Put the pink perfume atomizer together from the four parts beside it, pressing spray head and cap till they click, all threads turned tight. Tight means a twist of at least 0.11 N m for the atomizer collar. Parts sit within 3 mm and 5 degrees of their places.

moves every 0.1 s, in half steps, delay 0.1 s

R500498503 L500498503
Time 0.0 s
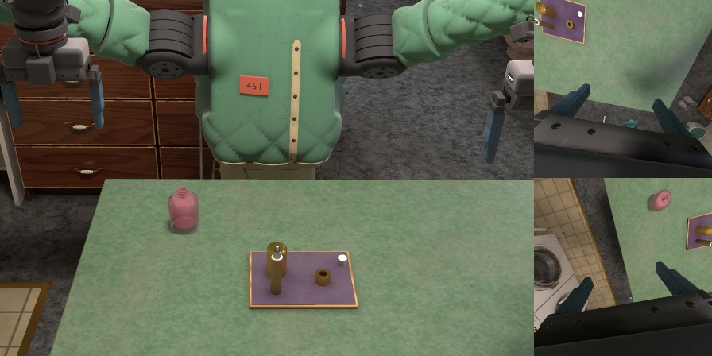C534 R423626471500600500600500502110e336591560 L589616437500600500600500502110e658582542

R504502507503504497500 L489504506
R509510514510510493500 L468516510
R513520521517514488500 L444530515
R515528525522520485500 L424540521500500500460e474498472
R520534531524522484500 L411546526500500500460e468494469
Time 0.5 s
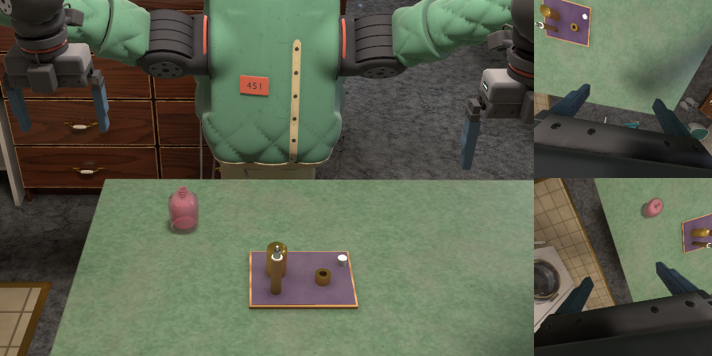C534 R426630475508599511599493491110e335594559 L578623440500600500600500502089e655582539

R522538535524522484480 L408544526499500501460e467496465
R523542536525522483500 L408548526499500501460e464500460
R525544535525524483500 L410548527500500500478e460500458
R526544534525524483500 L408550526e454500456
R527544532525522483500 L408548526e453500454
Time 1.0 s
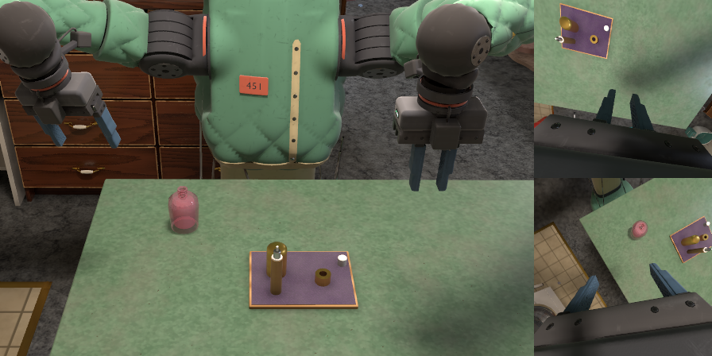C534 R432642483527592529593483468090e331601560 L553636446501600500600499502027e646580532

R526544531525522483500 L410548524e450500454
R525546529525524483500 L411548526e447502454
R525548529525524483500e481560493 L408552526e441504451
R524544526525522483500e481562493 L411550526e441504451
R524546524525522483500e484550496 L413552524e437506450
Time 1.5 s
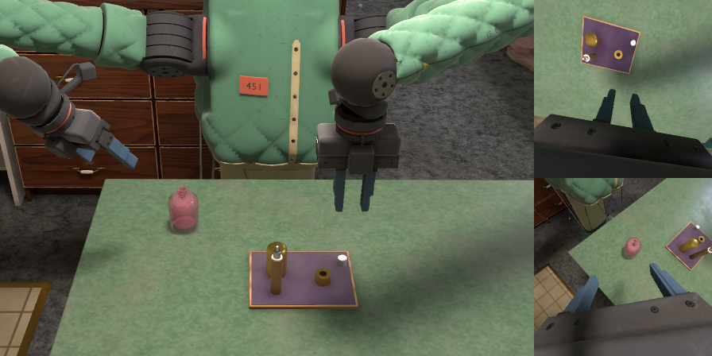C534 R438655490548577541581479445090e326614560 L528650452501600500600499502027e633578522

R526546522525524483500e487540502 L414554523e434510450
R524548521525524483500e489540503 L423554523e437512453
R523546519524522484500e487540504 L434548520e444514457
R523546517524522484500e486550503 L452542515e456516463
R520544514524524481500e486560506 L469538512e467518471
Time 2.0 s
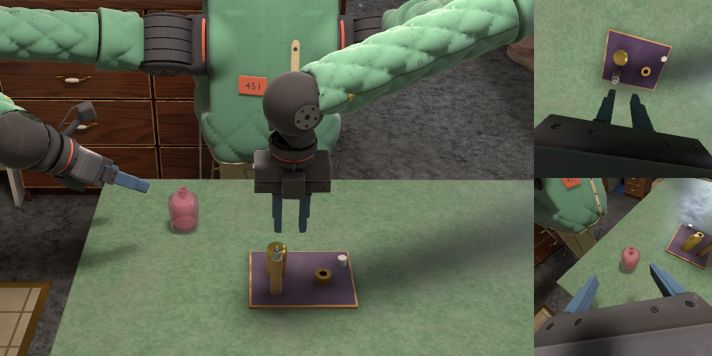C534 R444668495568558545564483425090e321625563 L509664457501600500600499502027e619579512

R517540511525524483500e487552507 L486524506e480516481
R517534508525524483500 L496508504
R514526505524522484500
R513524504524524484500
R511518503521522484500 L501498501
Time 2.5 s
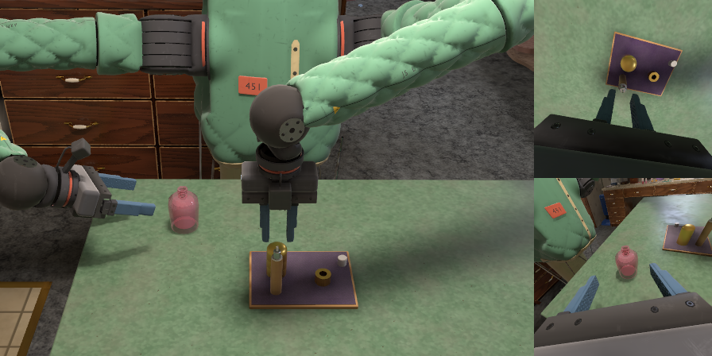C534 R448678496584537539544494410090e318636568 L507667457501600500600499502027e617580511

R509516503518518487500
R504508501511510491500
hold
hold
hold
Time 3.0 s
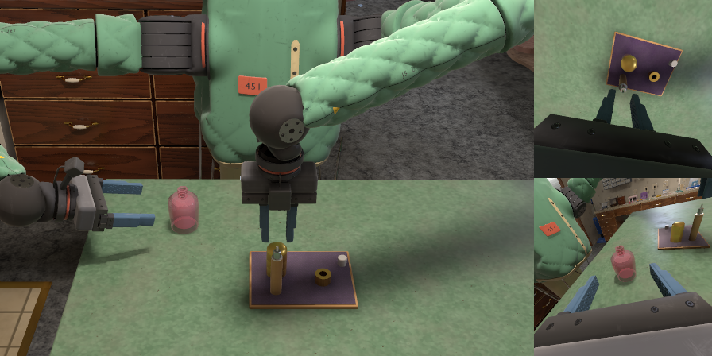C534 R449680496590527534536500407090e317640570 L507668457501600500600499502027e617580511

hold
L501496504
R504496504 L503494506
R504494504
hold
hold
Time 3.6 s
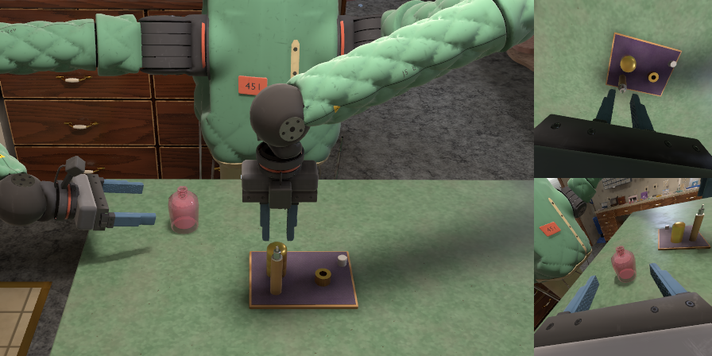C534 R449680497590527534536500407090e317640570 L507667458501600500600499502027e618580511

hold
L500516503
L500534503
L500536503
L501526501e490516485
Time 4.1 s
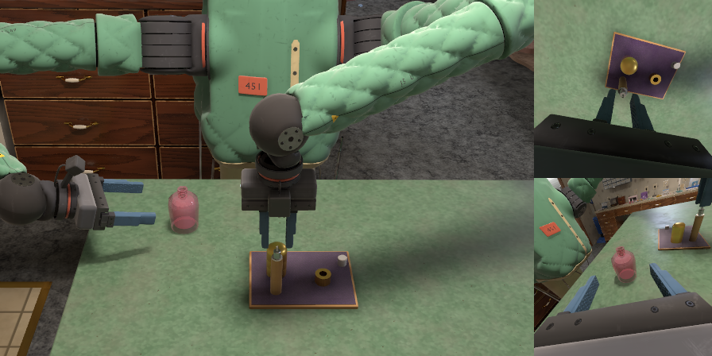C534 R449680497590527534536500407090e317640570 L506673458501600500600499502027e617583509

L503514503e491510489
L503506503e493508490
hold
hold
L501498501500500500473
hold
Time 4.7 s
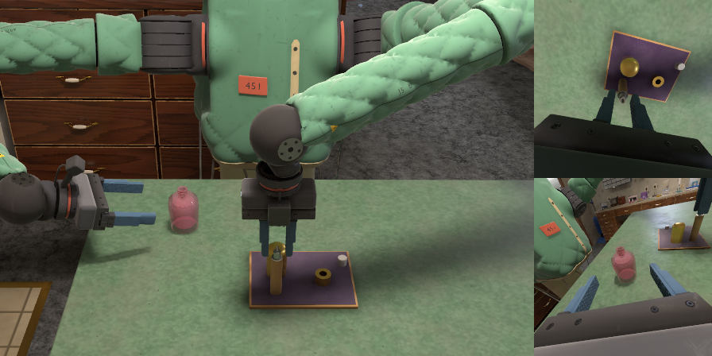C534 R449680497590527534536500407090e317640570 L506676458500600500600500502027e617583508

hold
hold
hold
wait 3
R514512508 L503484503
R531524514 L503470503
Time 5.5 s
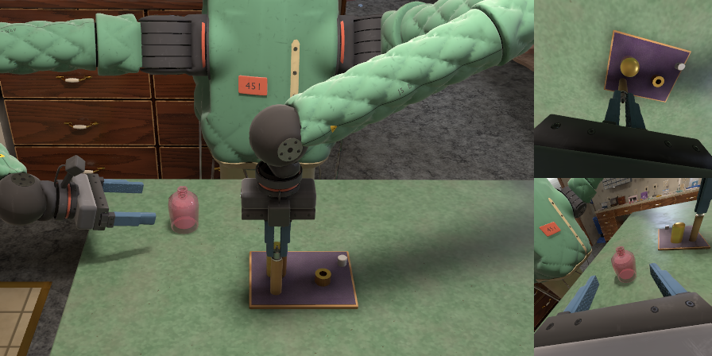C534 R449680497590527534536499407090e317640570 L506675458501600500600499502010e617583509

R546530519e514494463 L501452501500500503500
R553526520e516492457 L501438501e496486507
R554520522e516494457 L503424503e493476510
R550516523501500501480e516496460 L499418504e490474510
R540510519e511498469 L490434513
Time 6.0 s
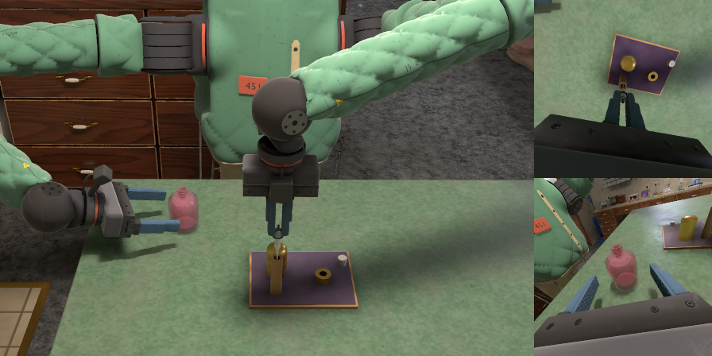C534 R461688501590527535536500407090e320639561 L507660458499600500600501502010e618577513

R528502511500502500500e509498476 L478450526
R517498505 L463470544
R507498504500500500460 L447482560
R503498503500500500460 L433490572500502500500
R503498503500500500490 L426494579e439480494
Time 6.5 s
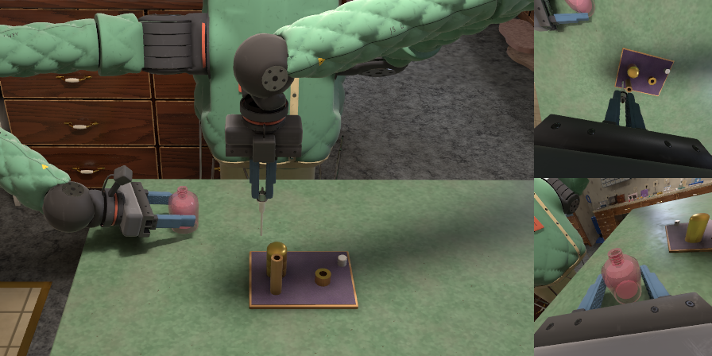C534 R466689503590527534536500407057e321638559 L497651468500600500600500502010e611571514

R503498503500500500490 L426498582e435478495
R503498503500500500490 L424498585e432480495
L428498580e431484491
L428502580e428486491
L436502572e433488491
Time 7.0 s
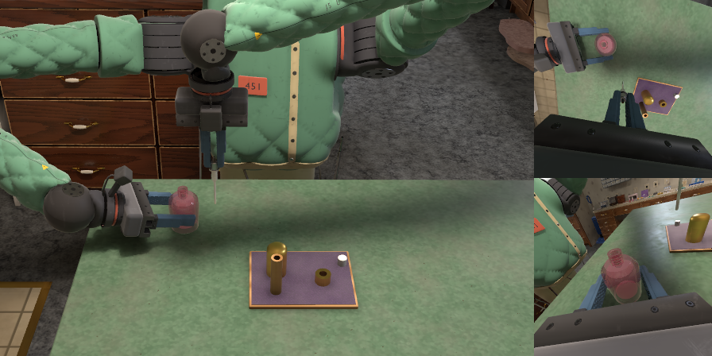C534 R466689503590527534536500407057e321639558 L476651489500600500600500501010e594563515

L443506565e436492491
L458508549
L474510533
R501498501499500501500 L489506517
L496502507
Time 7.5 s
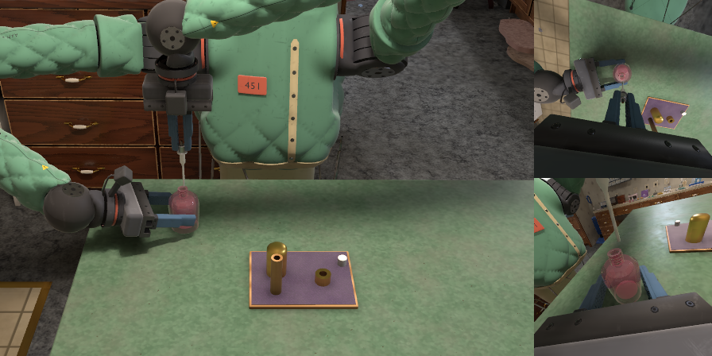C534 R466689503590527534536500407057e321639558 L464654502500600500600500501010e584561515

hold
hold
L504502504
L504510507
L503524506
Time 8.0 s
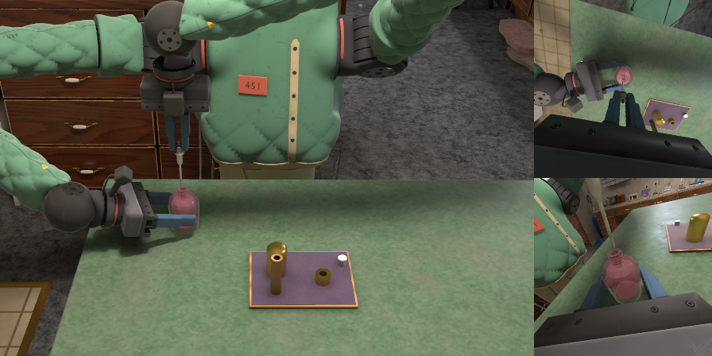C534 R466689503590527534536500407057e321639558 L464655502500600500600500501010e584561515

L501534504
L501542501e478518482
L501544501
L503538503
L503530503
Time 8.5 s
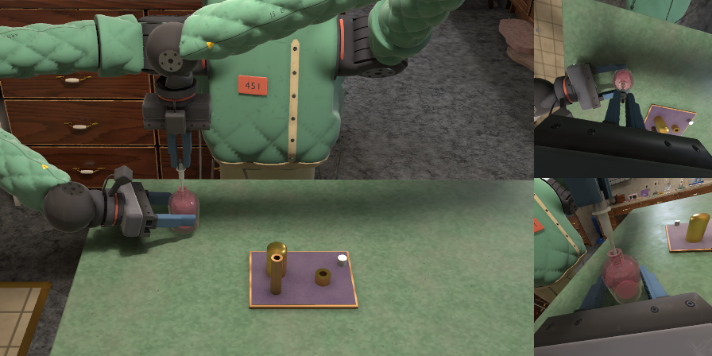C534 R466689503590527534535500407057e321639558 L464666503500600500600500501010e581564512

L501522501
L500518503
L501516504
L503516503
L503514500
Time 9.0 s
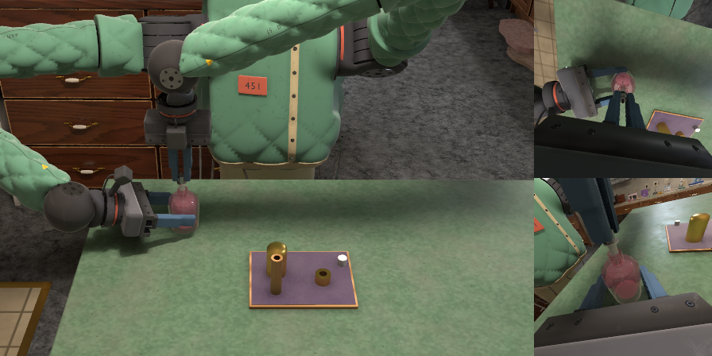C534 R466689503590527534536500407057e321639558 L464672503500600500600500501010e580566509

L501512501e486508492
L501508501e484506493
L501504501e489510492
L501506501
hold
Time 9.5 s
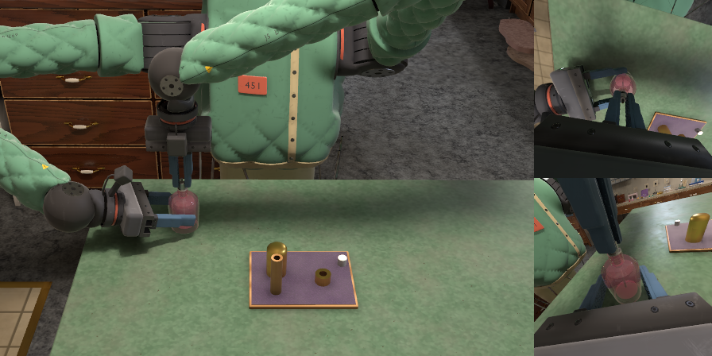C534 R466689503590528534536500407057e321639558 L464674503500600500600500501010e579566509

hold
L501498501
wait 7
L503498503500500500516
hold
hold
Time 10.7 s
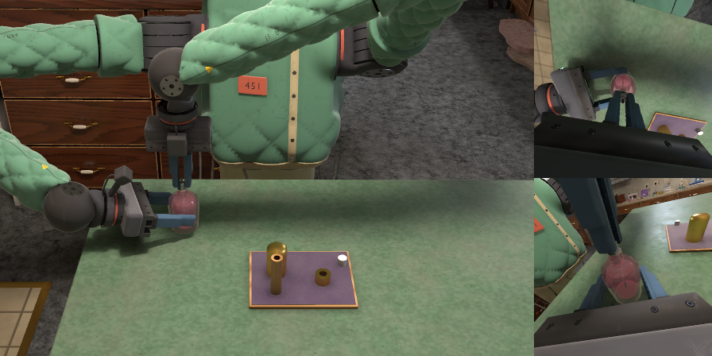C534 R466689503590528534536500407057e321639558 L464674503500600500600500501019e579566509

L501496501
L501490501
L504470501
L513454496
L535452481500490500500
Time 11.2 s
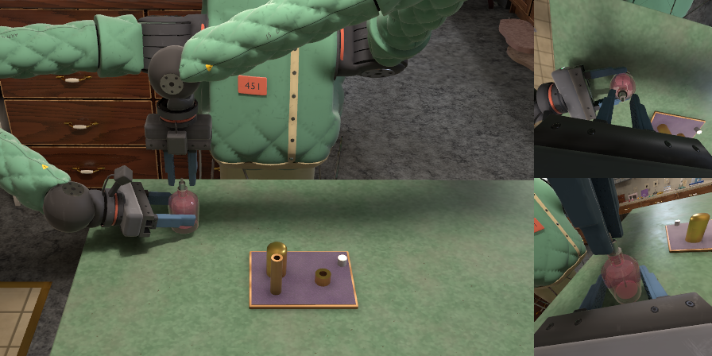C534 R466689503590527534536500407057e321639558 L464671503500600500600500501026e582565511

L560464466500480500515e551494516
L583482452500472500500e564496517
L591500446499466499500
L595510442499462499500
L594518443500464500500e562516507
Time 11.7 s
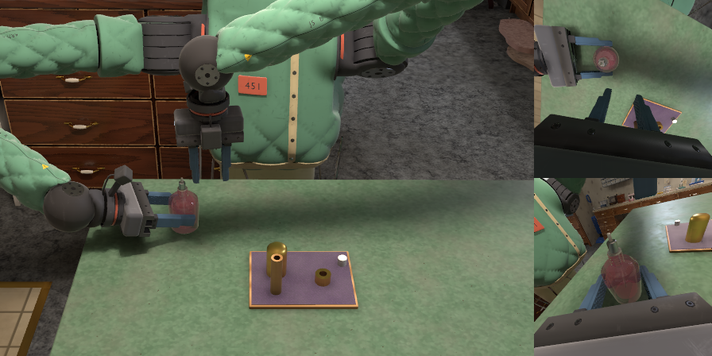C534 R466689503590528534536500407057e321639558 L483666491500600500597500524041e600564516

L594522446500464500500e557516508
L592524448500464500500e552516506
L590524448500464500500e548518505
L590526445499464499500e545520505
L592532445499464499500e542524502
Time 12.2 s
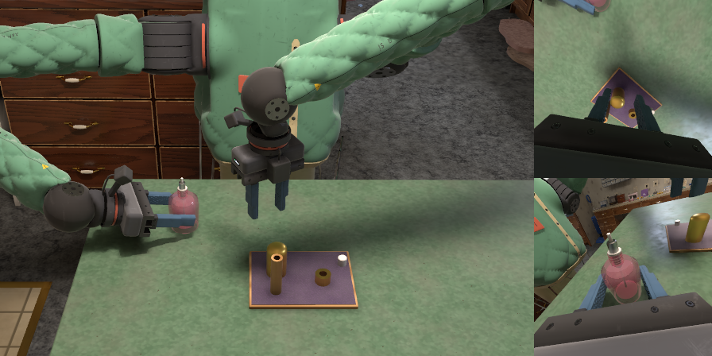C534 R466689503590528534536500407057e321639559 L507672476499600501584500555041e616567520

L585536449499464499500e551546491
L571544458500462500500e551560479
L556550468500464500500e543568472
L534544482499472499500e526560470
L515536493499478499500e508542474
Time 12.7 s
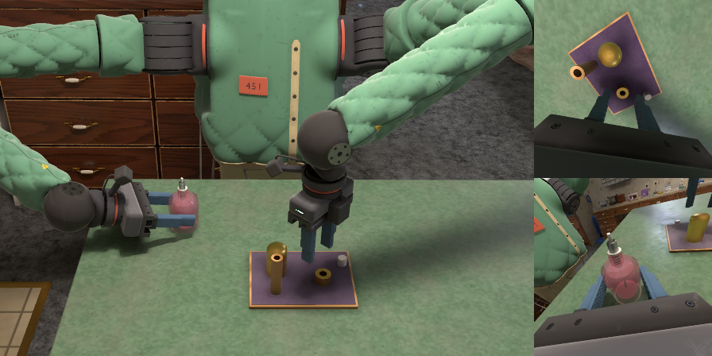C534 R466689503590528534536501407057e321639559 L526684464500600500561500579041e629580518

L506520500
hold
hold
hold
L501512501
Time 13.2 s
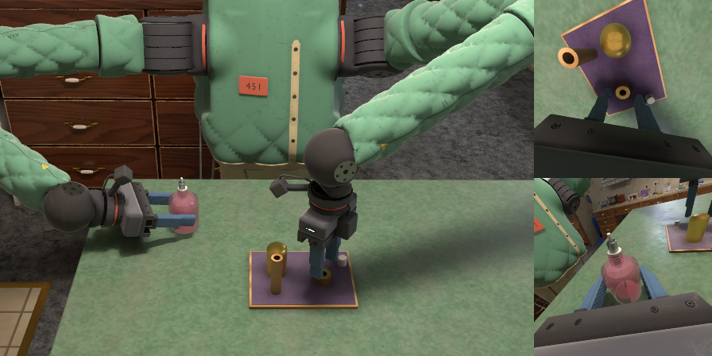C534 R466689503590528534536500407057e321639559 L527688464500600500555500583041e630582517

L501526501
L501530501
L501522501e502534477
L501514501e510540479
Le508536483
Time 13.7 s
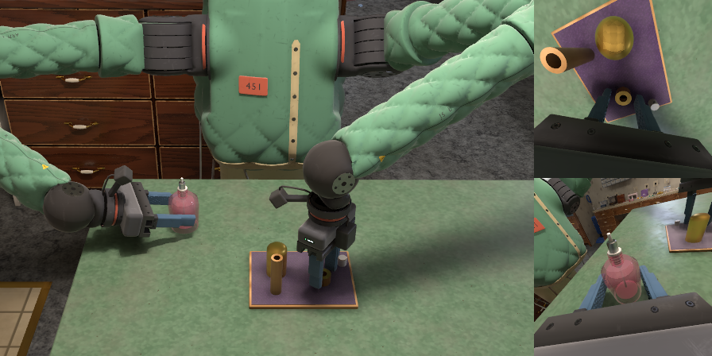C534 R466689503590527534536500407057e321639559 L527695464500600500556500583041e631587514

hold
hold
hold
L501498501500498500460
hold
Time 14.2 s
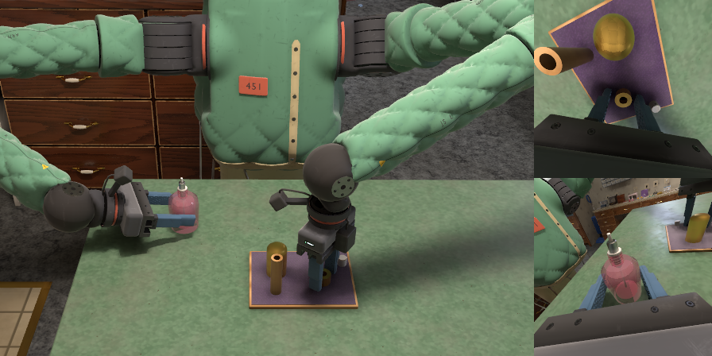C534 R466689503590527534536500407057e321639559 L527695464500600500555500583041e632589513

hold
hold
hold
hold
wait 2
L499472504
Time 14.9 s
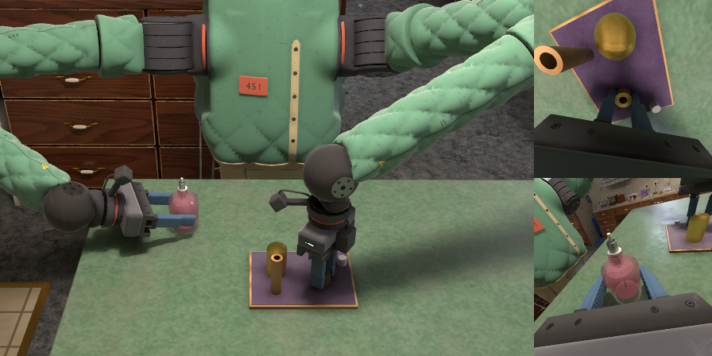C534 R466689503590528534536500407057e321639559 L527695463500600500555500584025e632589513

L496446507
L482422516
L466416526500498500500e478464509
L445416536500496500500e460456503
L430430546500494500500e448460497
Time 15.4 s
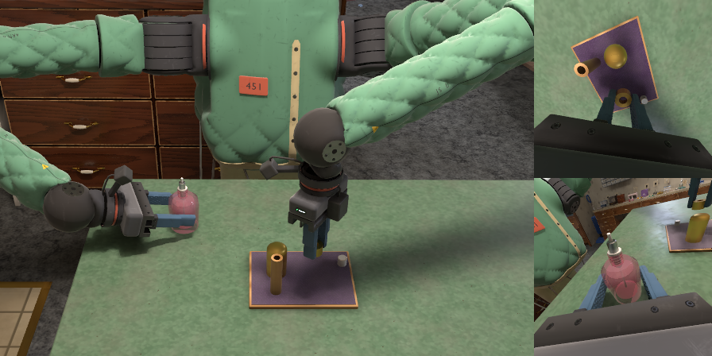C534 R466689503590528534536500407057e321639559 L519677468500600500554500584025e628580517

L419448552500494500500e438466490
L415460557e430468486
L412470559501496501500e425470483
L412478559500494503500e422474483
L409482560500494503500e416478483
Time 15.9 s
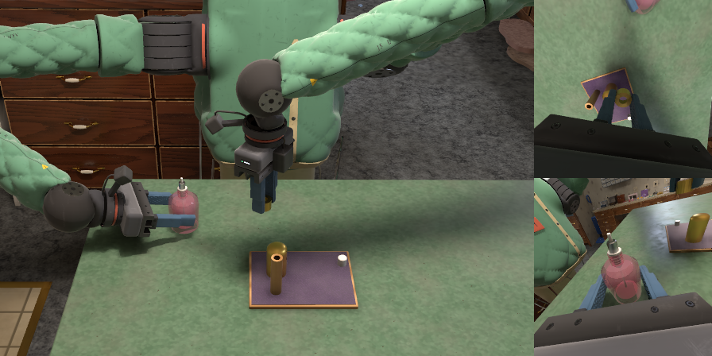C534 R466689503590527534536500407057e321639559 L496667483500600500549500587025e610569516

L410486558500494500500e413480483
L409490560500494500500e408482483
L410492558500494500500e409484487
L419496555e415490487
L433502546500498503500e428496488
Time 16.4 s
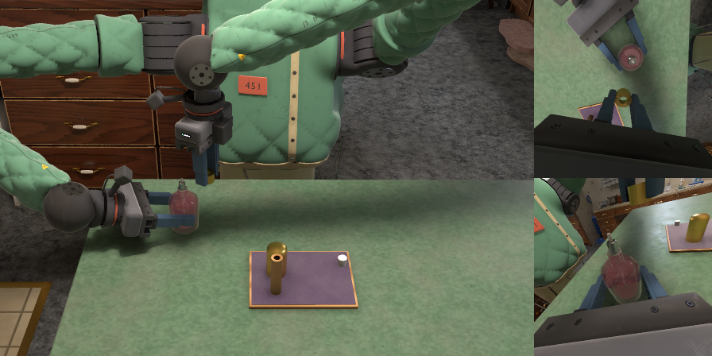C534 R466689503590527534536500407057e321639558 L472665498501600500545500589025e588562514

L452512535
L471518522
L487512513
L497502506
hold
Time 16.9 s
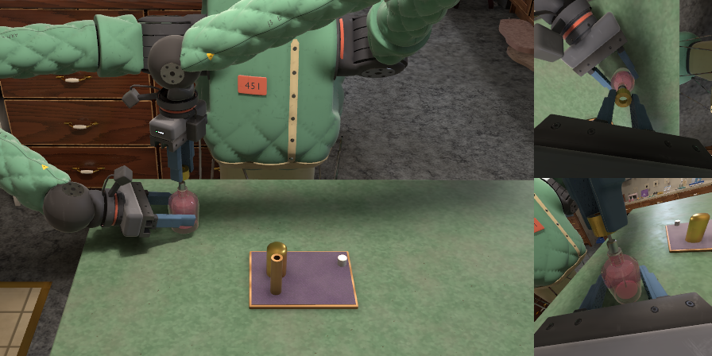C534 R466689503590527534536500407057e321638558 L464669503500600500545500589025e580562513

hold
L501502501
L501508499
L501514499
L501518501
L501522501
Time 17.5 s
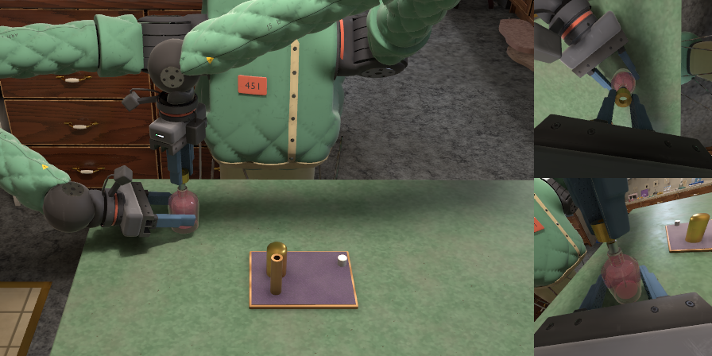C534 R466689503590527534536500407057e321639558 L464671502500600500545500589025e579563512

L501520501
L503514503
L503508503
L501506501
L501504501
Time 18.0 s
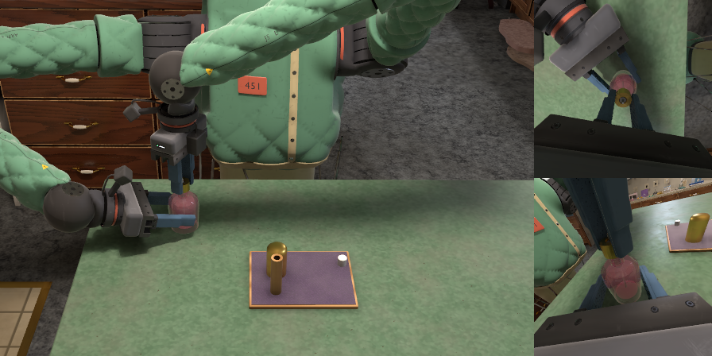C534 R466689503590527534536500407057e321639558 L464676502500600500545500589025e578565510

L501502501
hold
hold
L501500501500544500500e501530476
L501500501499588499500
L501500501500606500500
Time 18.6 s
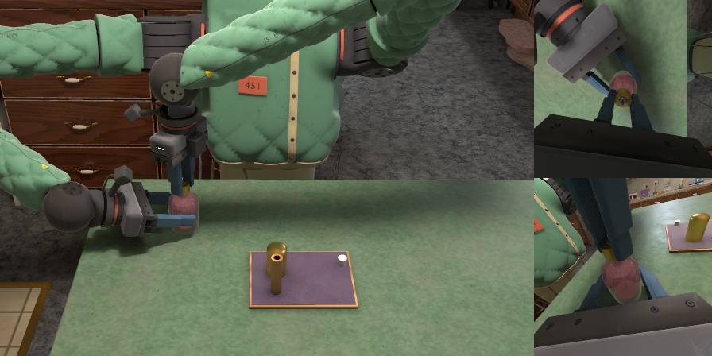C534 R466689503590527534535500406057e321638558 L464676502500600500562500578025e579569507

L501500501500608500500e519574452
L501500501500608500500
L501500501500606500500e511566460
L501500501500608500500
L501500501500610500500e509566464
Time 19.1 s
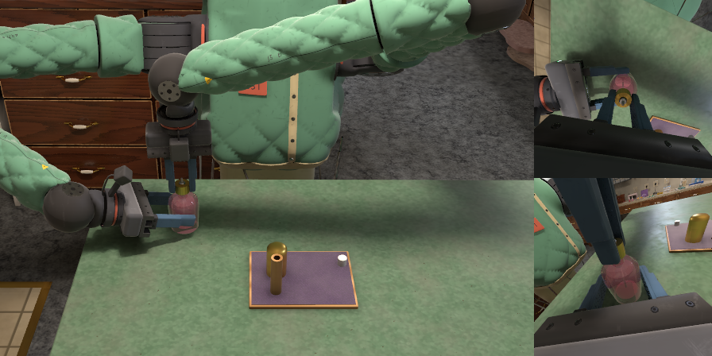C534 R466689503590527534535500406057e321638558 L464676502500600500600500492025e585585497

L501500501500608500500
L501500501500606500500e502560472
L501500501500610500500
L503500503500608500500e498556476
L503500503500608500500
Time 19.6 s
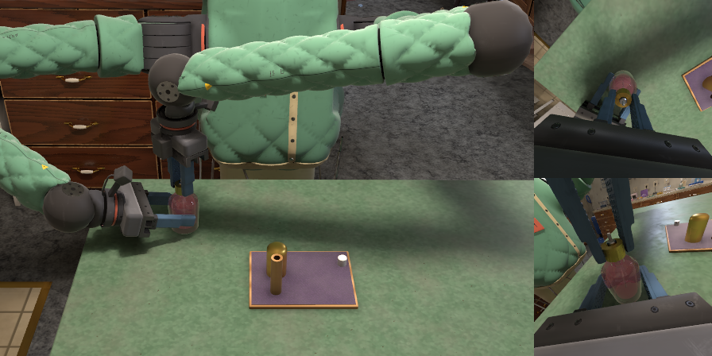C534 R466689503590527534535500406057e321639559 L464677502500600500547500412025e587599491

L503500503500606500500
L501500501500608500500e497552480
L501500501500610500500
L501500501499608499500
L501500501500608500500e495548485
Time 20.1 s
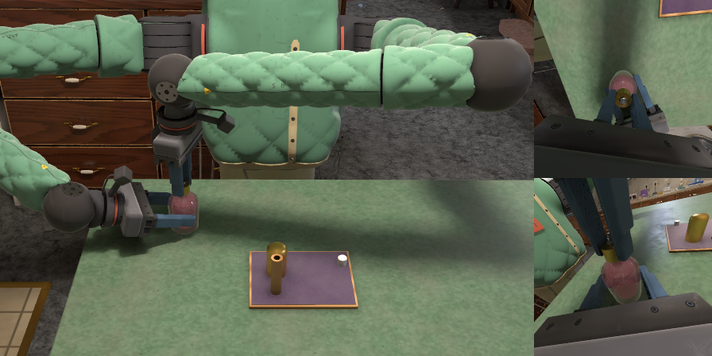C534 R466689503590527534535500406057e321639559 L464677502500600500453500412025e588611486

L501500501500608500500
L503500503500606500500e497548486
L503500500500608500500e498546487
L503500500500608500500
L501500501500608500500e497542489
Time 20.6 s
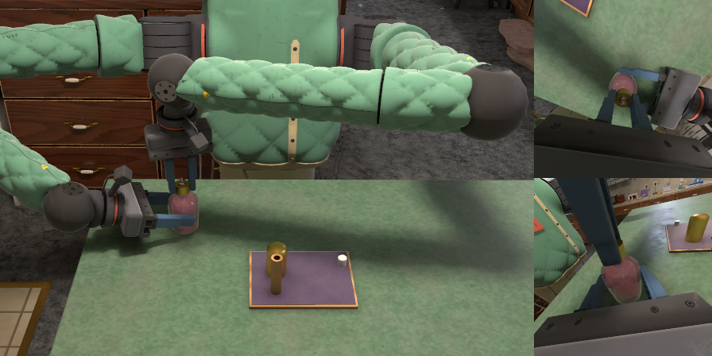C534 R466689503590527534535500406057e321639559 L464677502500600500400500490025e588621484

L501500501500608500500
L501500501500606500500e497536492
L503500500500606500500
L501500501500606500500e497540492
L501500501500602500500
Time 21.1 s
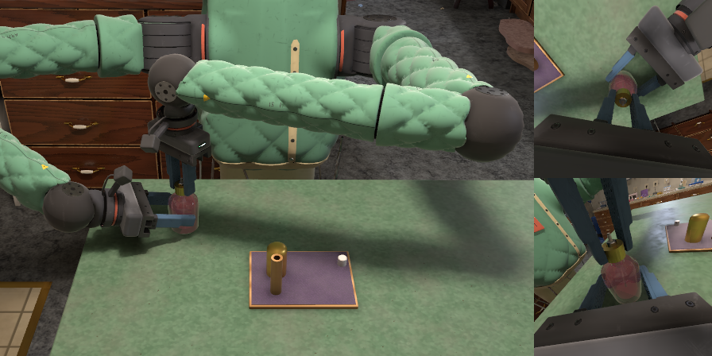C534 R466689503590527534535500406057e321639559 L464677502501600500437500578025e587629482

L501500501500564500500
hold
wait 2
L501498501500500500500
hold
hold
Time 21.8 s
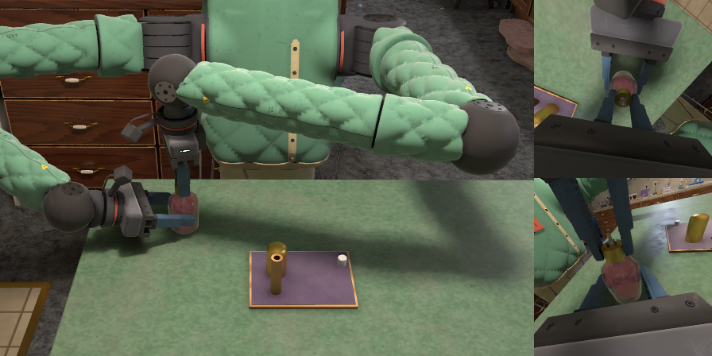C534 R466689503590527534536500407057e321639559 L464677502501600500471500596025e587632481

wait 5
L503498503500498500510
L503498503500496500508
L501500501500492500500
L501498501500480500500
L503498503499446501500
L503496503499412501500e503484503
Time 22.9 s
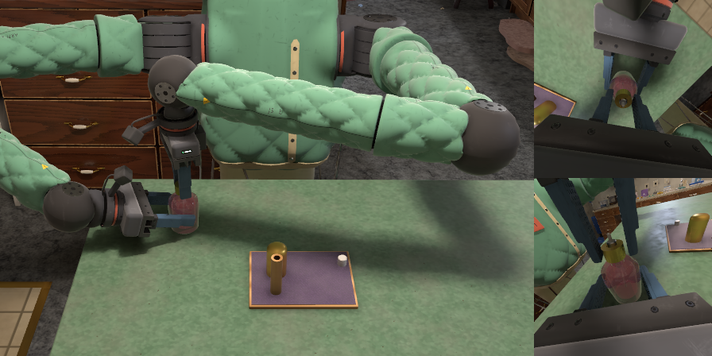C534 R466689503590528534536500407057e321638559 L464677502500600500459500591033e587631482

L501496501500396500500
L500496503500392500500e499474504
L501498504500392500500
L501496501500394500500e499476504
L501496501500392500500
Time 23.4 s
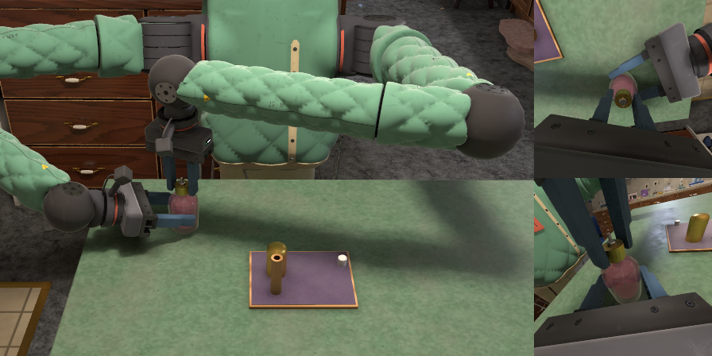C534 R466689503590528534536500407057e321639559 L464677503500600500402500519033e588623483

L501496501499390501500e499468507
L503498503499392501500
L503496503500394500500e499472507
L501498501500392500500
L501496501500392500500e494468509
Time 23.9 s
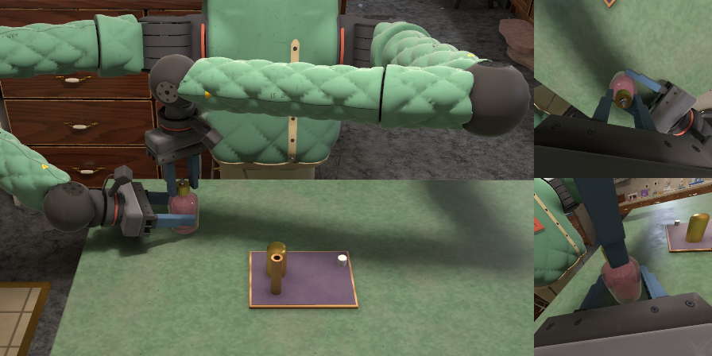C534 R466689503590528534536500407057e321639559 L464677502500600500431500427033e588614486

L503498503500392500500
L501496501500394500500e496466510
L501498501500392500500
L501496501499390501500e493462513
L503498503499390501500
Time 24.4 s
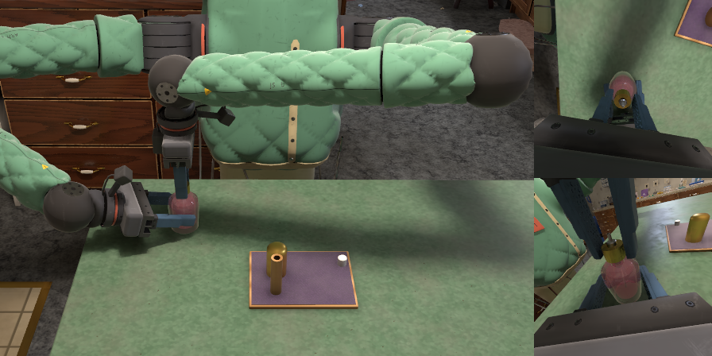C534 R466689503590528534536500407057e321639559 L464677502501600500523500403033e588602489

L503496503500392500500e490458516
L501496501501392501500
L501496501501390501500e488458519
L501498501500394500500
L501496504500398500500
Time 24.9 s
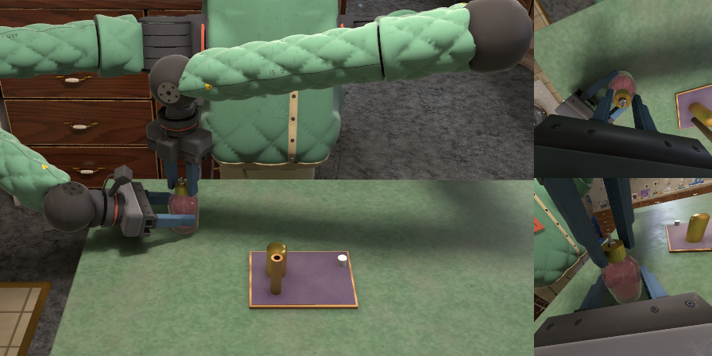C534 R466689503590528534536500407057e321639559 L464677502500600500595500468033e586589495

L501496504500430500500e486472512
L501496501500462500500
hold
hold
L503498503499500501500
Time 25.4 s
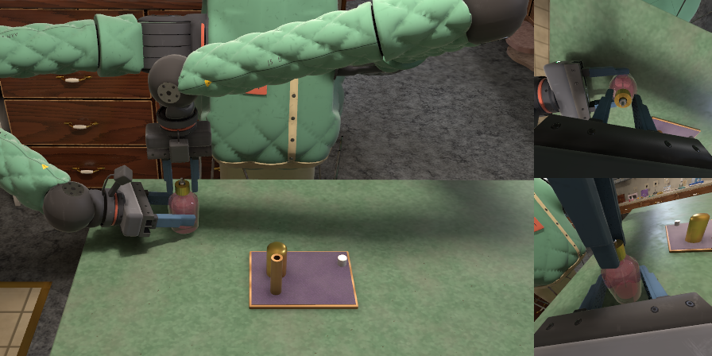C534 R466689503590528534536500407057e321638558 L464677502500600500599500512033e584584498

L503498503499500501487
L503498503500500500500
hold
L501498501
L501498501500524500500
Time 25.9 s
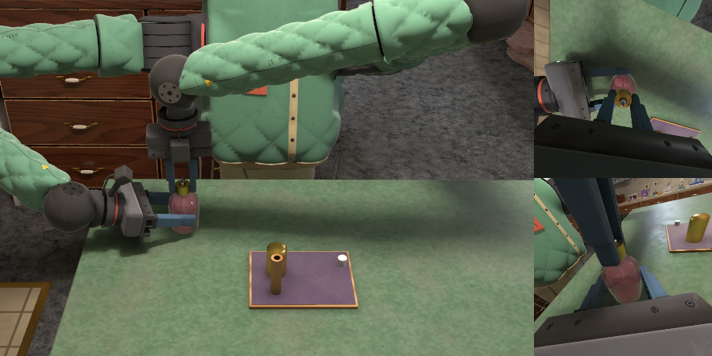C534 R466689503590527534536500407057e321638558 L464677502500600500599500512026e584584498

L503498503500566500500e502542477
L503498503500596500500
L503498503500606500500e505560472
L501498501500610500500
L501498501500608500500e502558475
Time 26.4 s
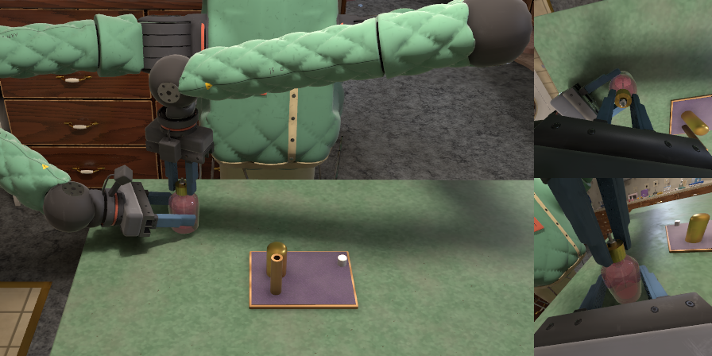C534 R466689503590527534536500407057e321639558 L464677502500600500584500445026e587596492

L501498501500610500500
L503498503500608500500e501552479
L503498503500610500500
L503498503500608500500e498550482
L501498501500608500500
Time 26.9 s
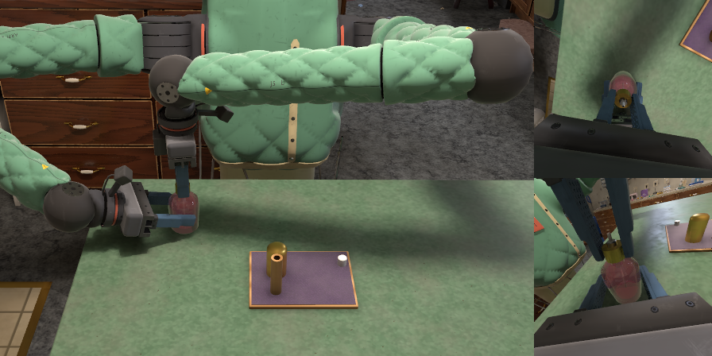C534 R466689503590527534535500406057e321638558 L464677502500600500499500400026e588608487

L501498501500610500500e498548484
L503498503500606500500
L503498503500608500500e496544487
L503498503500608500500
L503498503500608500500e494542489
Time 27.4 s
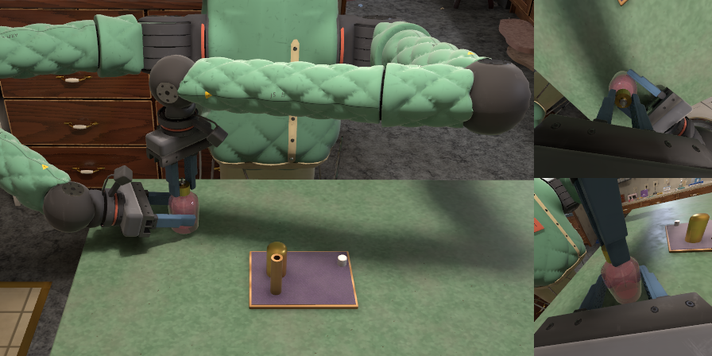C534 R466689503590527534535500406057e321638558 L464677502500600500415500447026e589618484

L501498501500608500500
L501498501500608500500e493540490
L501498501500608500500
L503498503500610500500e496534493
L503498503500606500500
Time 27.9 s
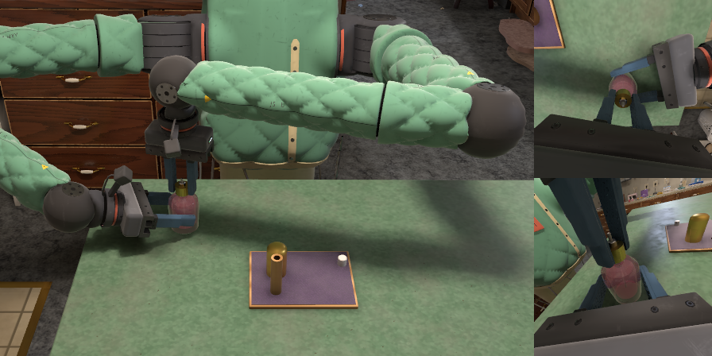C534 R466689503590527534535500406057e321638559 L464677502500600500409500543026e588627482

L503498503500606500500
L501498501500608500500e493536493
L501498501500610500500
L501498501500586500500
L503498503500540500500
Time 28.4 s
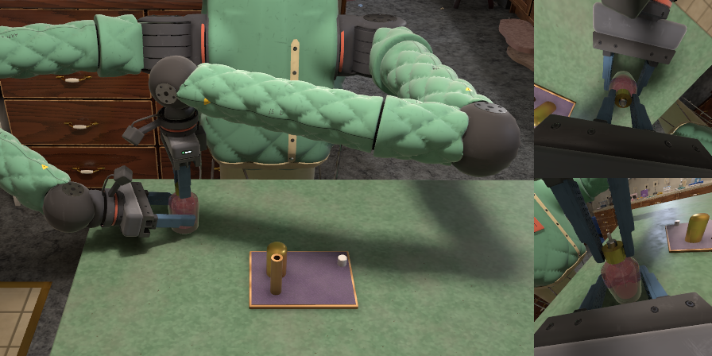C534 R466689503590527534535500406057e321638559 L464678502500600500485500599026e587635481

L503498503500510500500
hold
hold
L501498501500500500510
L501498501500498500508
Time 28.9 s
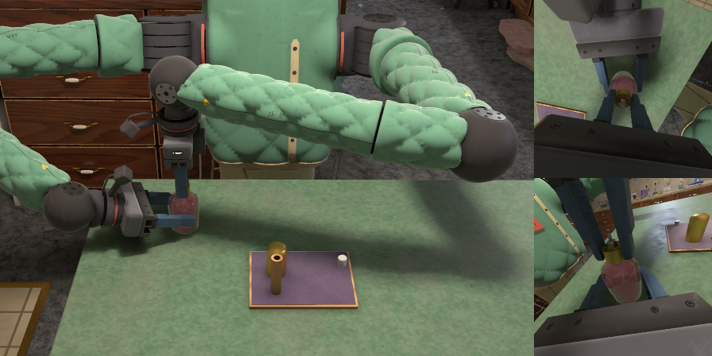C534 R466689503590527534535500406057e321638559 L464678502500600500495500600027e587635481

L501498501500492500500
L501496504500480500500
L501496504500446500500e499486501
L501496501500414500500
L501496501500402500500
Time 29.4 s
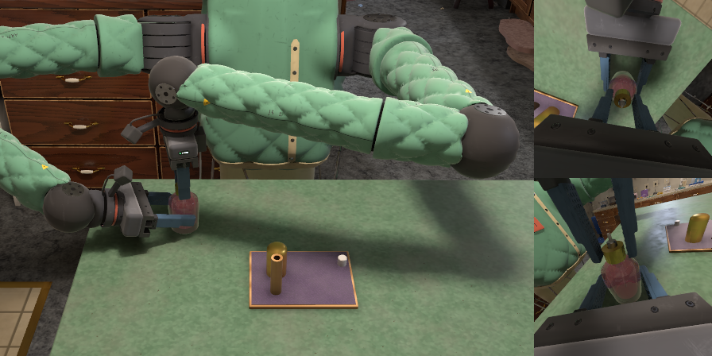C534 R466689503590527534536500407057e321638559 L464677502500600500458500591034e587632481

L501498501500398500500e500482503
L501498501500396500500
L503496503500396500500e500472506
L503498503500396500500
L501496501497398500500
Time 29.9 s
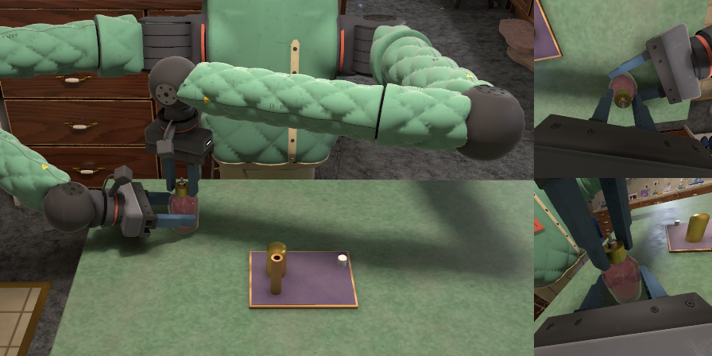C534 R466689503590527534536500407057e321639559 L464678502500600500402500518034e588624483

L501498501500396500500e496478504
L501496501500396500500
L503496503500394500500e497474506
L503498503500396500500
L501496501500398500500e496472507
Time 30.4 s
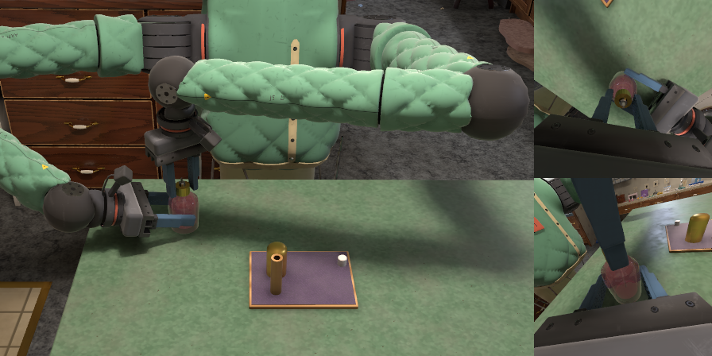C534 R466689503590527534536500407057e321638559 L464678502500600500428500431034e588616485

L501496501500396500500
L501496501500396500500e496466510
L501498501499396501500
L503496503500396500500e492464511
L501496504500398500500
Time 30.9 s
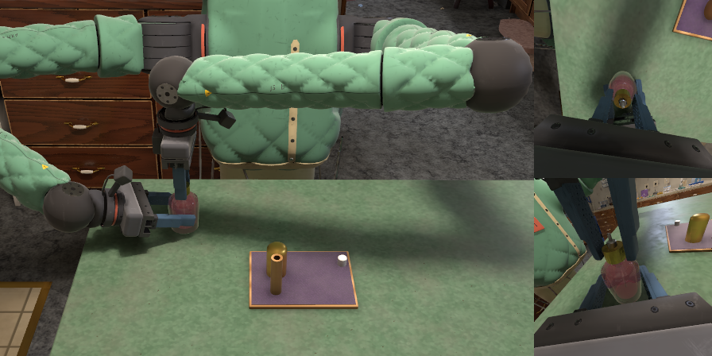C534 R466689503590527534536500407057e321639559 L464678502500600500517500401034e588605488

L501498501500398500500e492466511
L501498501500396500500
L501496501500398500500e490464513
L503496503500398500500
L503496503499396501500e488458519
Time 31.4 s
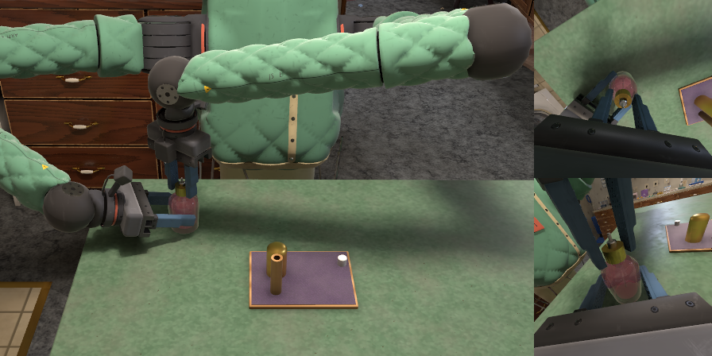C534 R466689503590527534536500407057e321638558 L464677502500600500590500457034e586593493

L503498503499404501500
L501496501500432500500
L501498501500464500500
L501498501500486500500
hold
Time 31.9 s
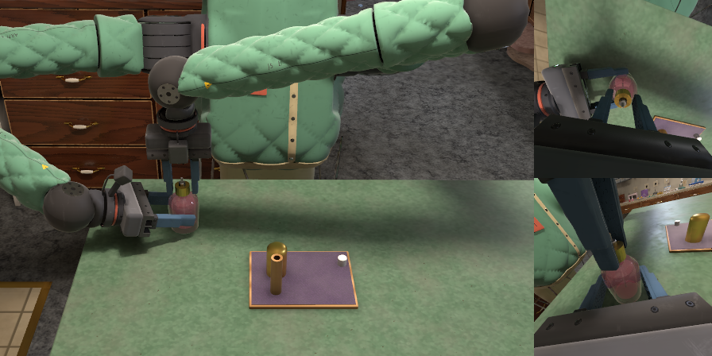C534 R466689503590527534536500407057e321639558 L464678502500600500600500508034e585587496

hold
L501496504500500500487
hold
L501498501
hold
L501498501499508501500e497508494
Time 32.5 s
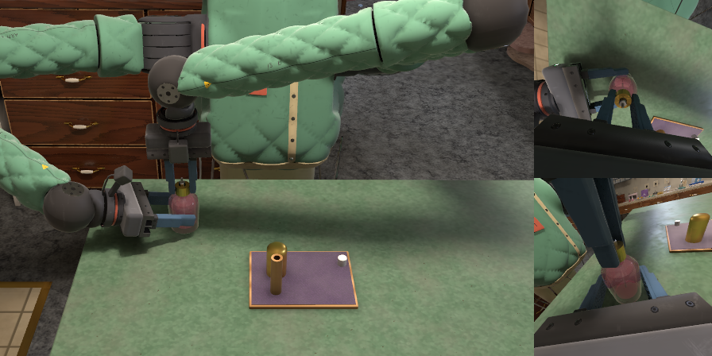C534 R466689503590527534536500407057e321639558 L464678503501600500600499509026e585586496

L501498501499544501500e503526486
L501498501500584500500
L501498501501602501500e505558472
L501498501501608501500
L501498501500606500500
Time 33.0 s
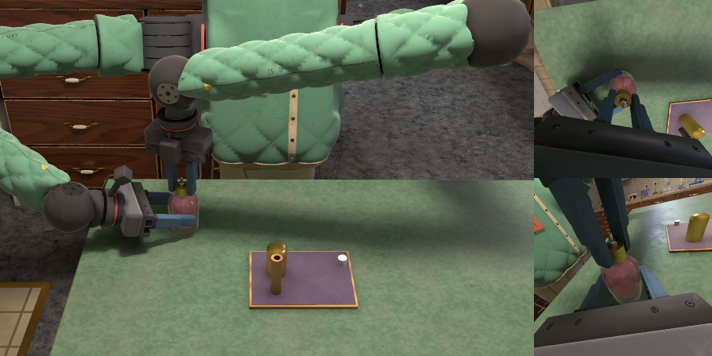C534 R466689503590528534536501407057e321638558 L464678502500600500587500450026e587596492

L503498503500608500500e501560476
L501498501500606500500
L501498501500608500500e498550482
L503498503500608500500
L503498503500608500500e500548483
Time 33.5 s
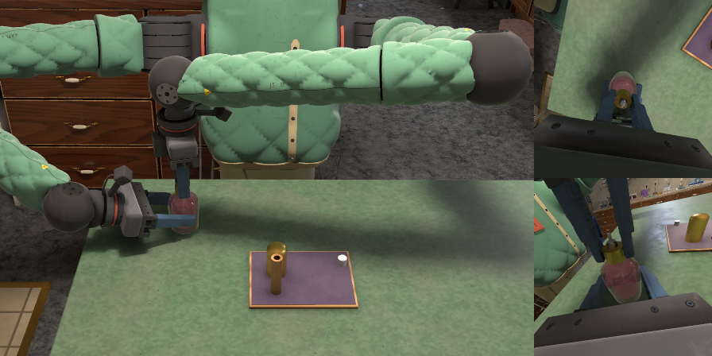C534 R466689503590527534536500407057e321639559 L464678502500600500506500400026e588608487

L501498501500606500500
L500498503500608500500e498548484
L500498503500608500500
L503498503500606500500e497542489
L503498503500606500500
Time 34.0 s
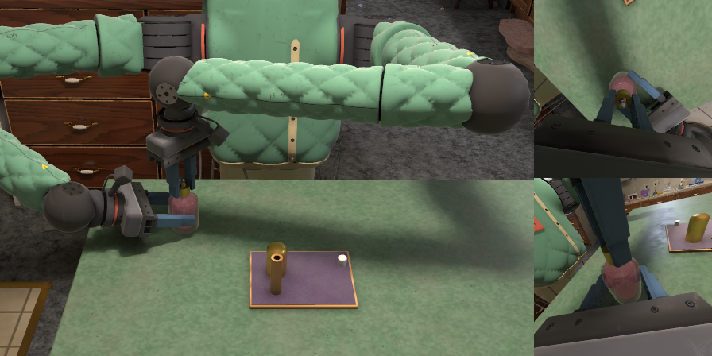C534 R466689503590527534536500407057e321639559 L464678502500600500420500440026e588618484

L503498503500608500500e496540490
L501498501500606500500
L501500501500608500500e494538492
L503500503500608500500
L503500503500606500500
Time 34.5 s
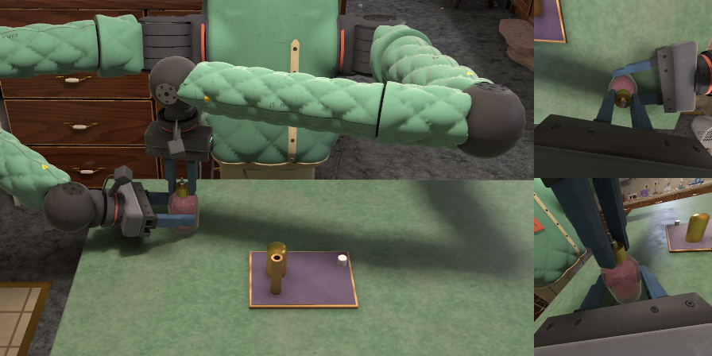C534 R466689503590527534535500407057e321639559 L464678502500600500406500534026e588627482

L503500503500608500500e493536493
L501500501501606499500
L503500503500606500500e494534494
L503500503500600500500
L503500503500562500500
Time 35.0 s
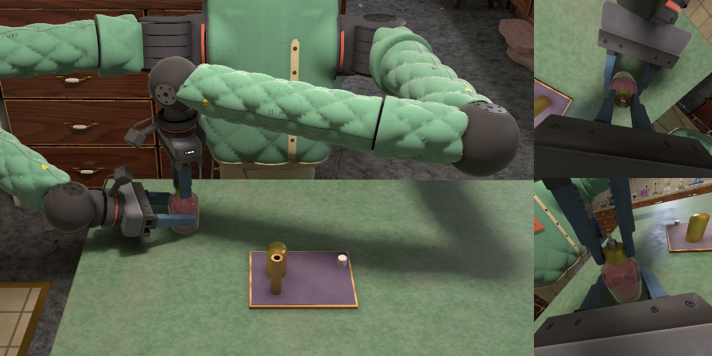C534 R466689503590528534535500406057e321639559 L464678502500600500477500597026e587635481

L501500501500522500500
L501498501500504500500
hold
L503498503500500500510
L503498503500498500508
L503498503500496500500
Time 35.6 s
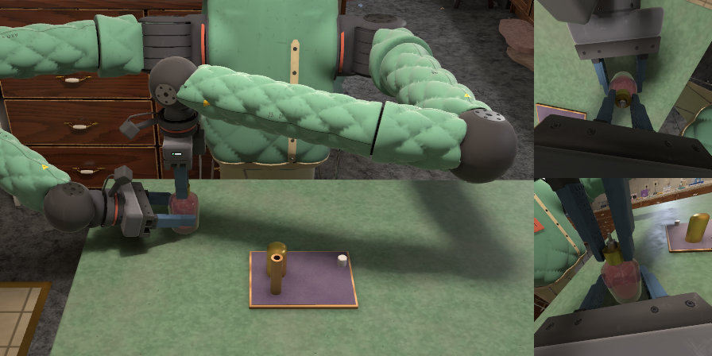C534 R466689503590527534536500407057e321639558 L464678502500600500496500600026e587636481

L503498503500492500500
L500496503500480500500
L500496503500444500500e499486501
L501498501500410500500
L501496501500394500500
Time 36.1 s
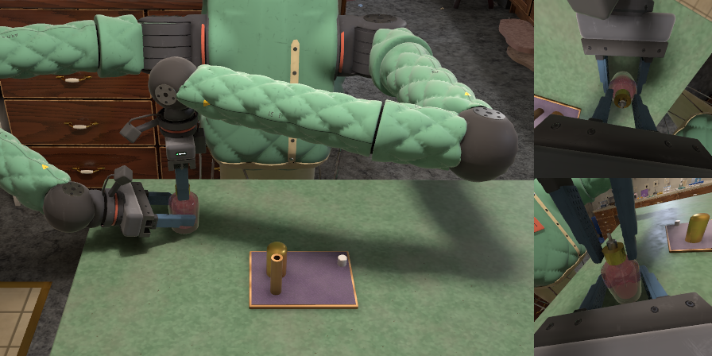C534 R466689503590527534536500407057e321639559 L464678503500600500466500594034e587632481

L501498501500388500500e500478503
L503496503500388500500
L503496503500388500500e500470506
L501498501500388500500
L501496501499390501500
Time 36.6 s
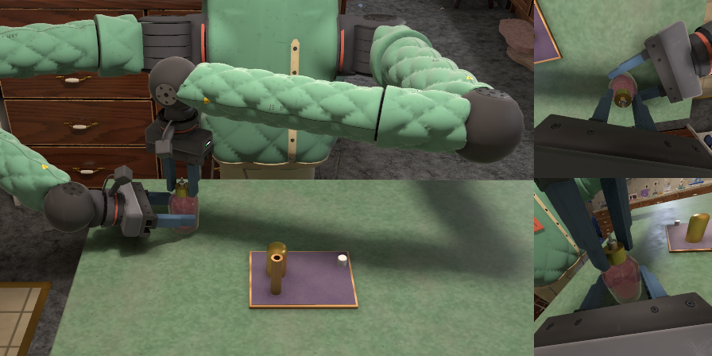C534 R466689503590527534536500407057e321639559 L464678503500600500402500519034e588624483

L503498503500390500500e497474506
L503498503500388500500
L501496501500386500500
L501496501500390500500e496470507
L501496501500390500500
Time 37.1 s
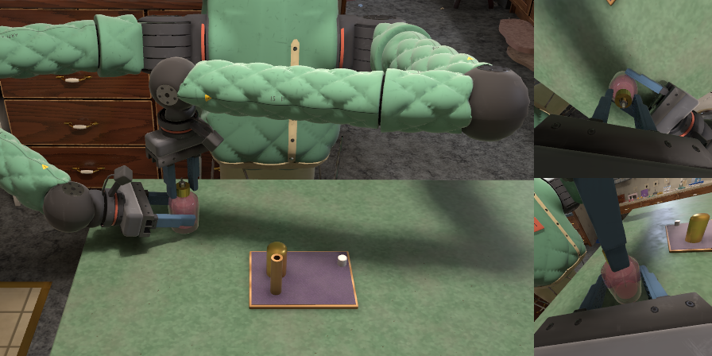C534 R466689503590527534536500407057e321638559 L464678502500600500433500426034e588615485

L503496503500388500500e493464510
L503498503500390500500
L501496501500386500500e492462511
L500498503500388500500
L501496501500388500500e492460514
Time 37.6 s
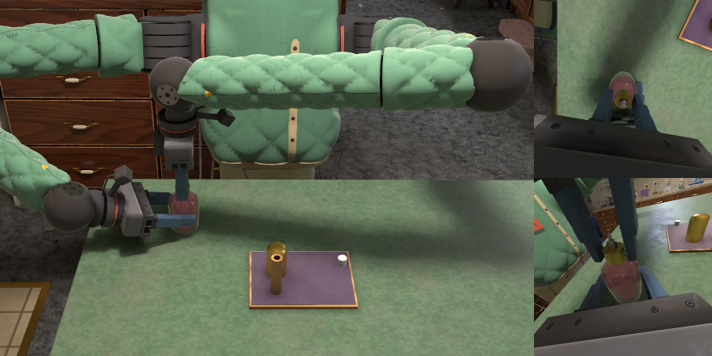C534 R466689503590527534536500407057e321638558 L464678502500600500528500404034e587604489

L503496503500386500500
L501496501500386500500e489456517
L501498501500388500500
L501496501499398501500
L503498503499428501500e489474512
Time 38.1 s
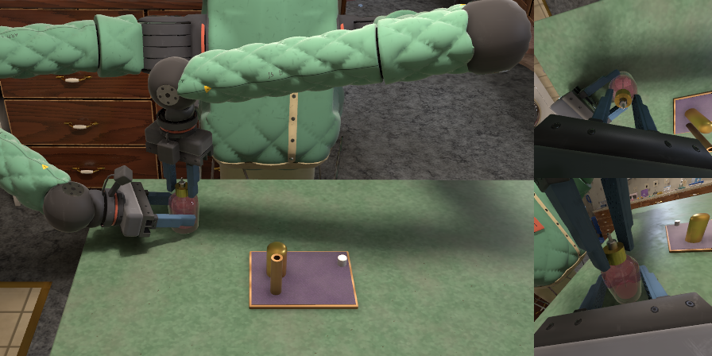C534 R466689503590527534536500407057e321639558 L464678502500600500597500476034e586591494

L503496503500462500500
hold
hold
hold
L501498501500500500487
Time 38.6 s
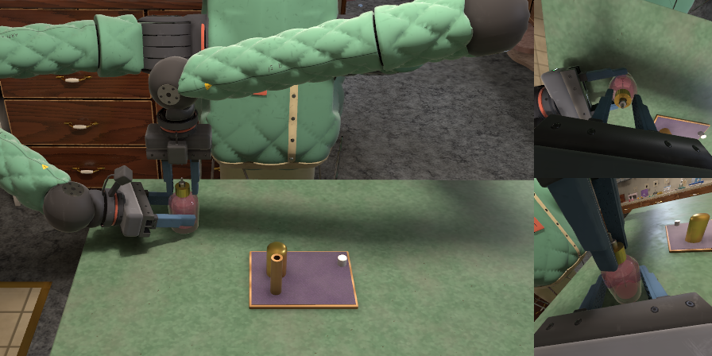C534 R466689503590527534536500407057e321639558 L464678502500600500600500501034e585588496

hold
hold
hold
L501498504499524501500
L501498504500566500500e502540480
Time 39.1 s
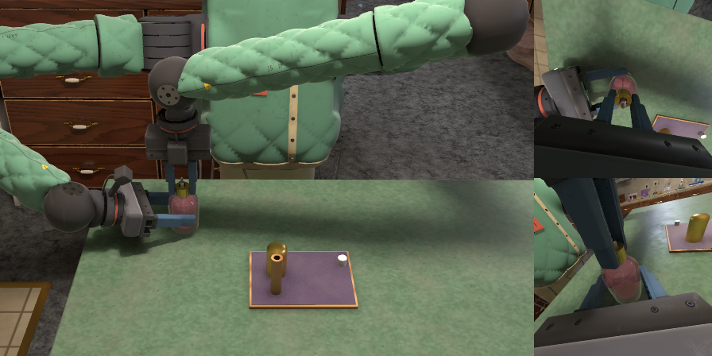C534 R466689503590528534536500407057e321639558 L464678502500600500600500495026e585589495

L501498501500598500500
L501498501501608501500e504560473
L501498501501610501500
L501498504500608500500e501556476
L501498504500606500500
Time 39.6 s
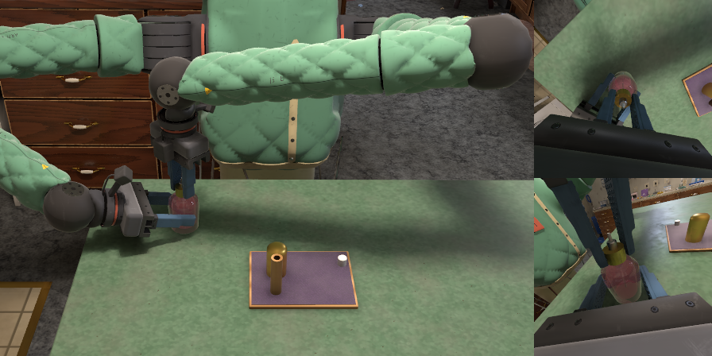C534 R466689503590528534536500407057e321638559 L464678502500600500554500416026e587602490

L503498503500608500500e501550482
L503498503500608500500
L503498503500610500500e497552483
L501498501500608500500
L501498501500610500500e497546486
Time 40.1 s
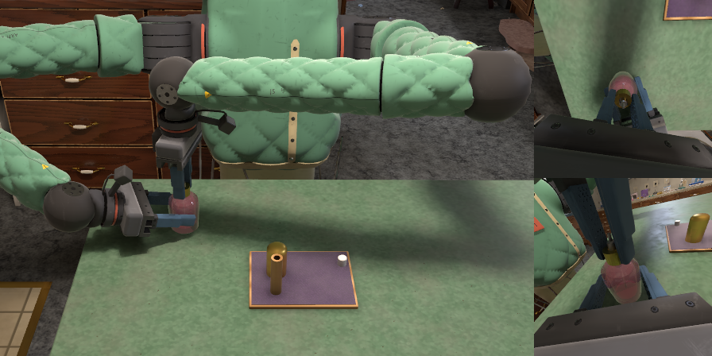C534 R466689503590527534536500407057e321639559 L464678502500600499457500409026e588614486

L501498501500608500500
L503498503500608500500e497542489
L503498503500608500500
L503498503500608500500e496540490
L501498501500608500500
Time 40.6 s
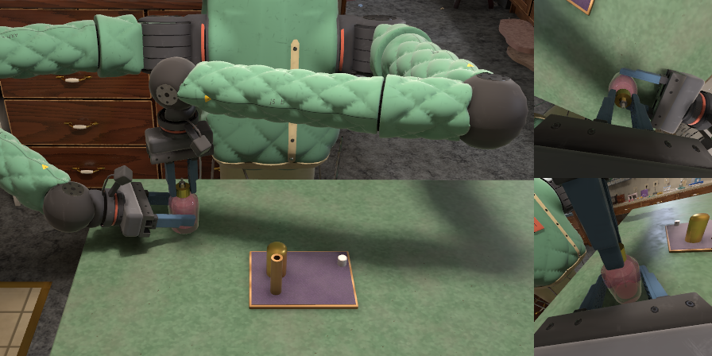C534 R466689503590527534535500406057e321639559 L464678502500600500401500487026e588623483

L501500501500610500500e494538492
L501498501500600500500
L503498503500580500500
L503498503500564500500
L500498503500550500500e496518496
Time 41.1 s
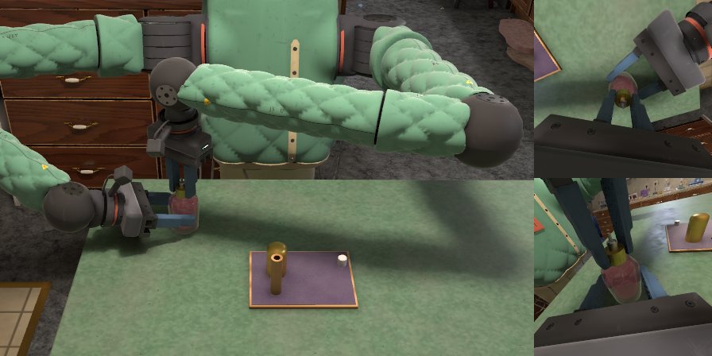C534 R466689503590528534535500406057e321639559 L464678502500600500423500564026e588630482

L500498503500538500500
L501498501500530500500
L503498503500522500500
hold
hold
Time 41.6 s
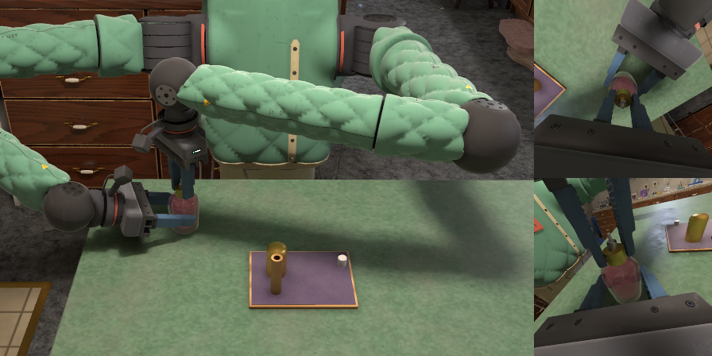C534 R466689503590528534535500406057e321639559 L464678502500600500440500580026e588631482

L501498501500506500500
L500498503500512500500
L500498503500510500500
hold
hold
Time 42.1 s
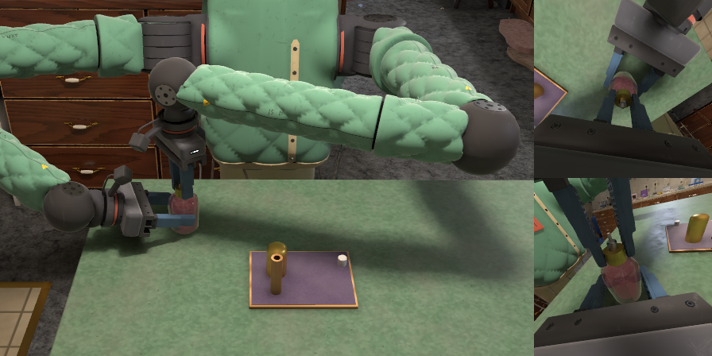C534 R466689503590527534535500406057e321639559 L464678502500600500445500583026e587632481

L503498503500510500500
L503498503501516501500
L501498501501512501500
hold
hold
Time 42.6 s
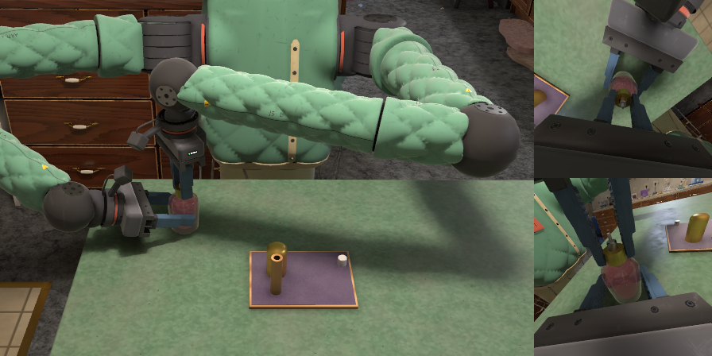C534 R466689503590527534535500407057e321639559 L464678502500600501451500587026e587633481

L501498501499500501490
hold
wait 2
L501498501500502500500
L501498501500516500500
L501498501500530500500e496506499
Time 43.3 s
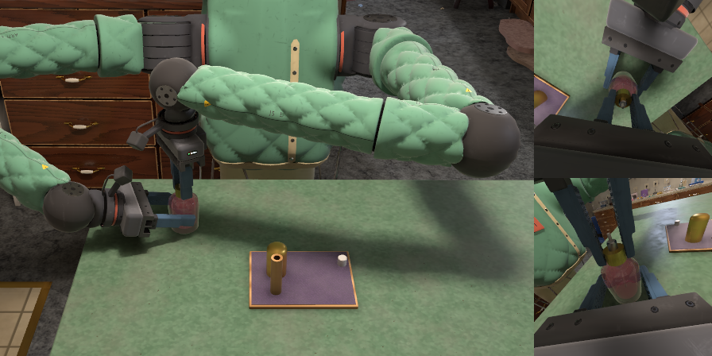C534 R466689503590528534535500406057e321639559 L464678502500600500455500589025e587633481

L501498501500526500500
L503498503
hold
hold
L503498503500502500517
hold
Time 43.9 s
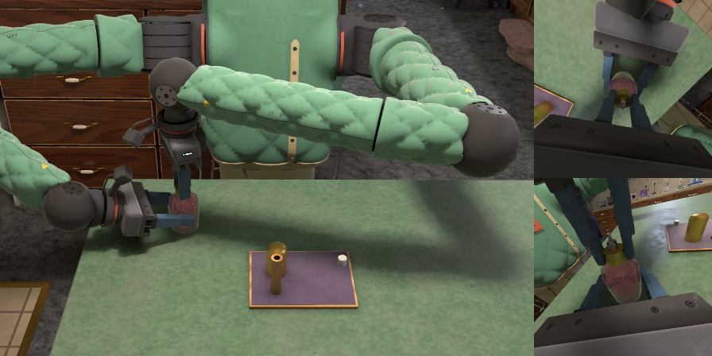C534 R466689503590528534535500406057e321639559 L464678502500600500465500594025e587633481

hold
hold
L500486503
L500462503
L507444498499498501500
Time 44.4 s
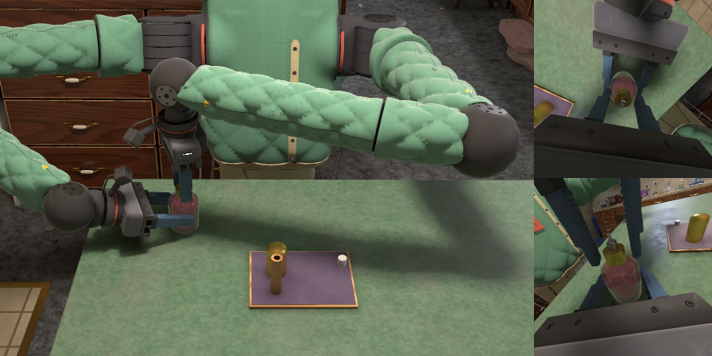C534 R466689503590527534536500407057e321639559 L464677503500600500466500594042e587632481

L518440495499494501500
L541452487500490500489
L569474478500488500500e564494514
L589494469500488500500
L596508467500486500500
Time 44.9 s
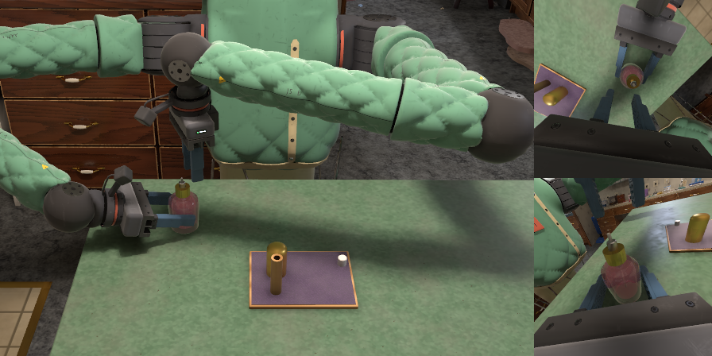C534 R466689503590528534536500407057e321638558 L474666498499600500459500591031e601628485

L596520464500486500500
L596526464499486499500e592530528
L596528467500486497500e591524532
L593528467501486499500e588526535
L594532466500486500500
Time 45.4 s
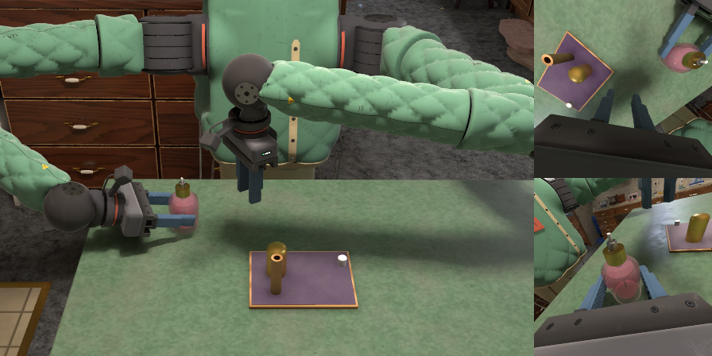C534 R466689503590528534536500407057e321639559 L500673489500600500447500585031e627634494

L594534466500486500500
L594534466500486500500
L590532467499488499500
L584532470499488499500e564526543
L576532473500486500500e557518541
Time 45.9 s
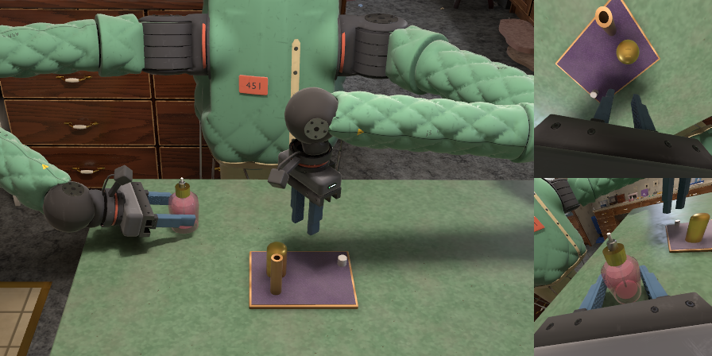C534 R466689503590528534536500407057e321639559 L524682479500600500437500578031e648642506

L560528481500486500500e542520532
L544524487500490500500e529520522
L525516491500494500500
L511506497
L504500501499498499500
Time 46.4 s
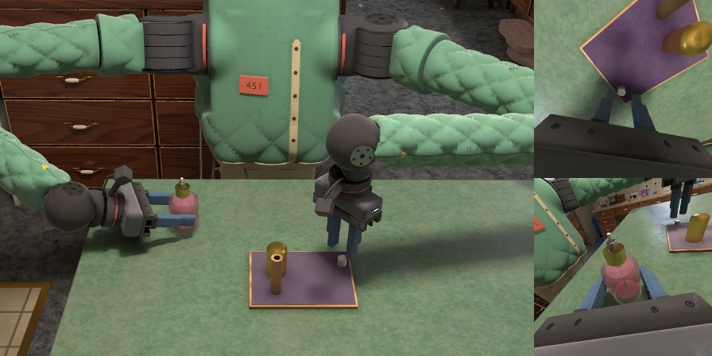C534 R466689503590528534536500407057e321639559 L536689475500600500431499572031e656645512

hold
hold
L501510501
L501524501
L501528501
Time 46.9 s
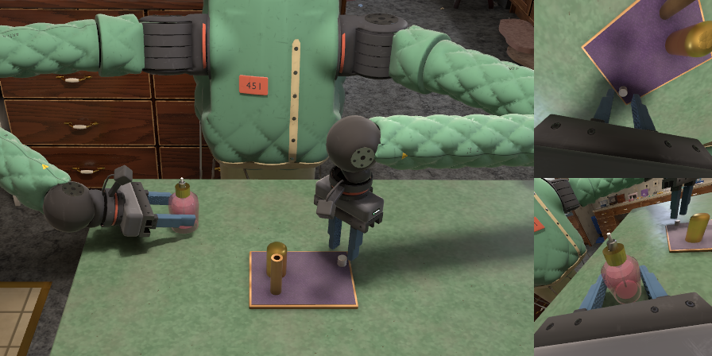C534 R466689503590528534536500407057e321639559 L536691475500600500430500571031e656646512

L501522501
L501512501
L501504501
hold
L501498501500500500469
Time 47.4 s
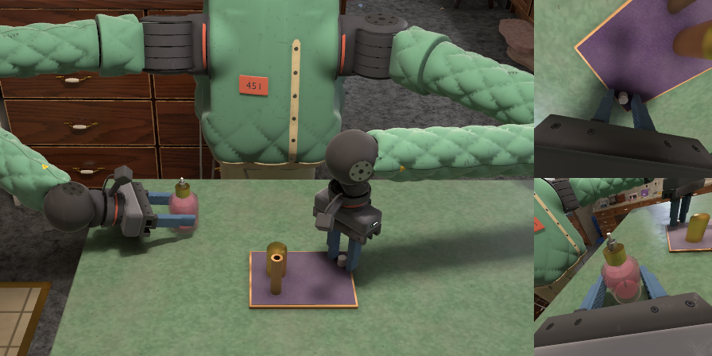C534 R466689503590528534536500407057e321639559 L536695475500600500430500571031e656648512

hold
hold
hold
hold
hold
L489480509
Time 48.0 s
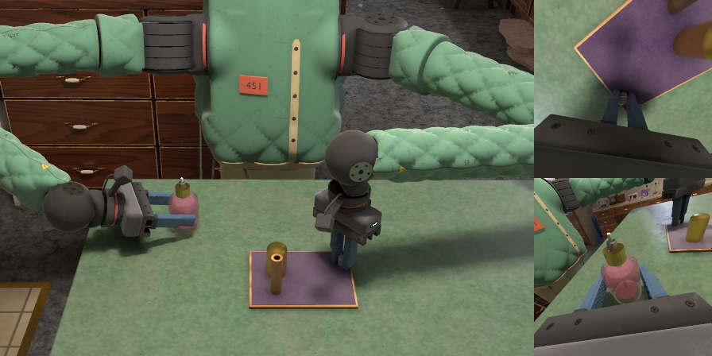C534 R466689503590528534536500407057e321639559 L536695475500600500430500571015e656648512

L472462515
L448454522
L428456531e441478454
L416456535e427470449
L413456535500502503500
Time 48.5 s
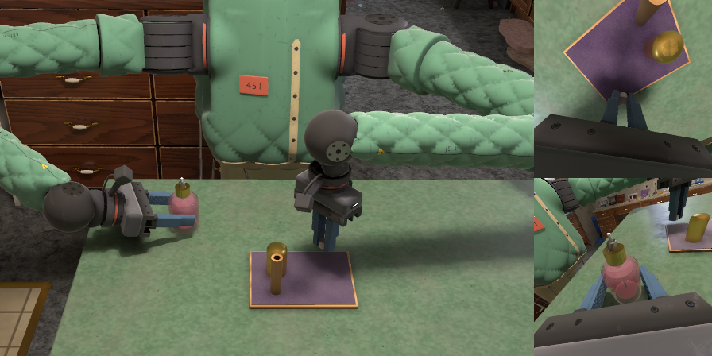C534 R466689503590528534536500407057e321638559 L523686480501600500430501571015e644642503

L409458537
L407458538
L410460538500500500500e407472455
L412460537e406472459
L409460537e405468463
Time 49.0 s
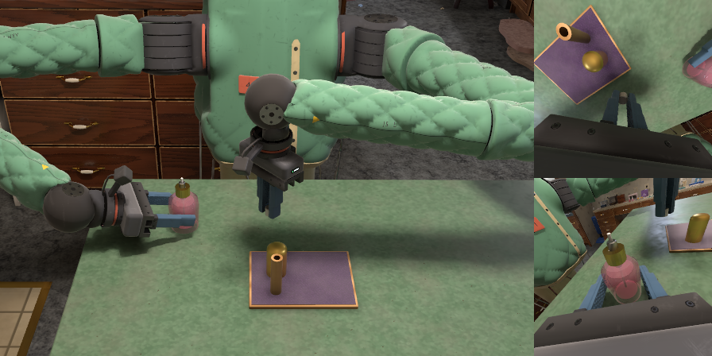C534 R466689503590527534536500407057e321639559 L499676489500600500431500572015e621634491

L409464540
L410466538
L412468537500502500500
L419476535
L433484529e425486486
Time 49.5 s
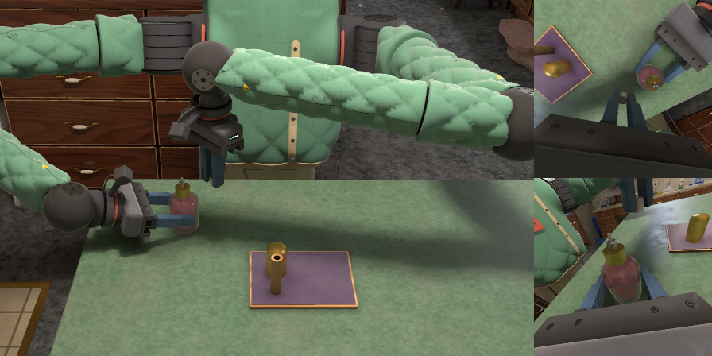C534 R466689503590527534536500407057e321639559 L474667498501600500431500573015e596626484

L451496522
L466506515
L485508510
hold
hold
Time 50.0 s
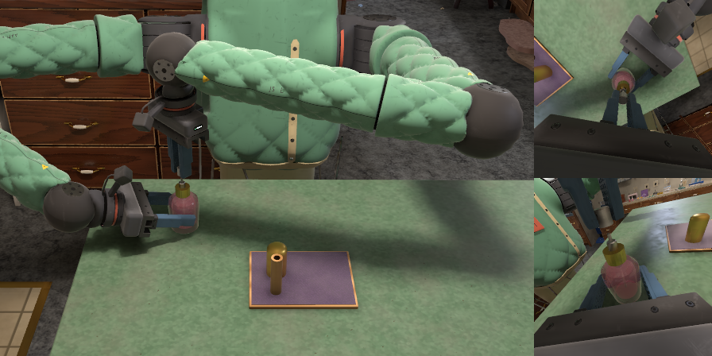C534 R466689503590527534536500407057e321639558 L464668502500600500431500573015e587625483

hold
L500500500
L500504500
L501508501
L501510501
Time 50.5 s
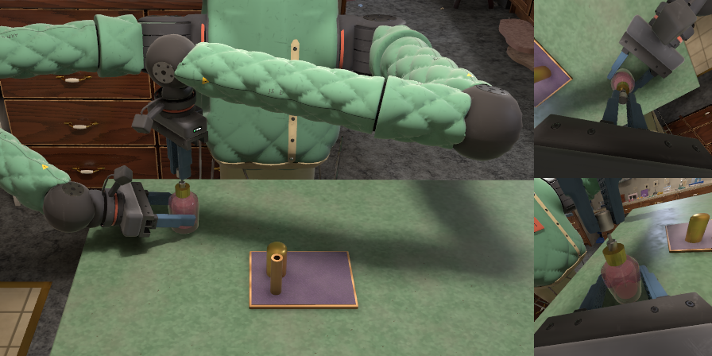C534 R466689503590527534536500407057e321639559 L464669502500600500431500573015e587626482

L501510501
L501510501
L501512501
L501514501
L501514501
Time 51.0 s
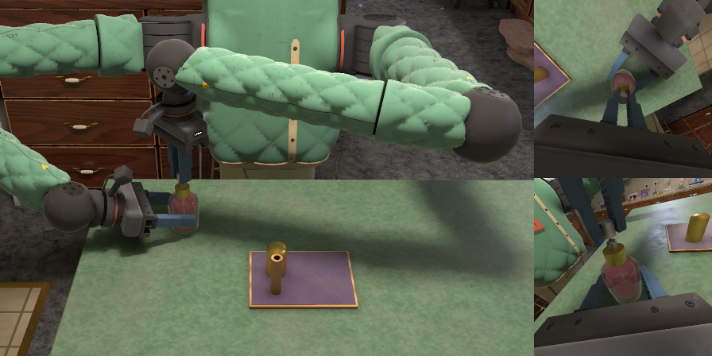C534 R466689503590528534536500407057e321639558 L464671502500600500431500573015e587627482

L501512501
hold
hold
L501502501
L501494501
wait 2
L503494503
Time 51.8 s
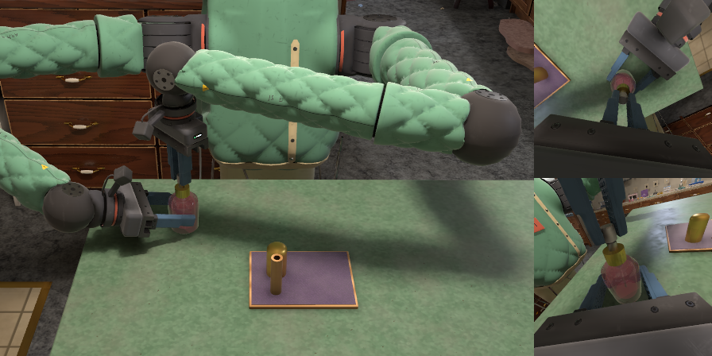C534 R466689503590527534536500407057e321639559 L464671502500600500431500573015e587628482

hold
L503494503499500501516
hold
hold
hold
L501494501
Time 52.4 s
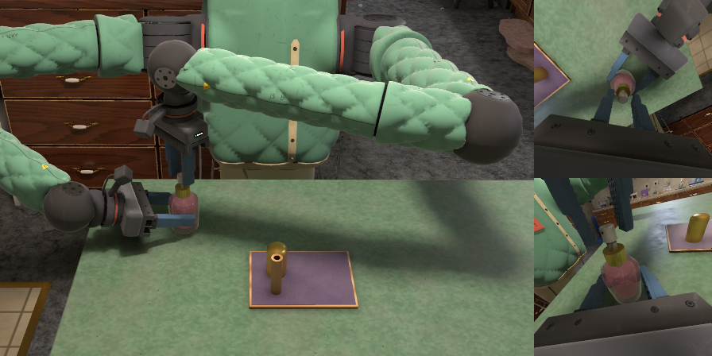C534 R466689503590528534536500407057e321639559 L464671502500600499431500573031e587628482

L504478499
L513464493e507486504
L535466475500498500500e534490508
L559476457500496500519e560504510
L577492444501494501500e577520513
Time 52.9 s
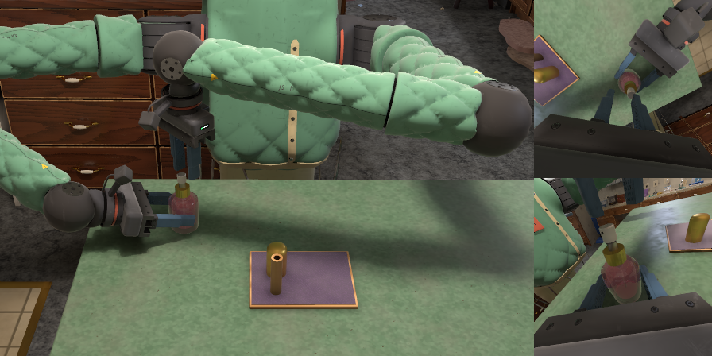C534 R466689503590528534536500407057e321639558 L470665497500600500430500572031e595625484

L585506438500494500500e582524516
L585514438500494500500e580526518
L584516439500492500500
L585520438500492500500
L582524441499492499500
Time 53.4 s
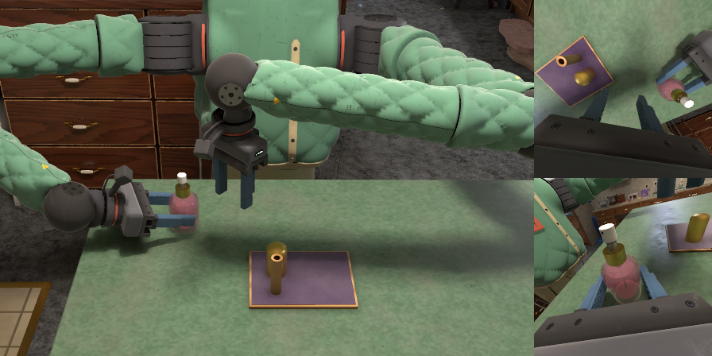C534 R466689503590528534536500407057e321639559 L493669480499600500426499567050e617631490

L573526448499492499500
L560528455500494500500e544524518
L541530470500494500500
L525528483
L514516494499498499500
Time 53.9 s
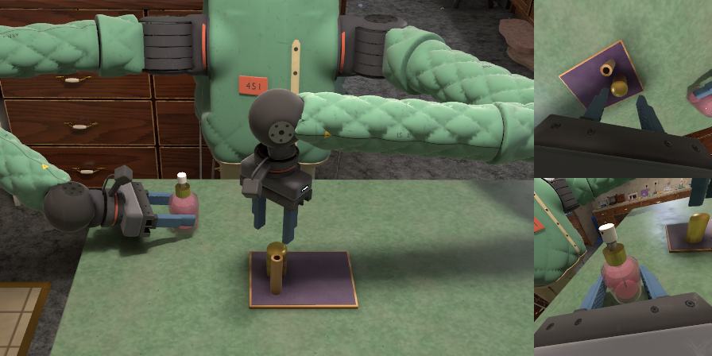C534 R466689503590528534536500407057e321639559 L506677469499600500422499563050e629637495

L506504500
hold
hold
L501514504
L501532504
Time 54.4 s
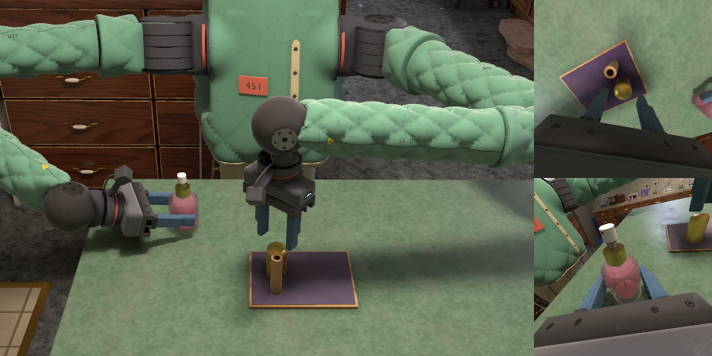C534 R466689503590528534536500407057e321639559 L507679469500600500422500563050e629638495

L503542503
L501542501
L501532501
L500524503
L501512501
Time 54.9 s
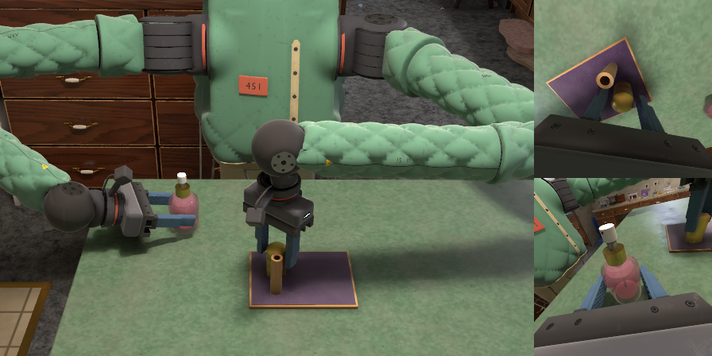C534 R466689503590528534536500407057e321639559 L507689469500600500422500563050e630644494

L501504501
hold
L503498503500500500460
L501496501500500500460
L501496501500500500460
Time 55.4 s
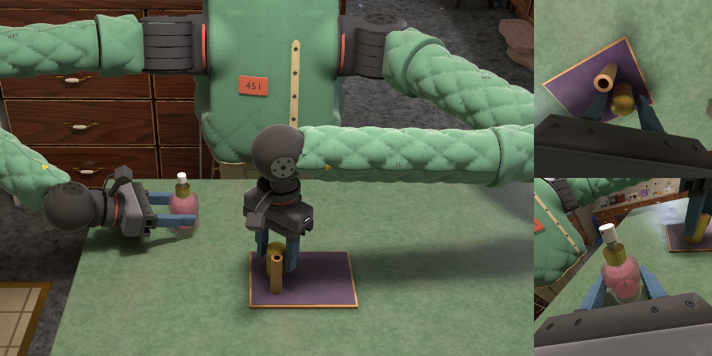C534 R466689503590528534536500407057e321639559 L507690469500600500422500563034e630644494

L501498501500500500466
hold
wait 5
L492476511e489488495
L479454522e479474490
L457438536499500501500e459470482
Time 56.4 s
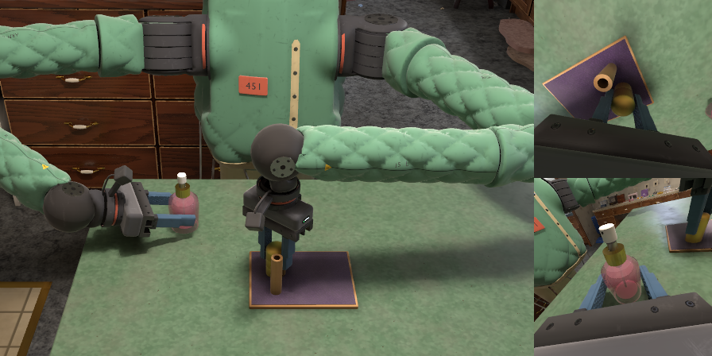C534 R466689503590528534536500407057e321639559 L505687470500600500422500562034e628641494

L443436548e442468477
L433432558e435460476
L429432562
L426434562
L427436561
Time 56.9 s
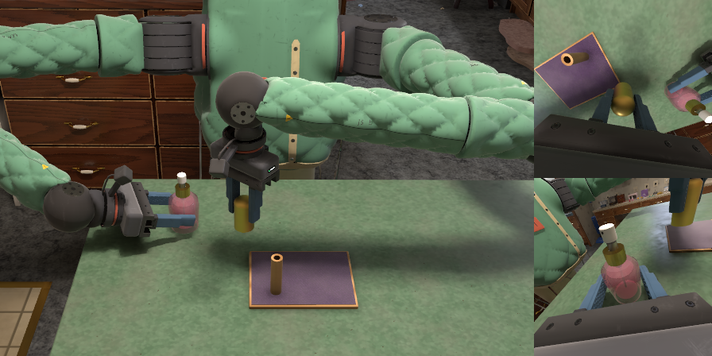C534 R466689503590527534536500407057e321639559 L489670483500600499422500562034e611630488

L427440561
L427446561e418464484
L432460559e422466489
L439476552500502500500e429478490
L460500536
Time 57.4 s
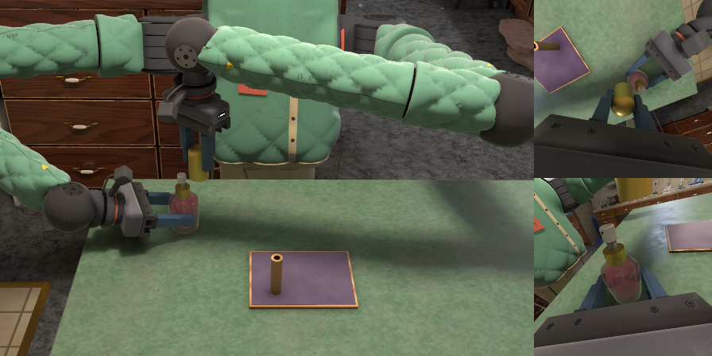C534 R466689503590527534536500407057e321639558 L469658499500600499422500563034e591619485

L476518522501500501500
L492516511
hold
hold
hold
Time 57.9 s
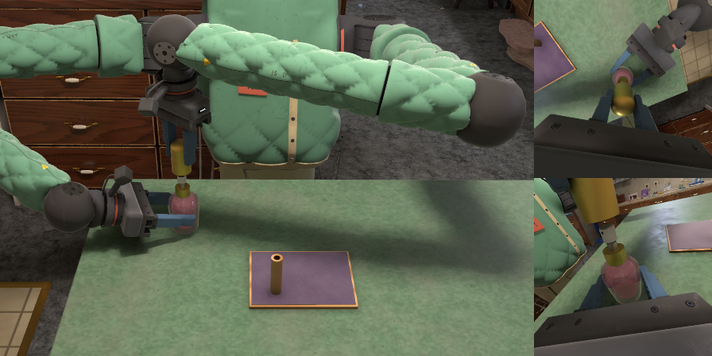C534 R466689503590527534536500407057e321639559 L464660503499600500422500563034e588621484

L501504501
L500510500
L501520501
L501528501
L501528501
L501522501
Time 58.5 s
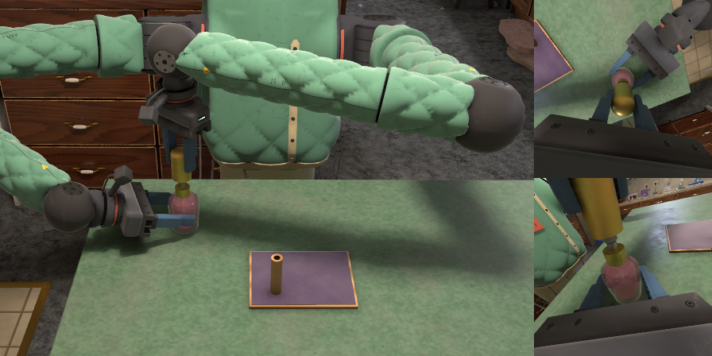C534 R466689503590527534536500407057e321639559 L464666502500600500422500563034e587624483

L501518504
L503514503
L503514503e499506499
L501514501e496506499
L501512501e497512497
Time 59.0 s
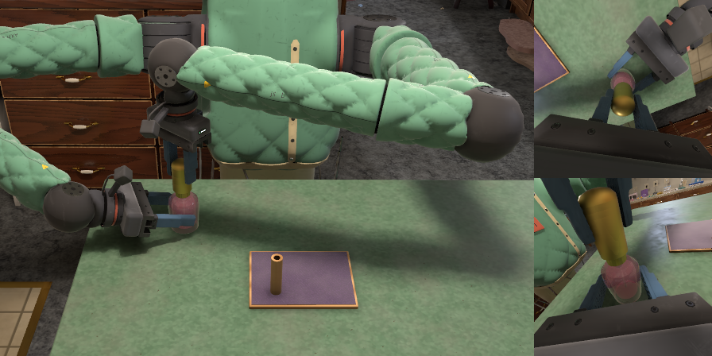C534 R466689503590528534536500407057e321639559 L464671502500600500422500563034e588626483

L501514501e496520496
L503510503
L503508503
L501508501
L501510501
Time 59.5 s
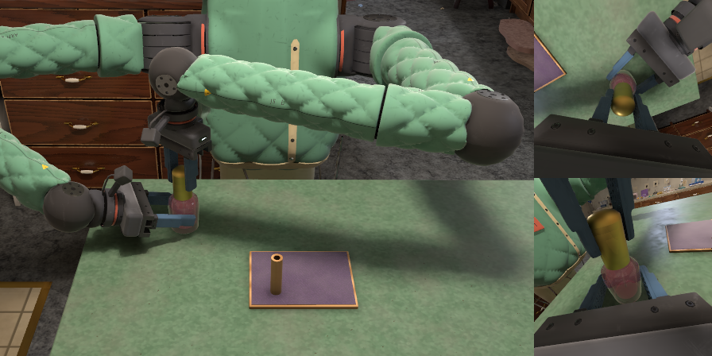C534 R466689503590528534536500407057e321638558 L464674502499600500422500563034e588628482

L501512501
L501512501
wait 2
L501504501
L501496501
L501494501
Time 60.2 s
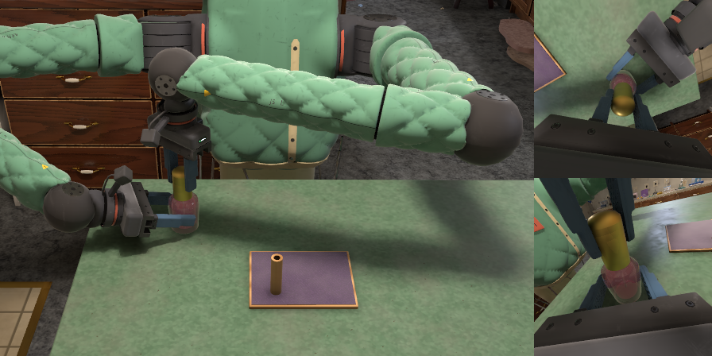C534 R466689503590527534536500407057e321639558 L464674502500600500422500563034e588628482

hold
hold
R503496503500500500521 L503494503500500500516
hold
hold
hold
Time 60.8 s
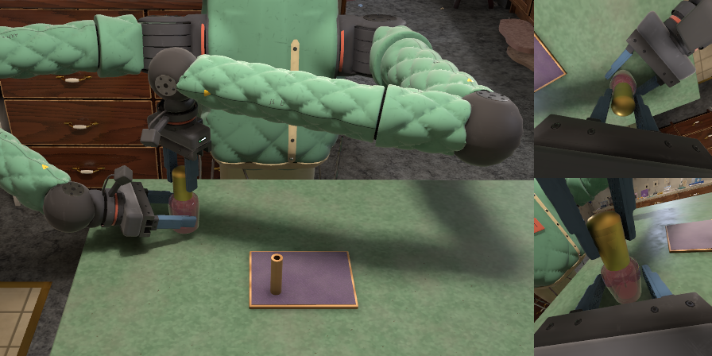C534 R466689503590527534536501407078e321638558 L464674502500600500422500563050e588628482

R493496499 L501484501
R474490492 L501464501
R456478485 L504440499
R443468481 L513418496e504460510
R442462480 L527416487
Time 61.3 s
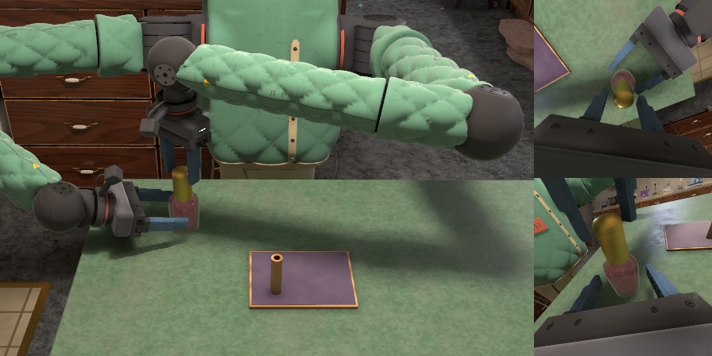C534 R460686501590527534536500407078e319640565 L464665502500600500422500563050e588622484

R449460481 L543434475
R460464484e495494517 L552458469
R472468489 L546474472
R483476495 L529486484
L511492494
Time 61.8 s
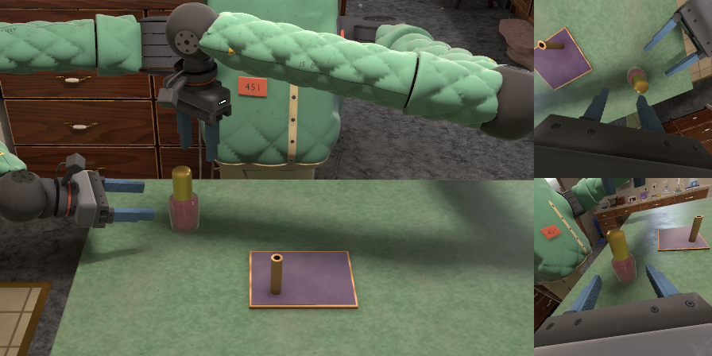C534 R448678496590527534535500406078e317639571 L475652495500600500422499563050e599619487

L501496501
hold
R503496503
hold
hold
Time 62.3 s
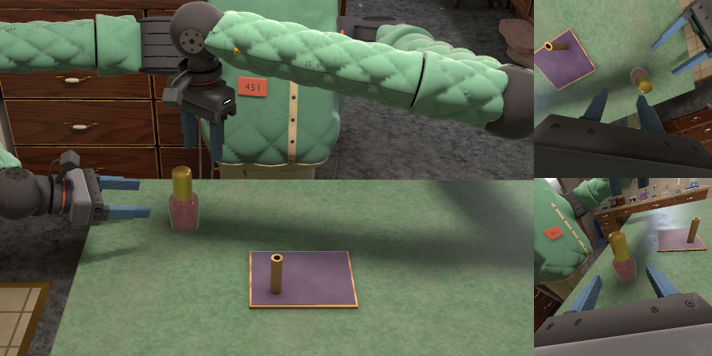C534 R447677496590527534536500407078e317639571 L475652495500600500422500563050e599619487

hold
R503496503
hold
hold
hold
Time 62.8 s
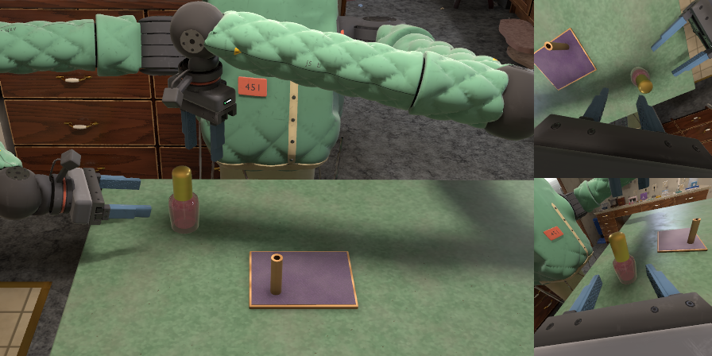C534 R448677496590527534536500407078e317639571 L475652495500600500422500563050e599619487

hold
hold
hold
hold
hold
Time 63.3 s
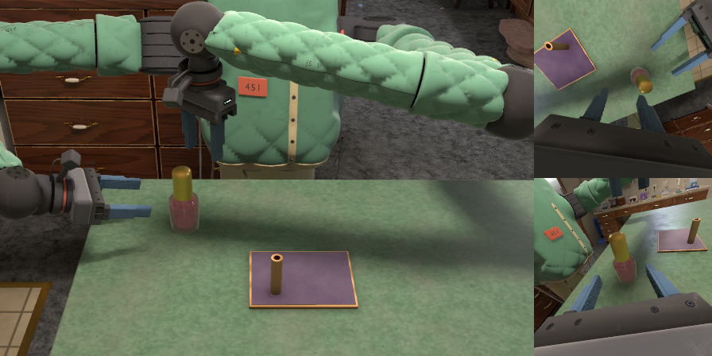C534 R448677496590527534536500407078e317639571 L475652495500600500422500563050e599619487

done
